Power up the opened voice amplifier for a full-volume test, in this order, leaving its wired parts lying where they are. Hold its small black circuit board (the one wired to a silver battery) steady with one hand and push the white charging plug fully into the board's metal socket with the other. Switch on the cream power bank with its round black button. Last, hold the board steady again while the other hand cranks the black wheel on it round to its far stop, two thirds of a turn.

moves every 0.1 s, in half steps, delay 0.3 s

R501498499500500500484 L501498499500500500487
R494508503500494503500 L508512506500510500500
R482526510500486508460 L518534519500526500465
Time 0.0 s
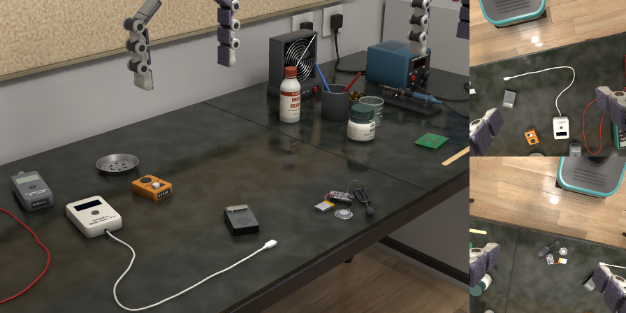C525 R578567497500600500427500432116e634465416 L486561443500600500427500432116e555470367

R464552521501476516460 L532562536500548500500
R450574532503466523460 L542588551500566500472
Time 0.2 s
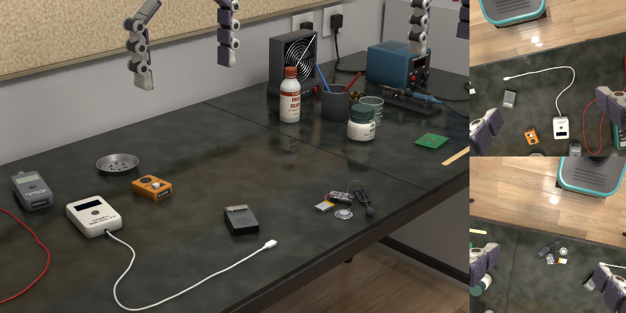C525 R578567497500600500427500431113e633465416 L486561443500600500426500432103e555470367

R439586538504460527474 L550606560500578500500
R436590541505458528460 L555614564500584500468
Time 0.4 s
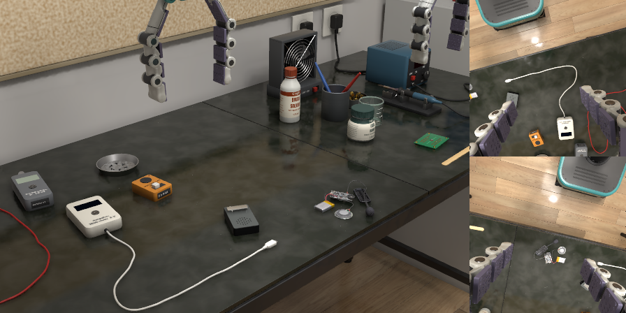C525 R576571498496600500432497427071e632465419 L488566446500600500419500441081e554470369

R436592541507458530473 L556614563500586500500
R437592539510458530466 L556614563500586500474
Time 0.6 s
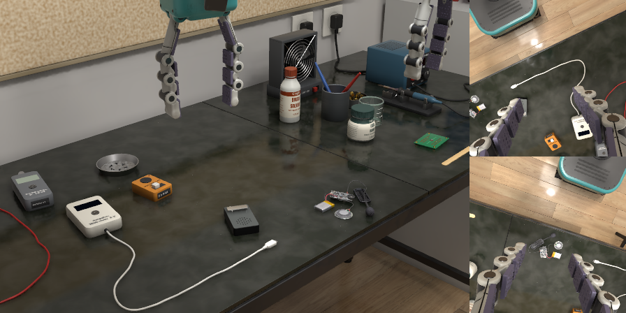C525 R571578501489599500440493420045e628467424 L492574451500600500409500459059e553472373

R436592538512458530500 L555614564501586499500
R435592539515460530500 L555614564501586499500
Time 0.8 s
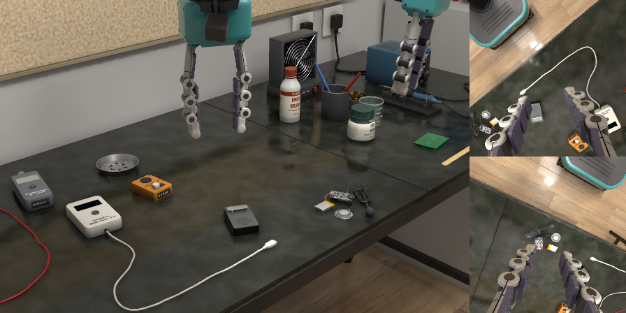C525 R565586505481598500451490413017e624470431 L496584456500600500402500483037e551475379

R437594536517462528500 L553616563501586499500
R440598533517464528500 L553618560500584500500
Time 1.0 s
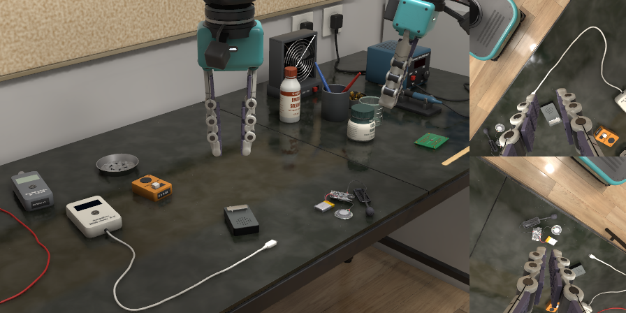C525 R560594508473596500463489408000e620473438 L501594462500600500400500507022e550479386

R450602526518466527500 L543624550500580500500
R459606518518468524500 L532630536500572500500
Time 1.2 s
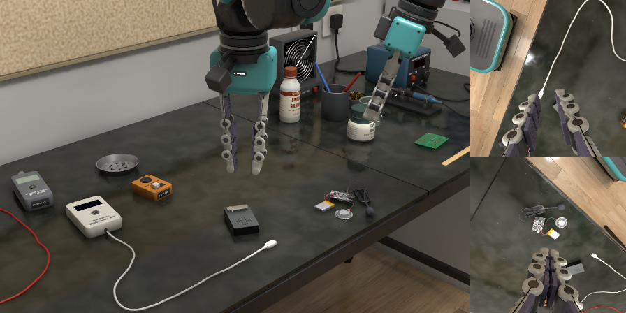C525 R554602511465594500474491404000e616478446 L505604467500600500405500532022e548484392

R470600507515476519500 L520624520501554499500
R479584501 L508606509
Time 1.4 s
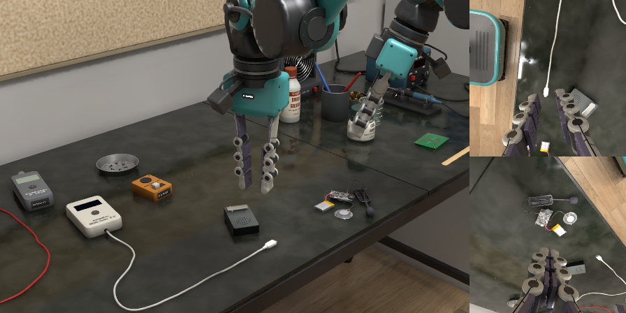C525 R549613515456590501487495401000e613484453 L510617473500600500418500557022e547490399

R487556498 L503572500
hold
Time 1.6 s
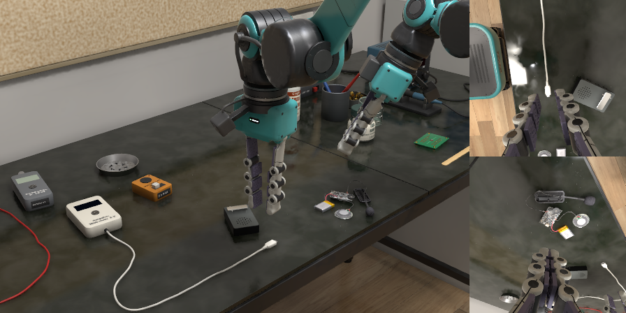C525 R547620515452588502493498400000e609491459 L511625475500600500426500568022e546497405

hold
hold
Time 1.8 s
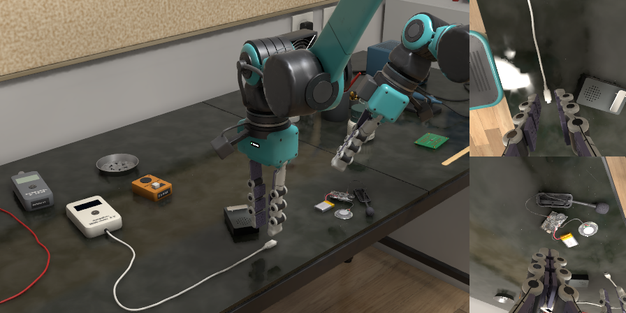C525 R545626516450587502496500400000e607496463 L512633475500600500430500571022e544502409

R500498497
hold
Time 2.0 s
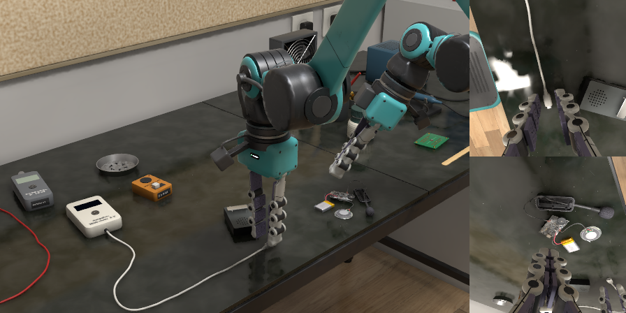C525 R545628516450587502496500400000e607497464 L512635475500600500430500571022e544503409

hold
R500496497
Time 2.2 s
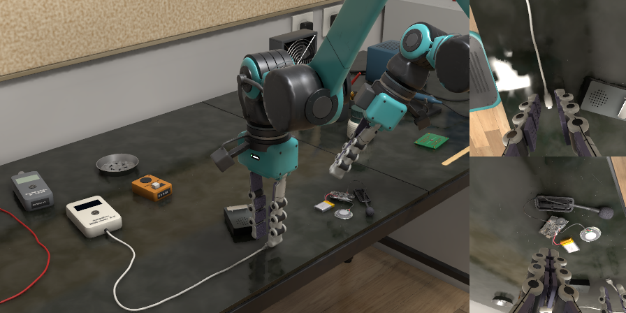C525 R545628515450587502496500400000e607497464 L512635475500600500430500571022e544503409

R500494497 L500496497
R499492496 L500494497
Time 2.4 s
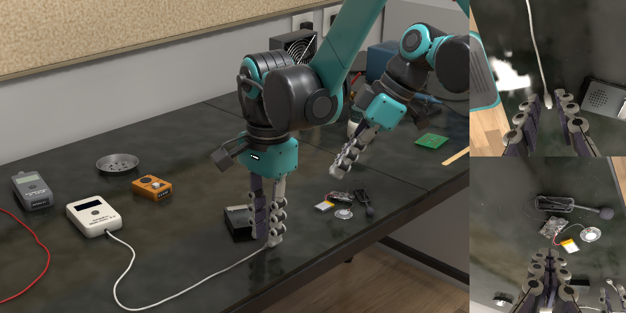C525 R545628515450587502496500400000e606497464 L512635475500600500430500571022e544503409

hold
hold
L500496497
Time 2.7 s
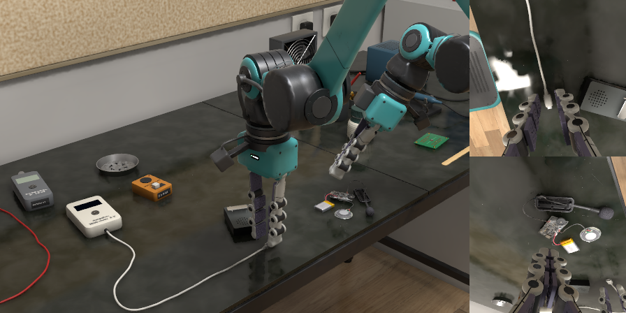C525 R545628515450587502496500400000e606497464 L512635475500600500430500571022e544503409

hold
hold
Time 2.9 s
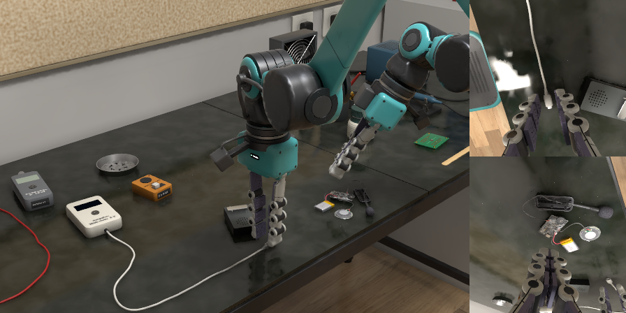C525 R545627515450587502496500400000e606496463 L512635475500600500430500571022e544503409

L500502497
L501510496500502500500
L501516496
L503516497
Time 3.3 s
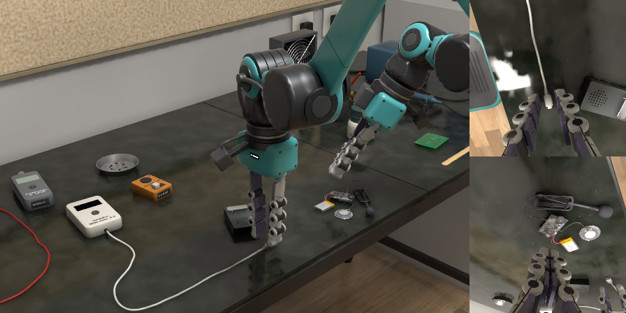C525 R545627515450587502496500400000e606496463 L512635475500600500430500571022e544503409

L501512499
L501508499
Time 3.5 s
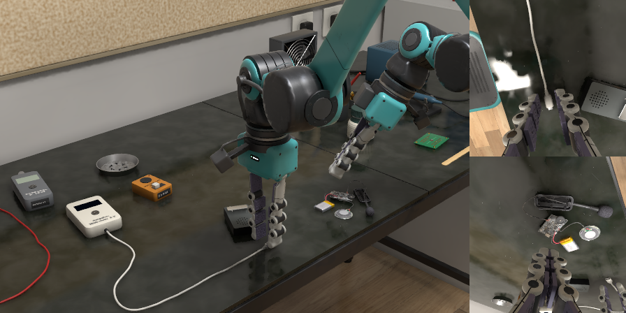C525 R545627515450587502496500400000e606496463 L512636474500600500430500572022e544504410

L500504497
hold
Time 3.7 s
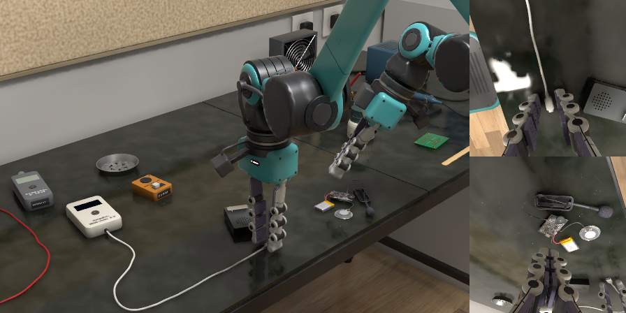C525 R545627515450587502496500400000e606496463 L512638475500600500430500572022e543505410

hold
L500498497500500500478
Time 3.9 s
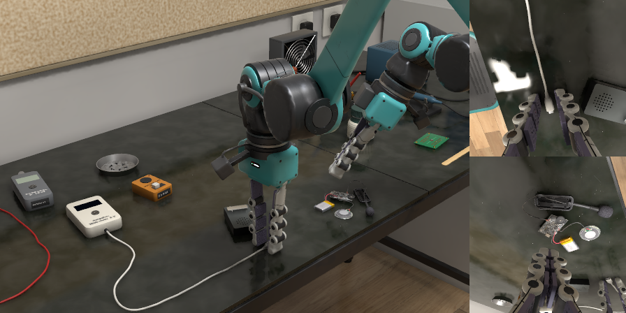C525 R545627515450587502496500400000e606496463 L512638475500600500430500572022e543506411

hold
hold
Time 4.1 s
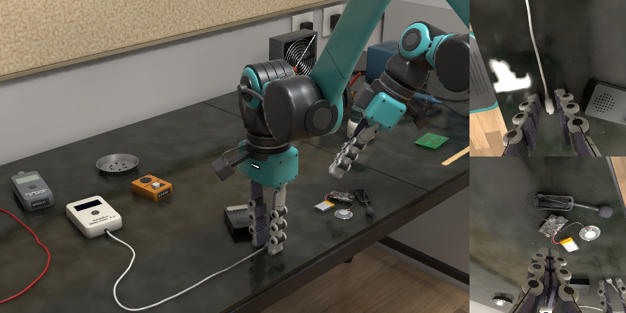C525 R545627515450587502496500400000e606496463 L512639474500600500430500572022e543506411

hold
hold
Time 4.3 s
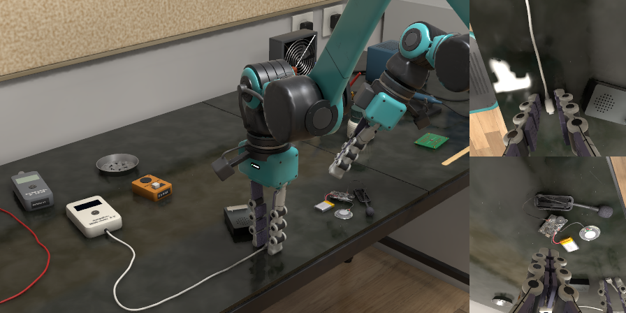C525 R545627515450587502496500400000e606496463 L512639474500600500430500572010e543506411

hold
R503506497 L503476503
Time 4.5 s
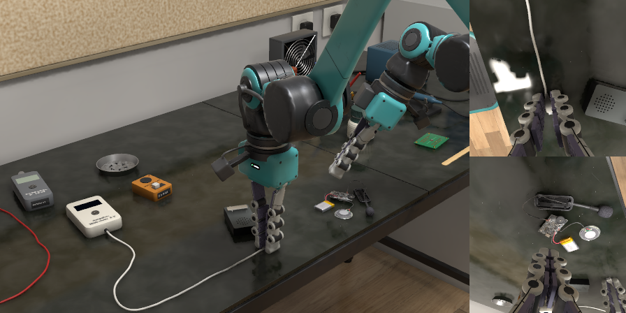C525 R545627515450587502496500400000e606496463 L512639474500600500430500572009e543506411

R507516496 L507454510500504500500
R509528494 L511436517500518500500
R511534494 L514434526501532501500
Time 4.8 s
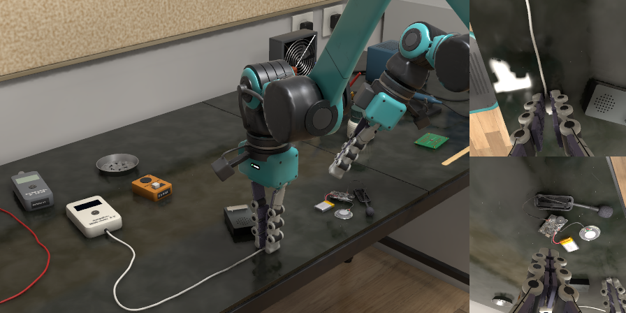C525 R545628515450587502496500400000e606497464 L512638475500600500430500572009e543506411

R507534496 L518446538501542501500
R506532497 L522460548501546501500
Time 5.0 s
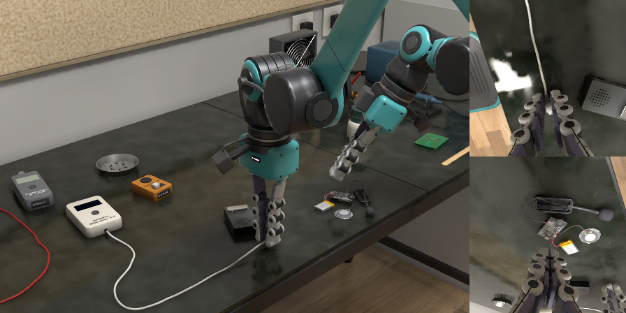C525 R546630515450587502496500400000e606498465 L513633476500600500432500574009e545503409

R501526499 L525474557500548500500
R501522499 L526486561500548500500
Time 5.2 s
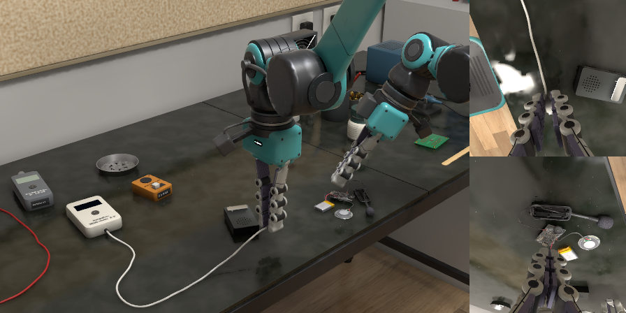C525 R546633515450587502496500400000e605501466 L514628479500600500441500581009e546500408

R500518497 L528494565501548499500
R500516497 L528498565501548499500
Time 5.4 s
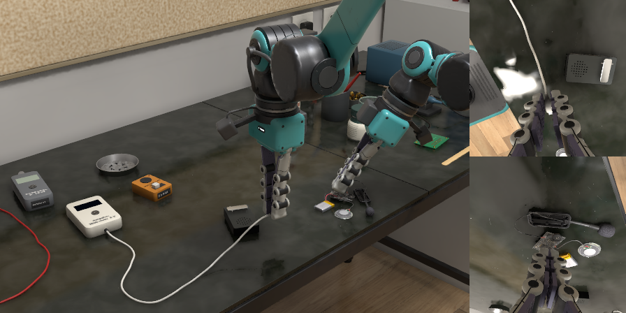C525 R547636515450587502496500400000e605503468 L517626485500600500456500590009e548501409

R499518499 L528498565501548499500
R497518500 L526498567501548501500
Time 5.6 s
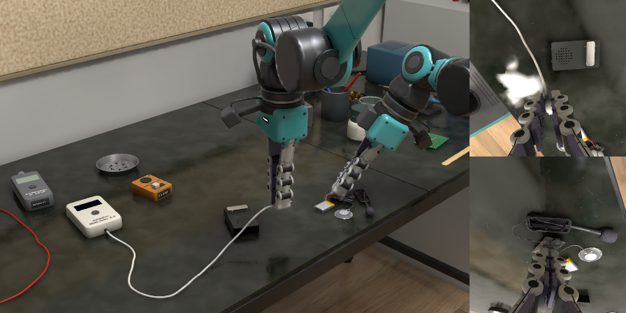C525 R547637515450586502495500400000e605504468 L518625489500600499465500594009e549503412

L528498568501548501500
L528498568501548501500
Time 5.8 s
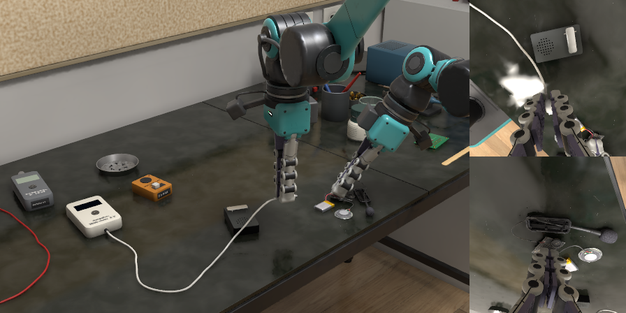C525 R547637515449586502495500400000e605504469 L521625495500600500482501598009e550506414

L528498568501548499500
L526500567501548499500
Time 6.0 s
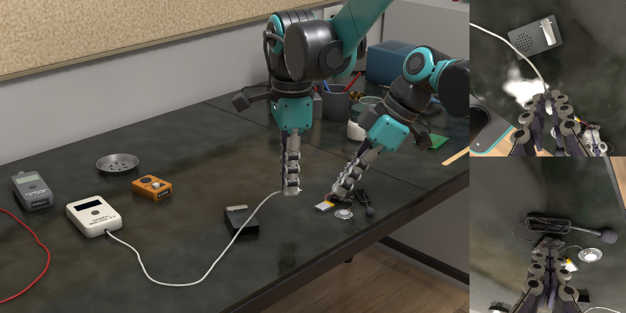C525 R547637515449586502495500400000e604504469 L523625501500600500496500600009e552509416

L526504564501548499500
L529514561500546500500
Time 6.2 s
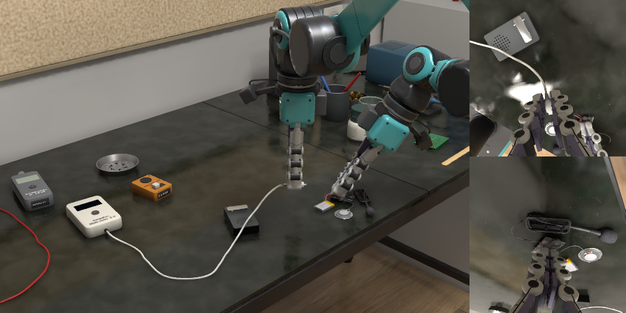C525 R547637515449586502495500400000e605504469 L526625507500600500510500600009e553513419

L534540554501538501500
L535564544501528501500
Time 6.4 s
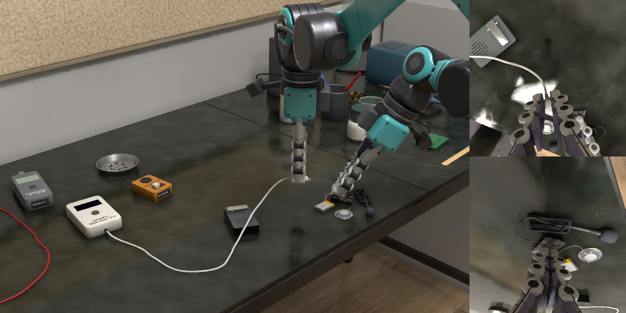C525 R547637515449586502495500400000e605504469 L527626511500600500520500598009e554517421

L531564526
L524548510
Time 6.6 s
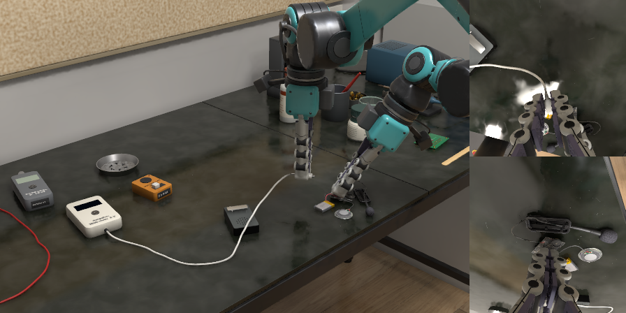C525 R547637515449586502495500400000e605504469 L530628516500600499532501595009e555522424

L513524502501502499500
L507510499
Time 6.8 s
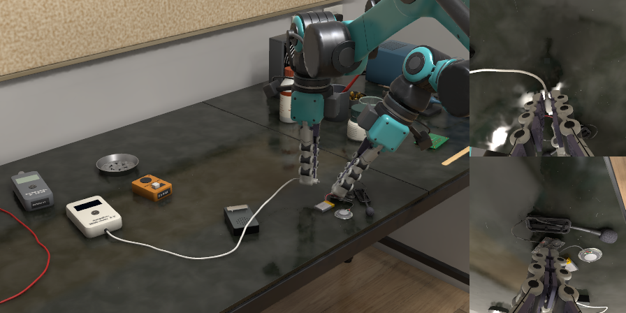C525 R547637515449586502495500400000e605504469 L533634519499600500538500593009e556528426

hold
hold
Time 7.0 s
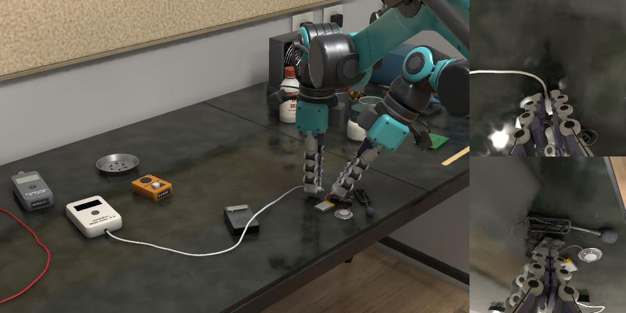C525 R547637515449586502495500400000e605504469 L534637519499600500538500592009e557530426

hold
hold
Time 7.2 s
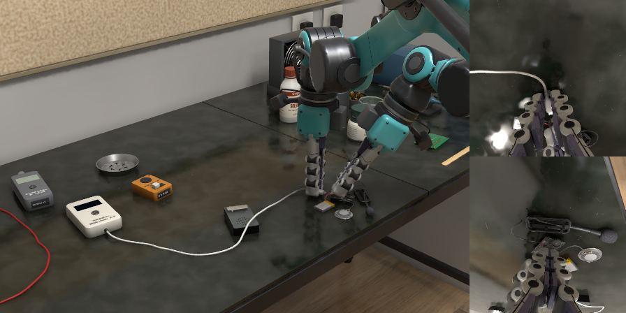C525 R547637515449586502495500400000e605504469 L535638519500600500539500592009e557530427

hold
L499498501
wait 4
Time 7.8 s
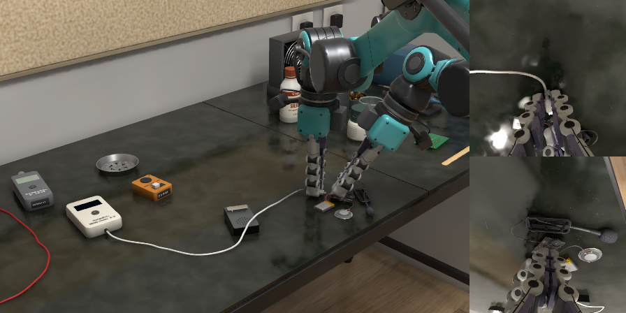C525 R547637515449586502495500400000e605504469 L535638519500600500538500592009e557530427

L506500497
L511500494
L520500492
L523498489
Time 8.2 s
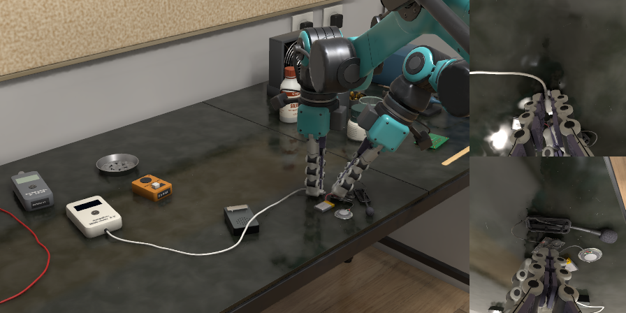C525 R547637515449586502495500400000e605504469 L535638519500600500538500592009e557530427

L523498489
L523500489
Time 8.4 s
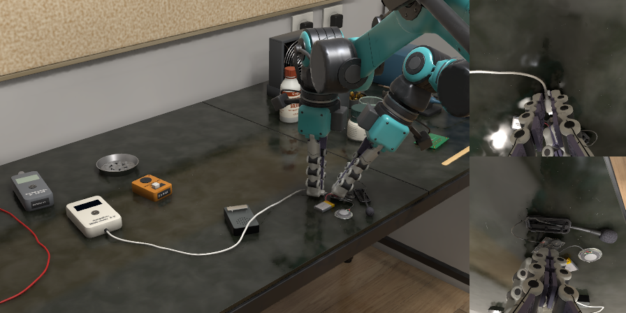C525 R547637515449586502495500400000e605504469 L536638519500600500538500592009e557529426

hold
L517500492
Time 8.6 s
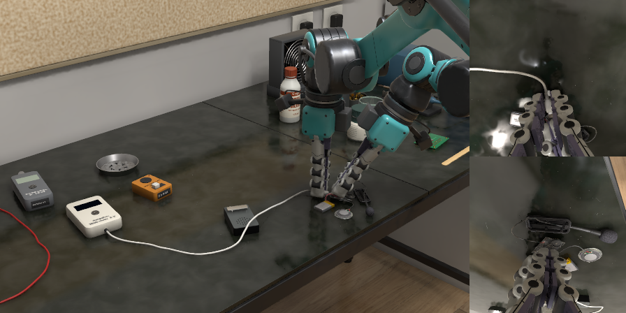C525 R547637515449586502496500400000e605504469 L537638518499600501538499592009e558528426

R494516500
hold
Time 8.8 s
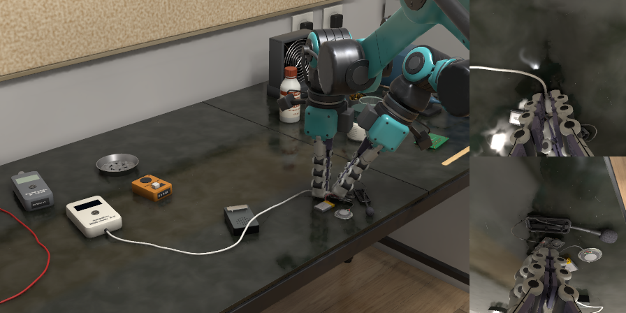C525 R547637515450586502496499400000e605504469 L538638518498600502538499593009e559527426

hold
hold
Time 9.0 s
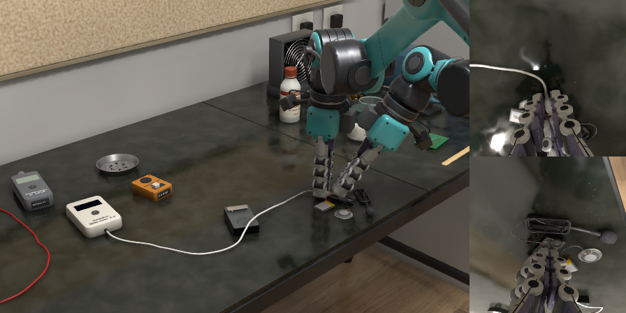C525 R547637515450587502496499400000e605504469 L538638518498600502538499593009e559527426

hold
L510500496
L504500499
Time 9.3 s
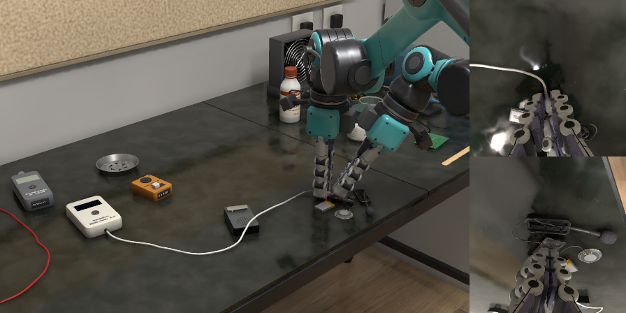C525 R547637515450587502495499400000e605504468 L538638518498600502538499593009e559527426

L499500501
R494516500 L494500503
hold
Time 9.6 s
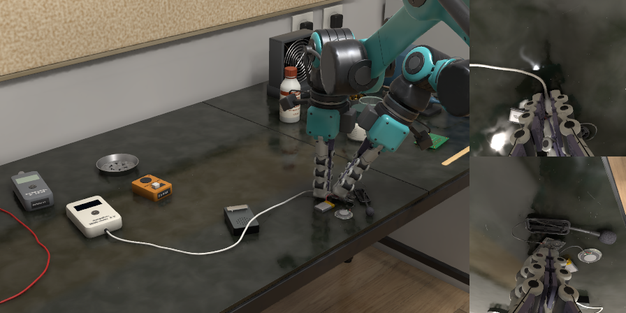C525 R547637515450587502495499400000e605504468 L538638518499600501538500592009e559527426

hold
hold
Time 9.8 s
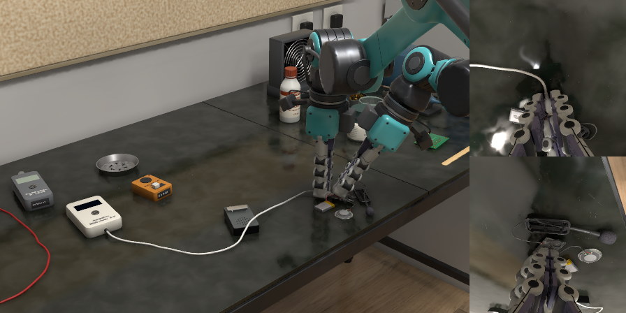C525 R547637515450586502495500400000e605504468 L538638518499600501538500592009e558528426

L499498499
hold
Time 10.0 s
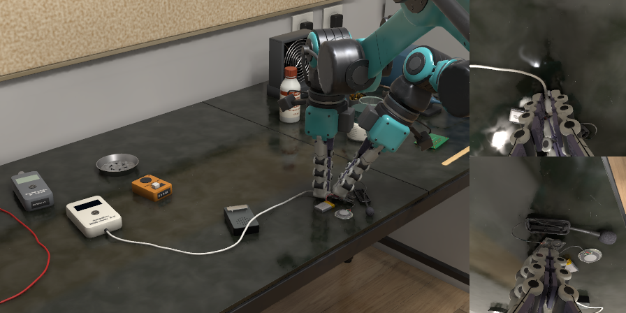C525 R547637515450586502495500400000e605504469 L538638518500600500539500592009e558528426

hold
hold
L497498500500500500510
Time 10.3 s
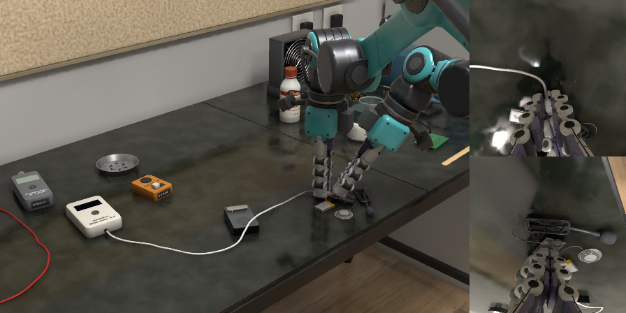C525 R547637515450586502495499400000e605504469 L538638518500600500538500592009e558528426

hold
hold
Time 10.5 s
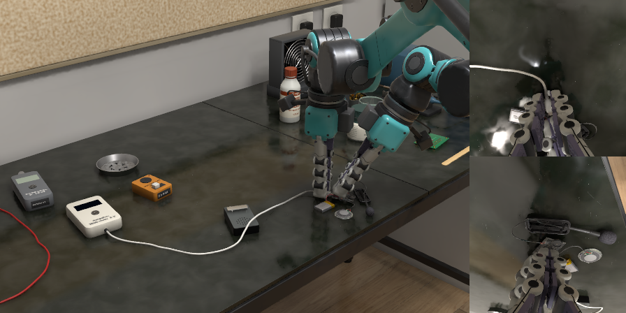C525 R547637515450586502495499400000e604504469 L538638518500600500538500592009e558528426

hold
L497490500
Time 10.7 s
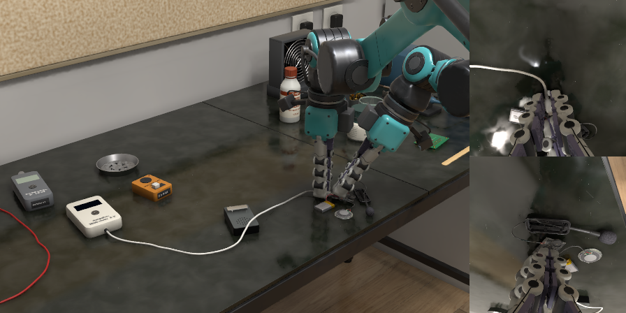C525 R547637515450586502495499400000e604504469 L538638518500600500538500592013e558528426

L494466503
R494508500 L482438501
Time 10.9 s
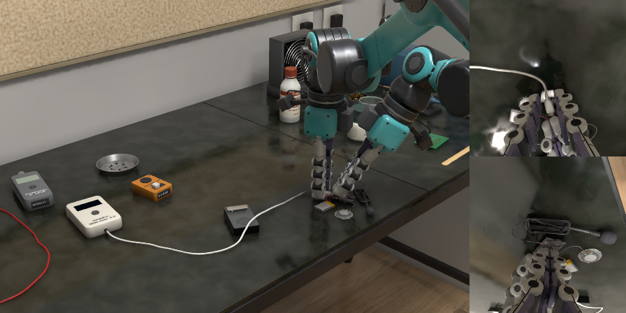C525 R547637515450586502495500400000e604504469 L538638518500600500538500592020e558528426

R494492500503496497500 L455414494501500501500
R496478499507486496500 L421412482506500506496
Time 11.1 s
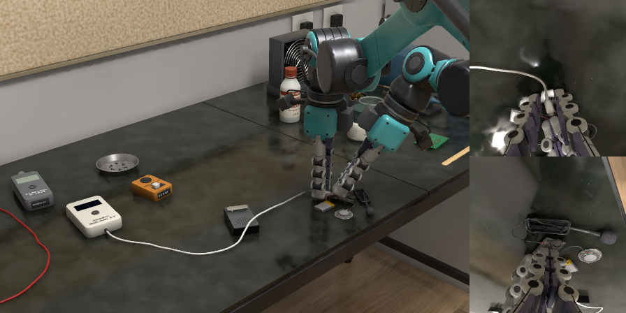C525 R547637515450586502495499400000e604504469 L537636518500600500538500592020e558527426

R497470497516468490500 L386436467511498511500
R501468496521450485500 L360462455514498517490
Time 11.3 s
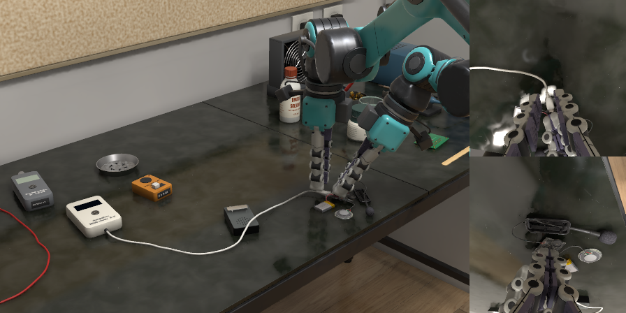C525 R547637515450587502496500400000e604504468 L535630518500600500538500592020e557524425

R503472494524438482500 L349482449515498521500
R503478497526432480500 L343492449514500523491
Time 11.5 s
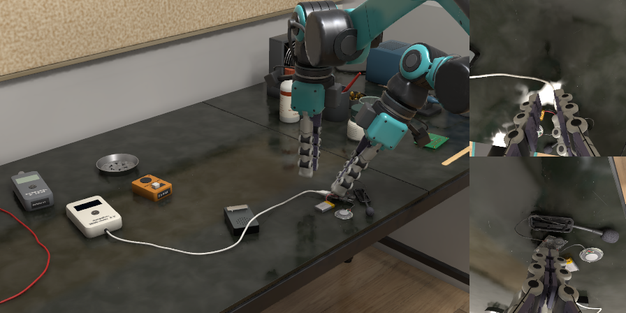C525 R546635515452588501502503400000e605502467 L527624517497600503538499592016e554518422

R504478496524430482500 L342494451513500524500
R504478496523430483500 L341494449511500526500
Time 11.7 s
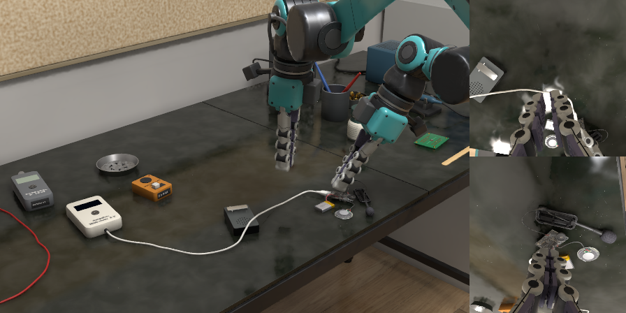C525 R546633515456590500519509402000e604500465 L514622512492599507538496593009e550514418

R506478492521430482500 L342492448510500527500
R507480490519428482500 L342492448507498530500
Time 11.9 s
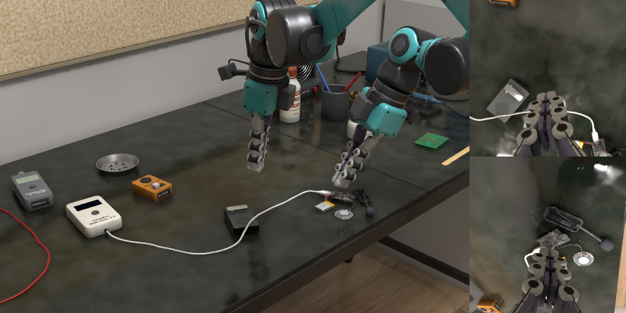C525 R547631515462592498539514409000e604498464 L501622509486598511538495592000e546512416

R510484487519428482500 L342494448504498530500
R510486487516428482500 L342496448504500527500
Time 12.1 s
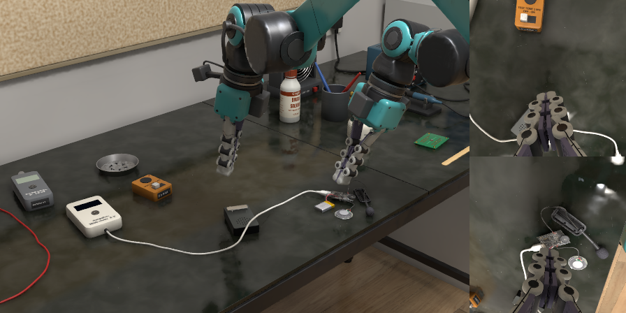C525 R547629514468595496561517423000e604497462 L485621504477596514538496592000e542510413

R511486486514428483500 L342500448503500523500
R511486486511432483500 L355506452
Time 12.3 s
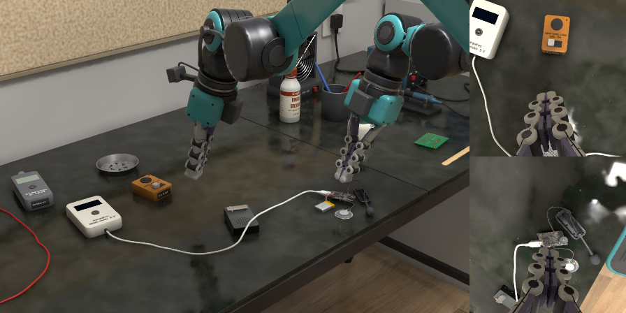C525 R548628513473596495573517434000e603496461 L475621500471594515538497592000e538511411

R510488487509442486500 L383520461
R507490490506456489500 L418528474
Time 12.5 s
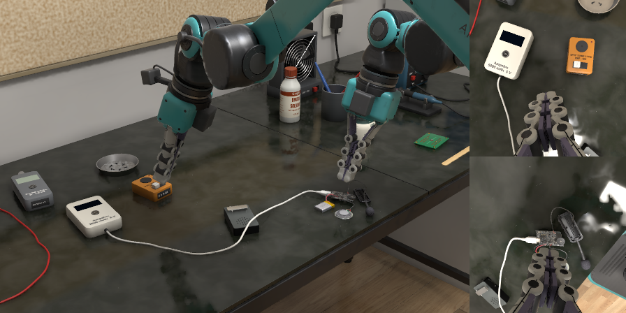C525 R549628512479598494586516451000e602495460 L462621496465592516539499592000e534512410

L455522486500500503500
hold
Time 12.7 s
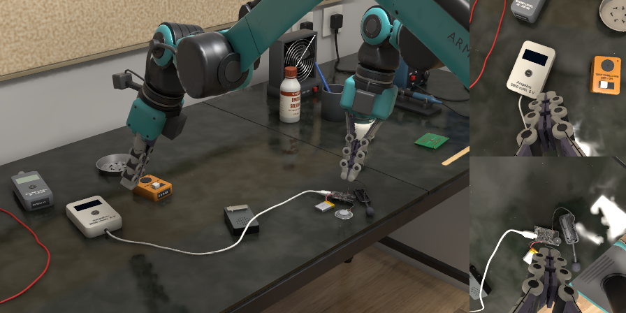C525 R550627511484599494594513468000e602495458 L451622493462591516538500592000e529515408

hold
hold
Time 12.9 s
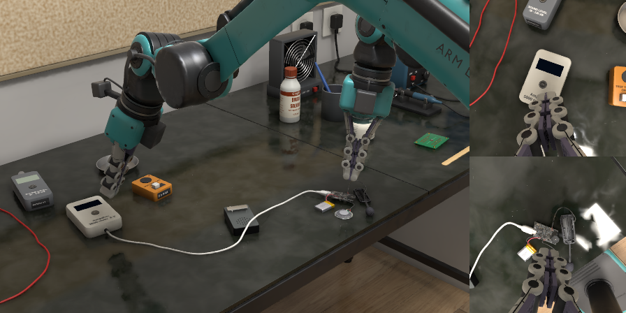C525 R550626511488599493597511478000e601494458 L446625491462591516538500592000e527518408

hold
hold
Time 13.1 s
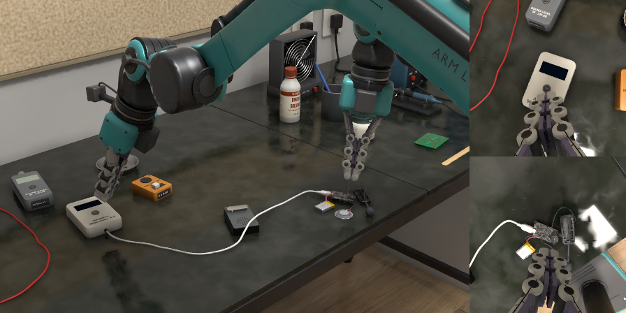C525 R550626511488599493597510479000e601494458 L445626491461591516538500592000e526519408

hold
R501498499 L503496497
hold
L503496497
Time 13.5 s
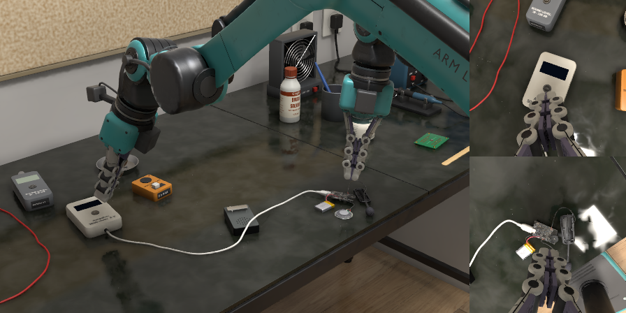C525 R550626511488599493597510479000e601495458 L445626491461591516538500592000e526519408

hold
hold
L482504504
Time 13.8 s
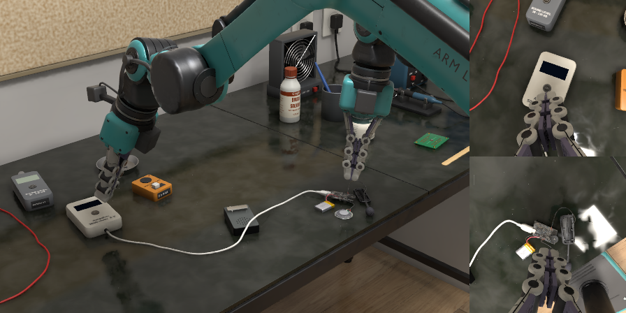C525 R550626511488599493597510479000e601495458 L445626491461591516538500592000e526519408

L465514512
R501498499 L457524514
L466532511
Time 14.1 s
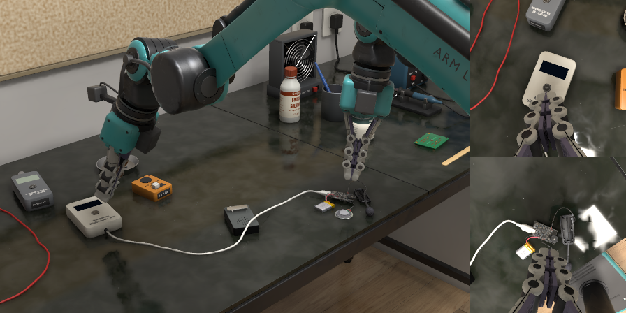C525 R550626511488599493597510479000e601495458 L445626491461591516538500592000e526519408

L482530507501500501500
L493524501
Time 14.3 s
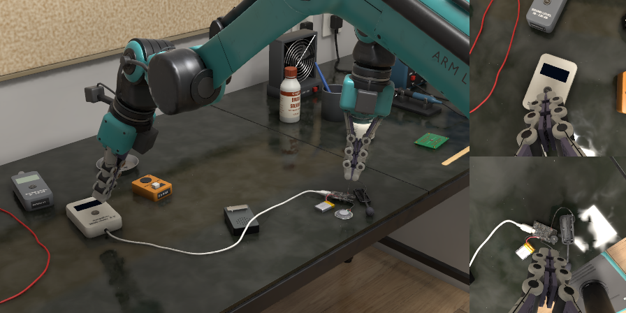C525 R550626511488599493597510479000e601495458 L442627492461591516538500592000e524524409

L499518499
L500512497
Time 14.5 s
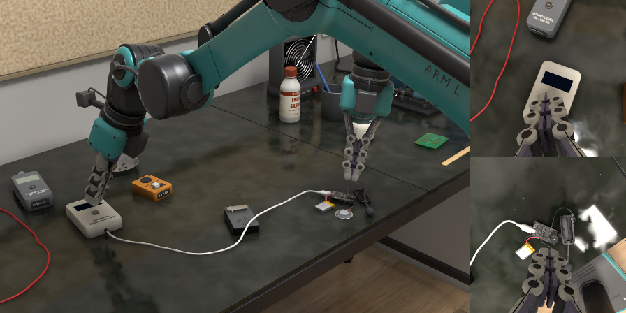C525 R550627511488599493597510479000e601495458 L439630493461591516538500592000e523528409

L501506499
hold
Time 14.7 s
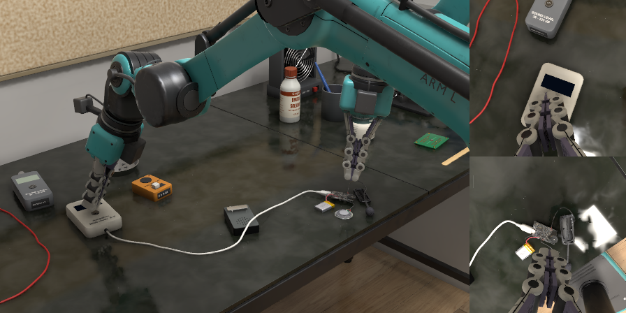C525 R550627511488599493597510479000e601495458 L439632494461591516538500592000e523529410

hold
L501480499
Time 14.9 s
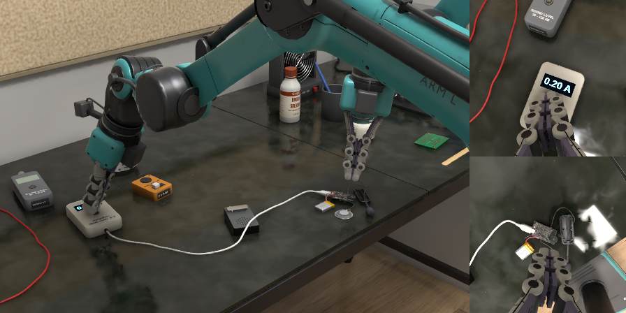C525 R550626511488599493597510479000e601495458 L439633494461590516538500592000e523530410

L506452500
L528424503
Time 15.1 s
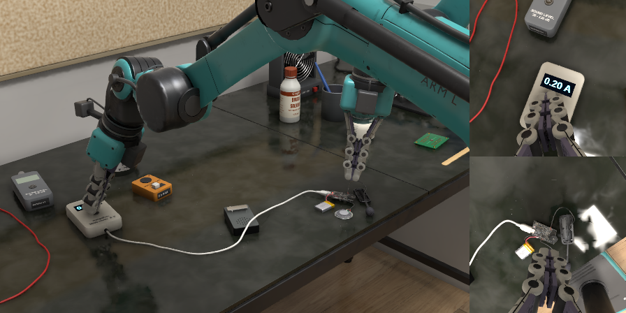C525 R550626511488599493597510479000e601495458 L439633494460590516538500592000e523530410

L557414509503498497500
L583432513507492487500
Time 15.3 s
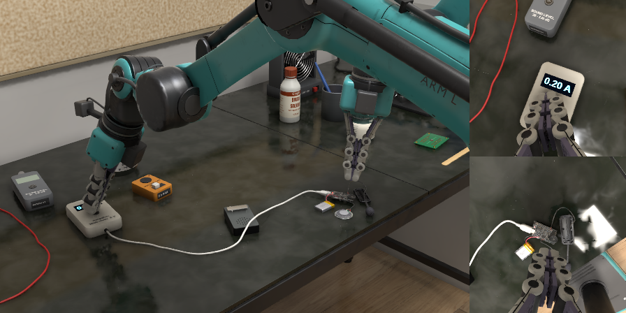C525 R550627511488599493597510479000e601495458 L439631494461591516538500592000e523528409

L596458518514484477500
L600480519517478469500
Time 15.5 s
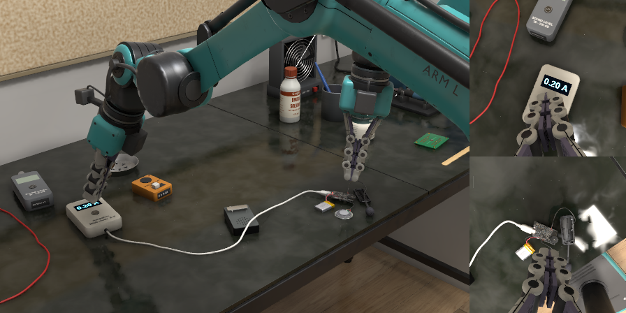C525 R550627511488599493597510479000e601495458 L442624494461591516538500592000e526521409

L602490521517476463500
L603492519517474461500
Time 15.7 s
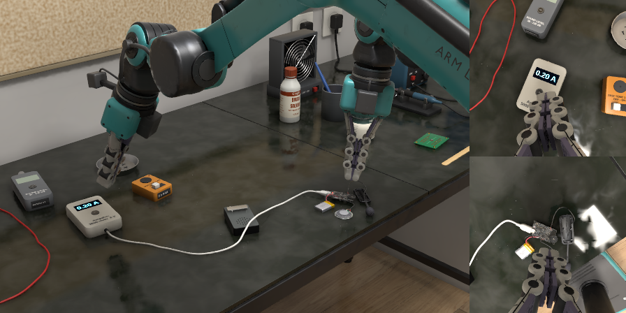C525 R550626511488599493597510479000e601495458 L450620496465592518535495594000e528516408

L603492519516474459500
L604490521514474458500
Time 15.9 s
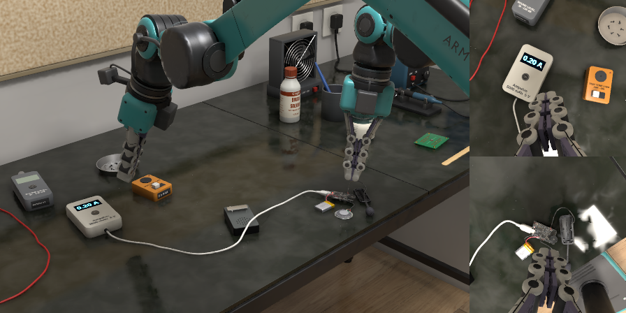C525 R550627511488599493597510479000e601495458 L458619498473594521527487595000e530513408

L607490521512474458500
L607492521510476456500
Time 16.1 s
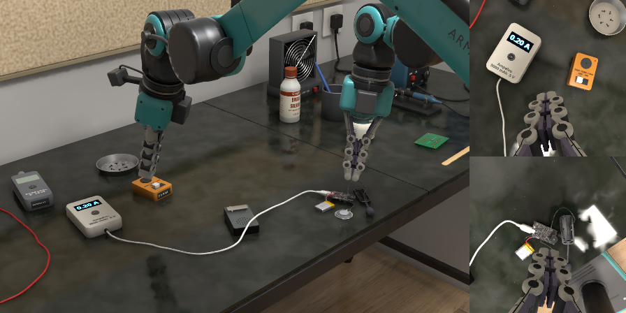C525 R550627511488599493597510479000e601495458 L467619499481595523518480596000e532511407

L609492519507476456500
L607492521506476455500
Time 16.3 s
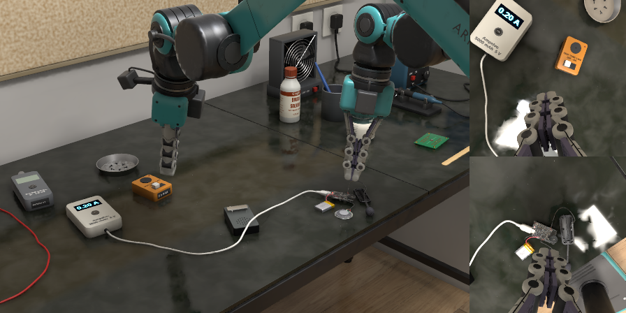C525 R550627511488599493597510479000e601495458 L475618501491596526509475596000e533509407

L607490521503476455500
L610490521500478455500
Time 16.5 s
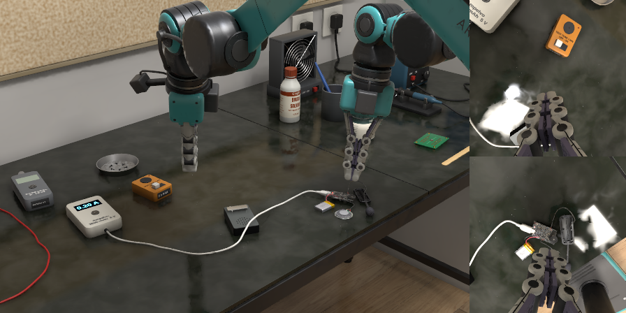C525 R550627511488599493597510479000e601495458 L484618503501596528499472596000e534508407

L610490521500478455500
L610490521498480455500
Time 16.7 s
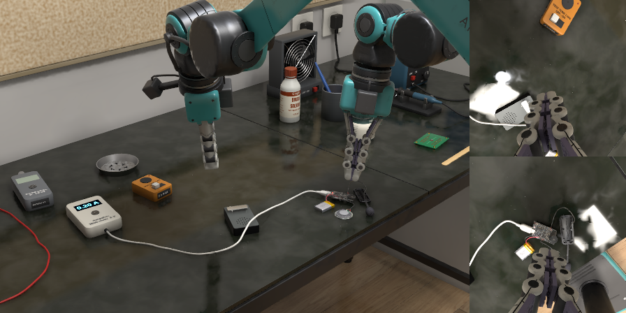C525 R550627511488599493597510479000e601495458 L495617505513595530486472595000e536508408

L609490519496480453500
L610490521493482453500
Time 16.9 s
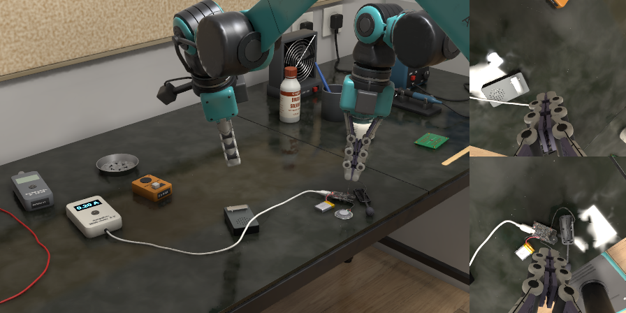C525 R550627511488599493597510479000e601495458 L502617507520593531479474594000e537508409

L610490521490482453500
L610494521490484453500
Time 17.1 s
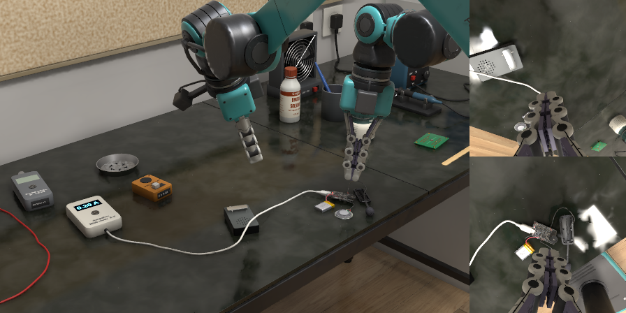C525 R550627511488599493597510479000e601495458 L511616509530590531470478593000e538508410

L610504521489484455500
L599534521490488465500
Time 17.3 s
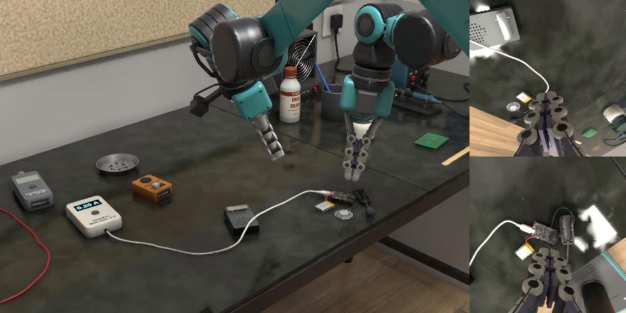C525 R550627511488599493597510479000e601495458 L522615511542585531461486591000e539510411

L585564523493494476500
L561578519496498487500
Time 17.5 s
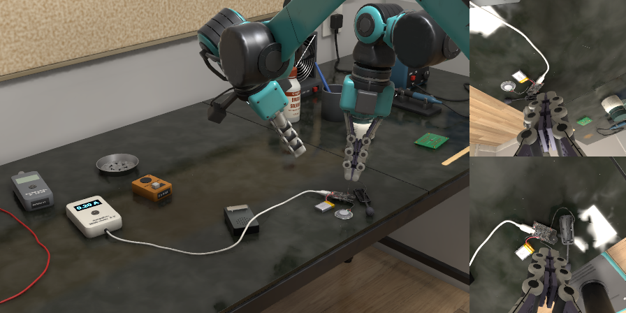C525 R550627511488599493597510479000e601495458 L529615512549581531457492590000e540512413

L538570513
L520544506
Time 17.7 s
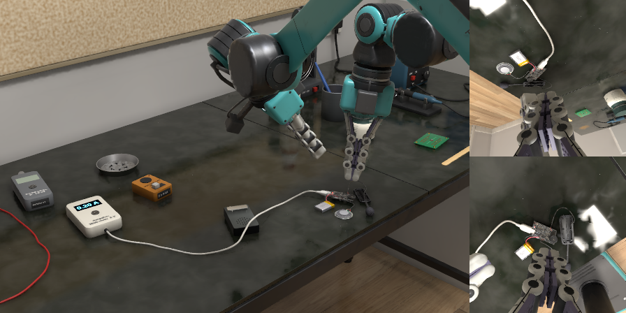C525 R550627511488599493597510479000e601495458 L537620514555578530454498589000e541516416

L508520500
hold
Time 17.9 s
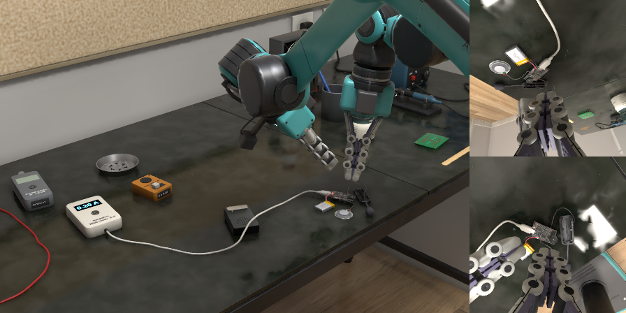C525 R550627511488599493597510479000e601495458 L541627516557577529454500589000e541522419

hold
hold
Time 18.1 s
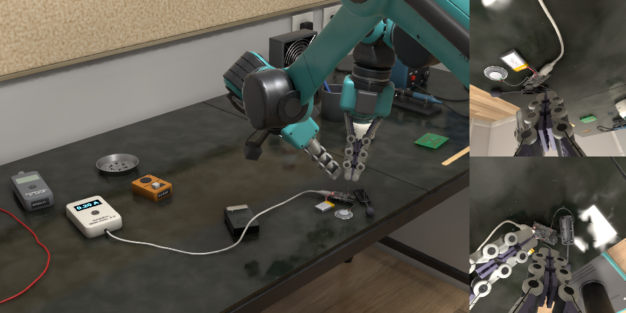C525 R550627511488599493597510479000e601495458 L542629516557577529454500589000e541524419

hold
hold
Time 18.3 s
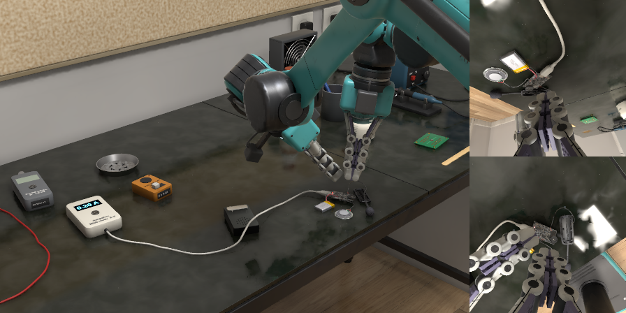C525 R550627511488599493597510479000e601495458 L542630516557577529454500589000e541524419

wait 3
R501504499 L504508499500498500500
R501512501 L510522501500496500500
R504522504 L513534502
R503528506 L510536501
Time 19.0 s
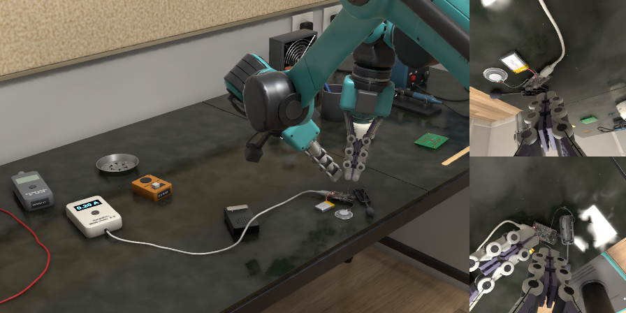C525 R550627511488599493597510479000e601495458 L542630516557577529454500589000e541524419

R504530504 L506530500
R503530503 L504522499
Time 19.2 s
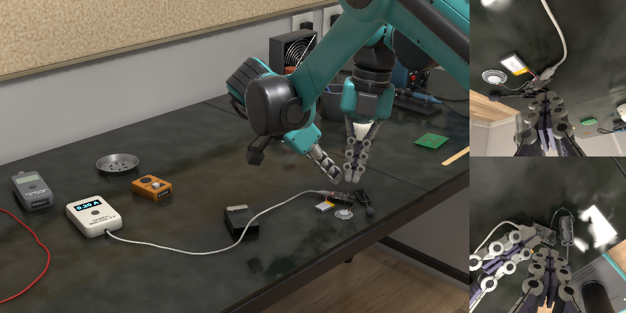C525 R551629511488599493597510479000e600496459 L543633517557577530453500588000e542526420

R503526500 L501514499
R501522501 L500512497
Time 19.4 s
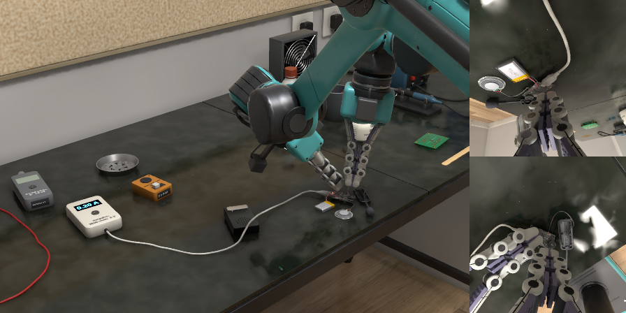C525 R551631512488599493597510479000e600498461 L544636517556577530453500588000e542528421

R500518500
R500516500
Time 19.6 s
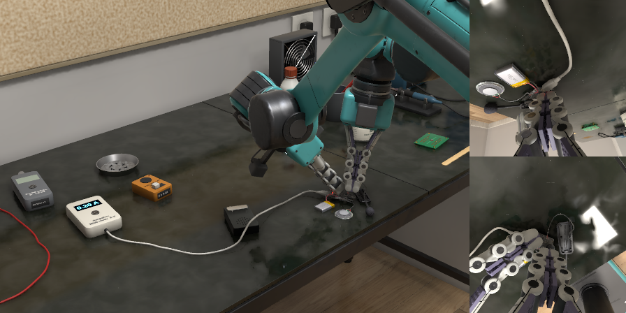C525 R551634512488599493597511479000e599500462 L544637517557577531453500588000e542529421

hold
hold
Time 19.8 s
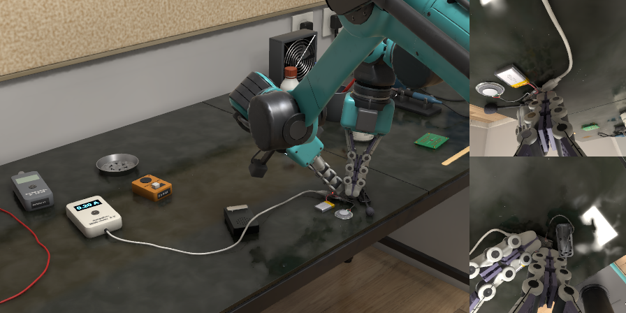C525 R551636512488599494597511479000e599501463 L544637517557576531453500588000e541530421

L501512499
hold
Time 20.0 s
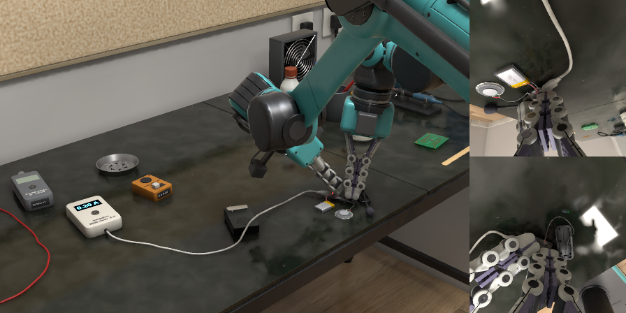C525 R551637512488599494597511479000e598502463 L544637517557576531453500588000e541530421

hold
R499504499497512500500
R499506499494536497500
R499508499490568496500
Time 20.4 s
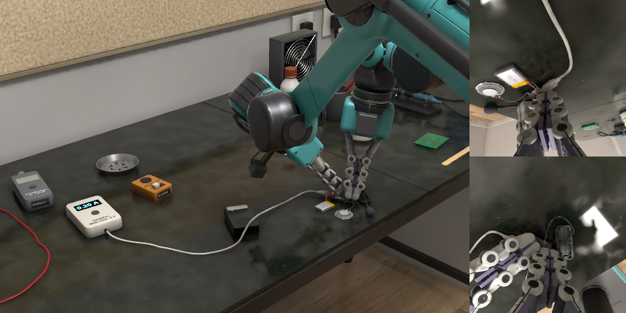C525 R551637512488599494597511479000e598502463 L544637517557576531453500588000e541530421

R499508499487598493500
R500508497484618493500
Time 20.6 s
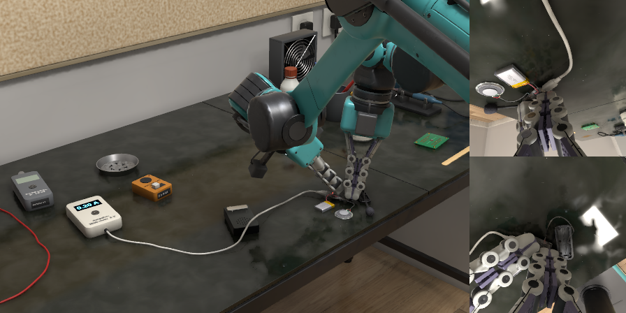C525 R551637513488599494596510473000e598502463 L544637517557576531453500588000e541530421

R500508497483628491500
R500508497483630491500
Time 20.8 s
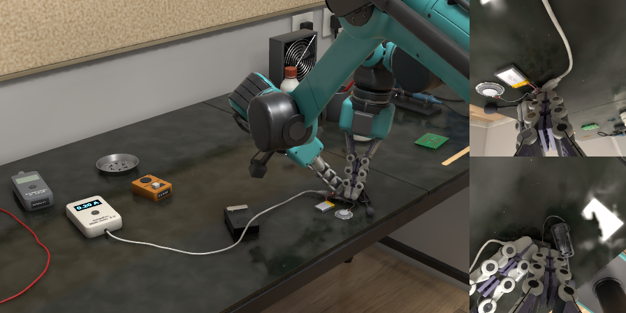C525 R551637513488599494586508450000e598502463 L544637517557576531453500588000e541530421

R500508497482632490500
R501508496482632490500
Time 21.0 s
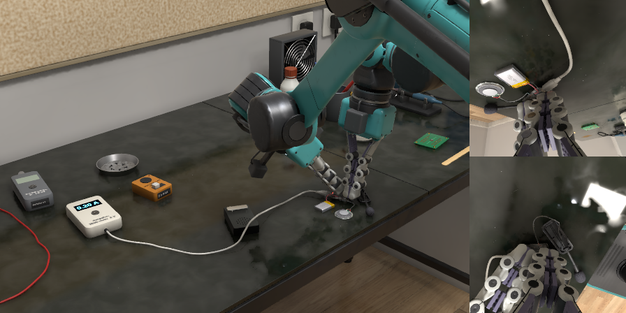C525 R551637513487599494557502418000e598502463 L544637517557576531453500588000e541530421

R501508496483632491500
R501508496483632491500
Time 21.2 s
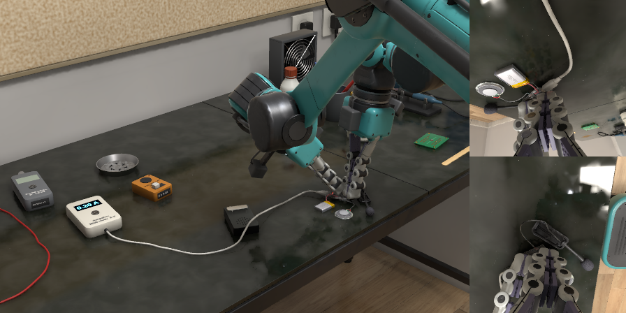C525 R551637513488599494523497403000e598502463 L544637517557576531453500588000e541530421

R500508497483632491500
R500508497482634493500
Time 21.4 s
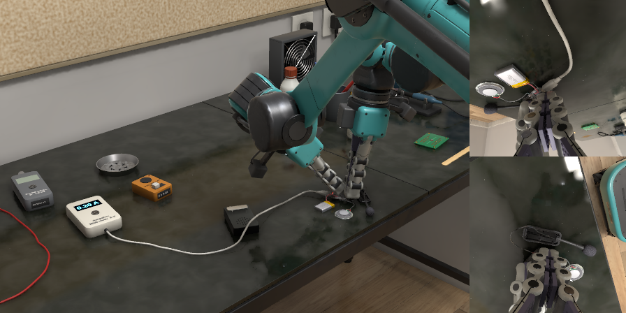C525 R551637513488599494495493400000e598502463 L544637517557576531453500588000e541530421

R500508497482634493500
R500508497483632491500
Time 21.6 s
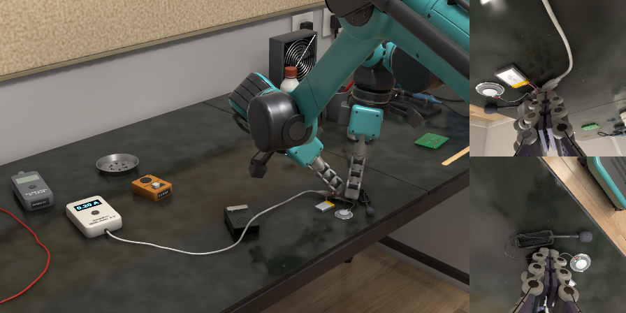C525 R551637513488599494459490409000e598502463 L544637517557576531453500588000e541530421

R500506497482632490500
R500508497482632490500
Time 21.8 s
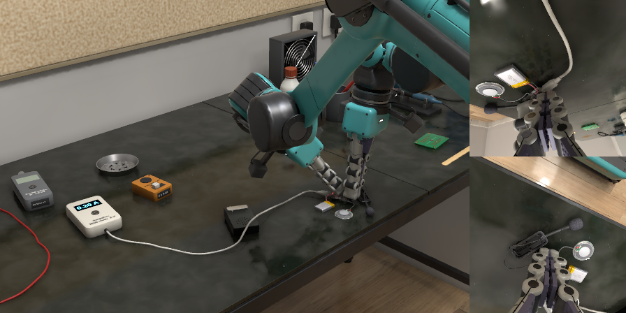C525 R551637513487599494428487432000e598502463 L544637517557576531453500588000e541530421

R500508497483632491500
R501508496483632491500
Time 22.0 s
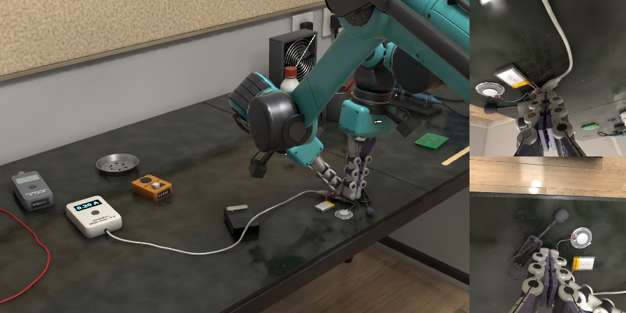C525 R551637513488599494408486463000e598502463 L544637517557576531453500588000e541530421

R501508496483632491500
R501508496482634490500
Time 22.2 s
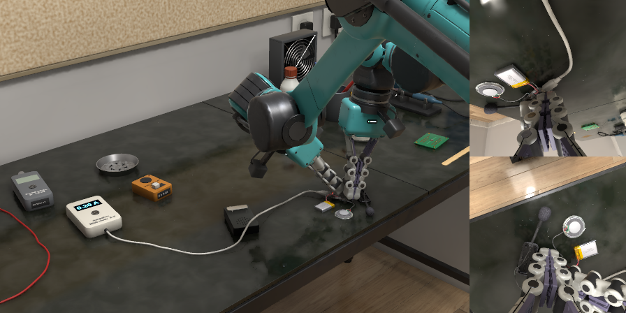C525 R551637513488599494401488499000e598502463 L544637517557576531453500588000e541530421

R501508496480634491500
R500510494480632491500
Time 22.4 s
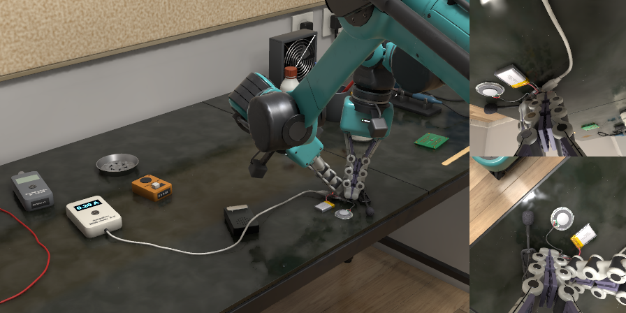C525 R551637513487599494411491545000e598502463 L544637517557576531453500588000e541530421

R500510494482632493500
R499508496483632491500
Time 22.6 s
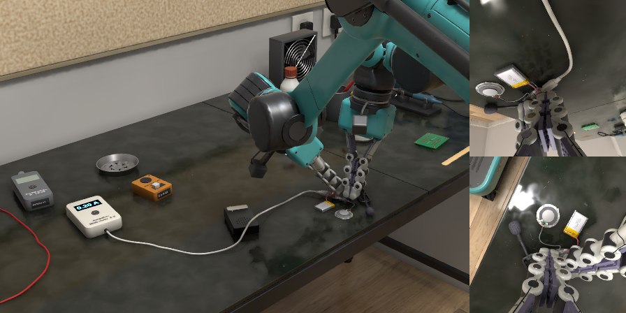C525 R551637513488599494427495568000e598502463 L544637517557576531453500588000e541530421

R499508496483632491500
R500508494482632490500
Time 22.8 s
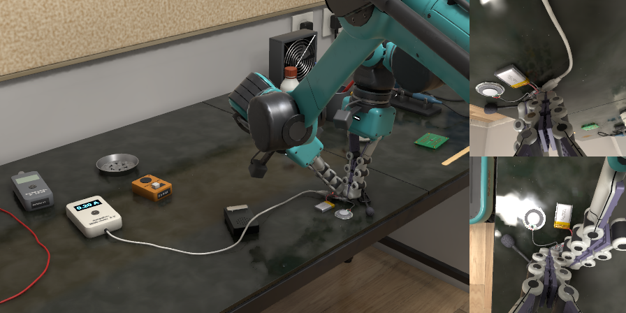C525 R551637513488599494457500590000e598502463 L544637517557576531453500588000e541530421

R500510494480632491500
R500510494482624493500 L501512499499500501500
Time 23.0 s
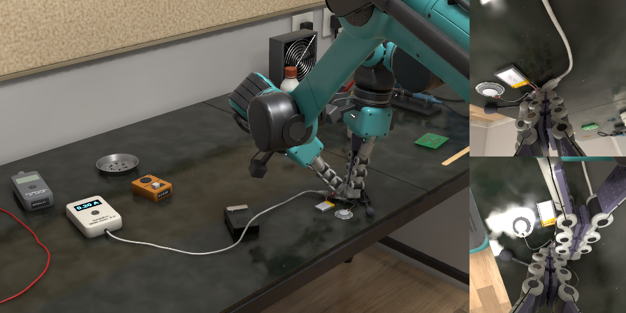C525 R551637513488599494492505600000e598502463 L544637517557576531453500588000e541530421

R500510494487588496500
hold
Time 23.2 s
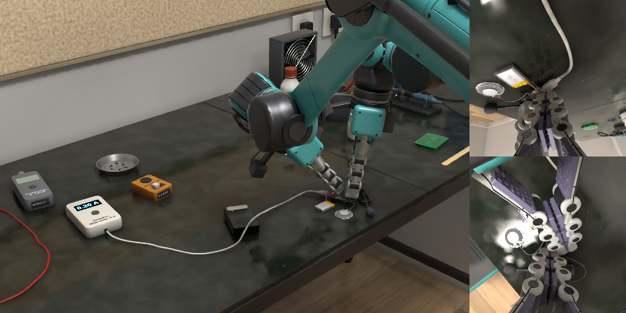C525 R551637513488599494529509595000e598502463 L544637517557576531453500588000e541530421

R500510494496518499500
hold
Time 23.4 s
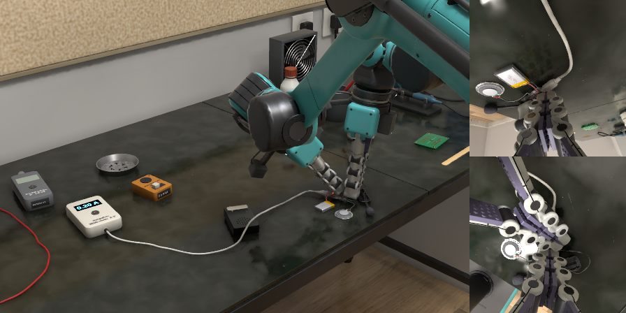C525 R551637513488599494557512582000e598502463 L544637517557576531453500588000e541530421

hold
R500506494
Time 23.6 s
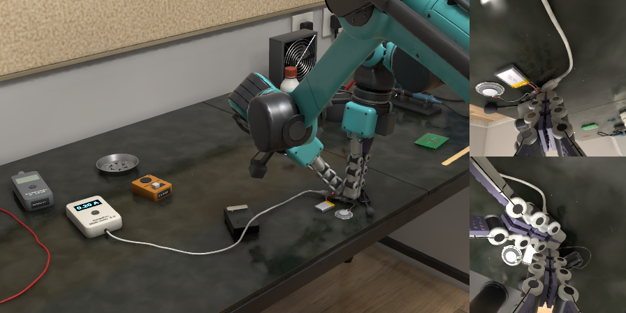C525 R551637513487599494562513577000e598502463 L544637517557576531452500588000e541530421

R501496496
R501482499499500499497 L500508497
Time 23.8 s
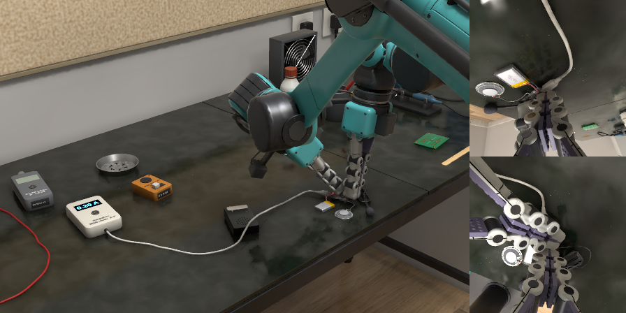C525 R551637513488599494563513577000e598502463 L544637517557576531452500588000e541530421

R503462500499500499506 L499492496
R504444504500500500535 L493470493
R508434506 L480440486497500506500
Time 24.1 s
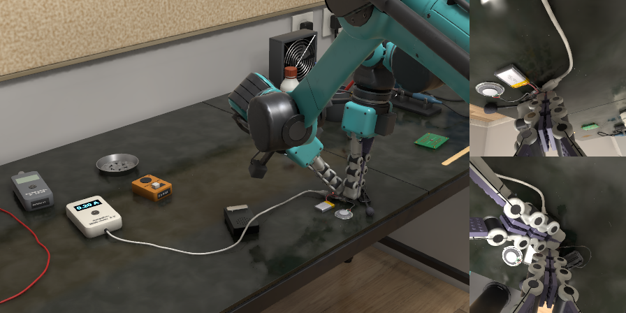C525 R551636513488599493563513577001e598502463 L544637517557576531453500588000e541530421

R513430504501500501540 L468416479496500510540
R517432506500500500532 L455406471490500521540
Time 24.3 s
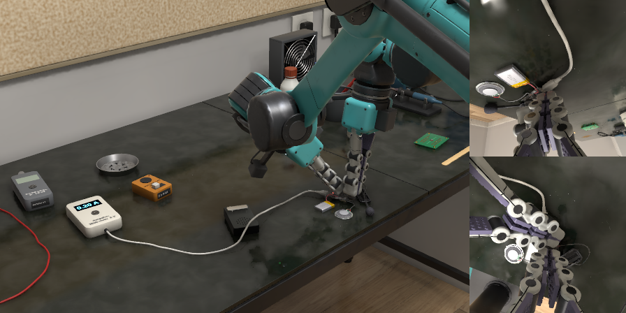C525 R552633513488599493563513577013e600499461 L543636517557577530453500588000e542528421

R520434509500500500540 L445410467486500528540
R523438511500500500531 L441412466481500535540
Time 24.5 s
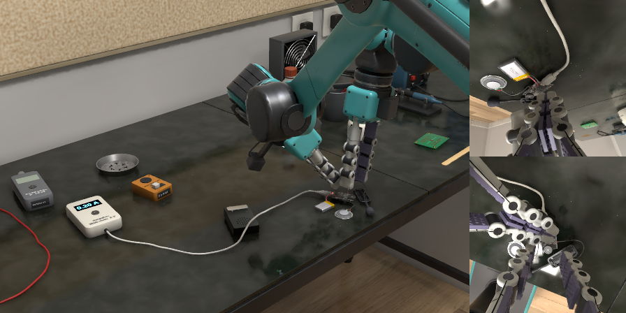C525 R553626514488599493563513577060e602495459 L540628515554579529453500588000e542523419

R524440513500500500537 L441416466481500535540
R521448507 L448428470483500531540
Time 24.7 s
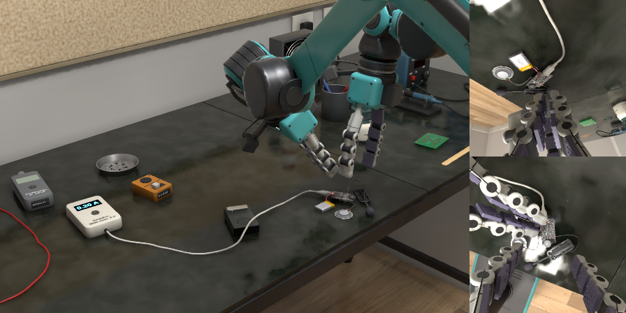C525 R554620515488599493563513577090e604492458 L536621512547584526453500588042e543515416

R517458506 L459442476486500525540
R508474503 L473464484491500517535
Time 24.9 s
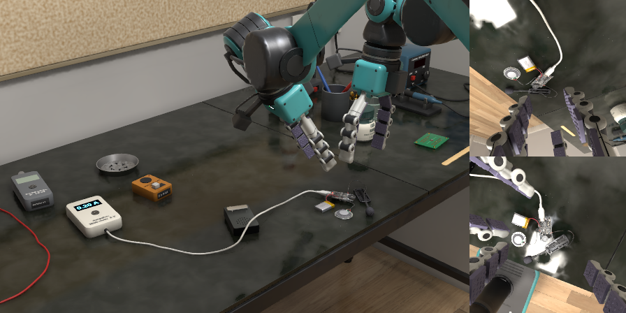C525 R556617516488599493563513577111e607489456 L532616510541589522453500588057e544509413

R504486501
L496492496
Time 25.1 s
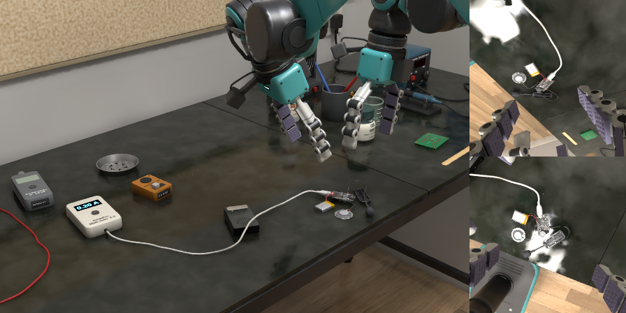C525 R557613517488599493563513577116e608487455 L528610508534592518453500588098e545505411

L500496497
R500496497
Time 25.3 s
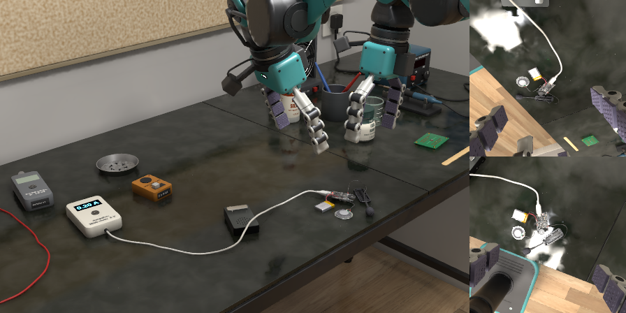C525 R558612517488599493563513577116e609487454 L526608508530594516453500588116e546504411

hold
hold
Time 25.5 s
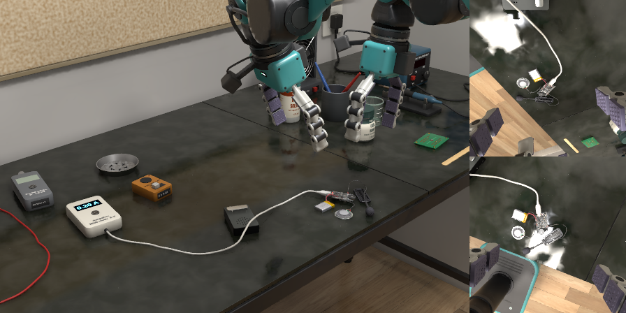C525 R558612517488599493563513577116e609487454 L526608507530594516453500588116e546503411

hold
L500498497
R499496496
hold
L500498497
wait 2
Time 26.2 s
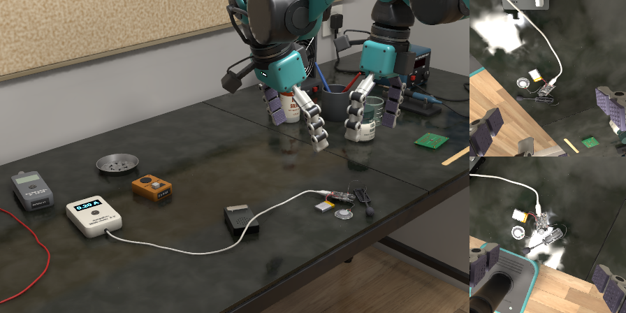C525 R558612517488599493563513577116e609486454 L526608507530594516453500588116e546503411

hold
hold
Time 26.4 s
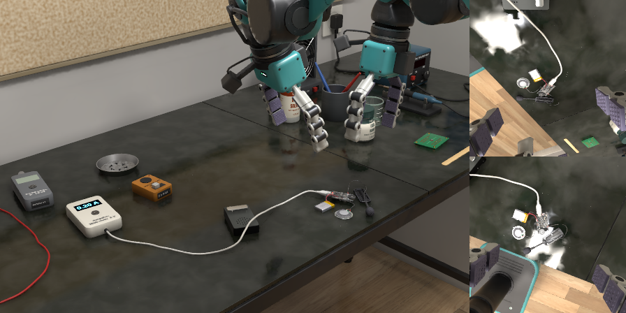C525 R558612517488599493563513577116e609486454 L526608507530594516453500588116e546503411

hold
hold
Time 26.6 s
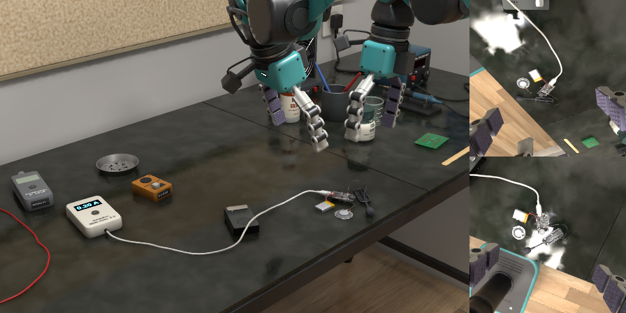C525 R558612517488599493563513577116e609486454 L526609507530594516453500588116e546503411

hold
hold
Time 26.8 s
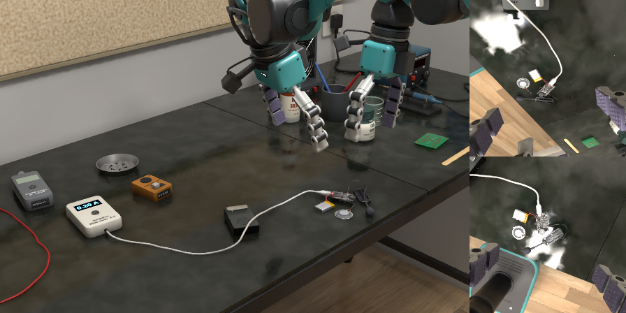C525 R558612517488599493563513577116e609486454 L526609507530594516453500588116e546503411

hold
hold
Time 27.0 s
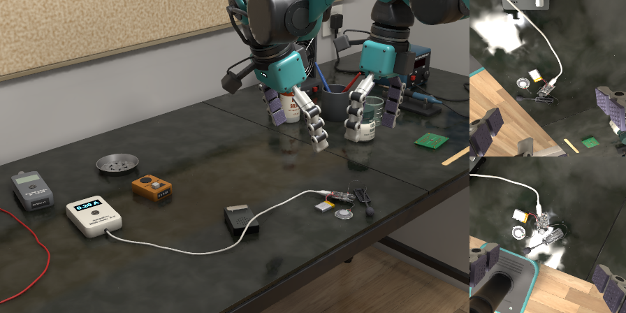C525 R558612517488599493563513577116e609486454 L526609507530594516453500588116e546503411

done
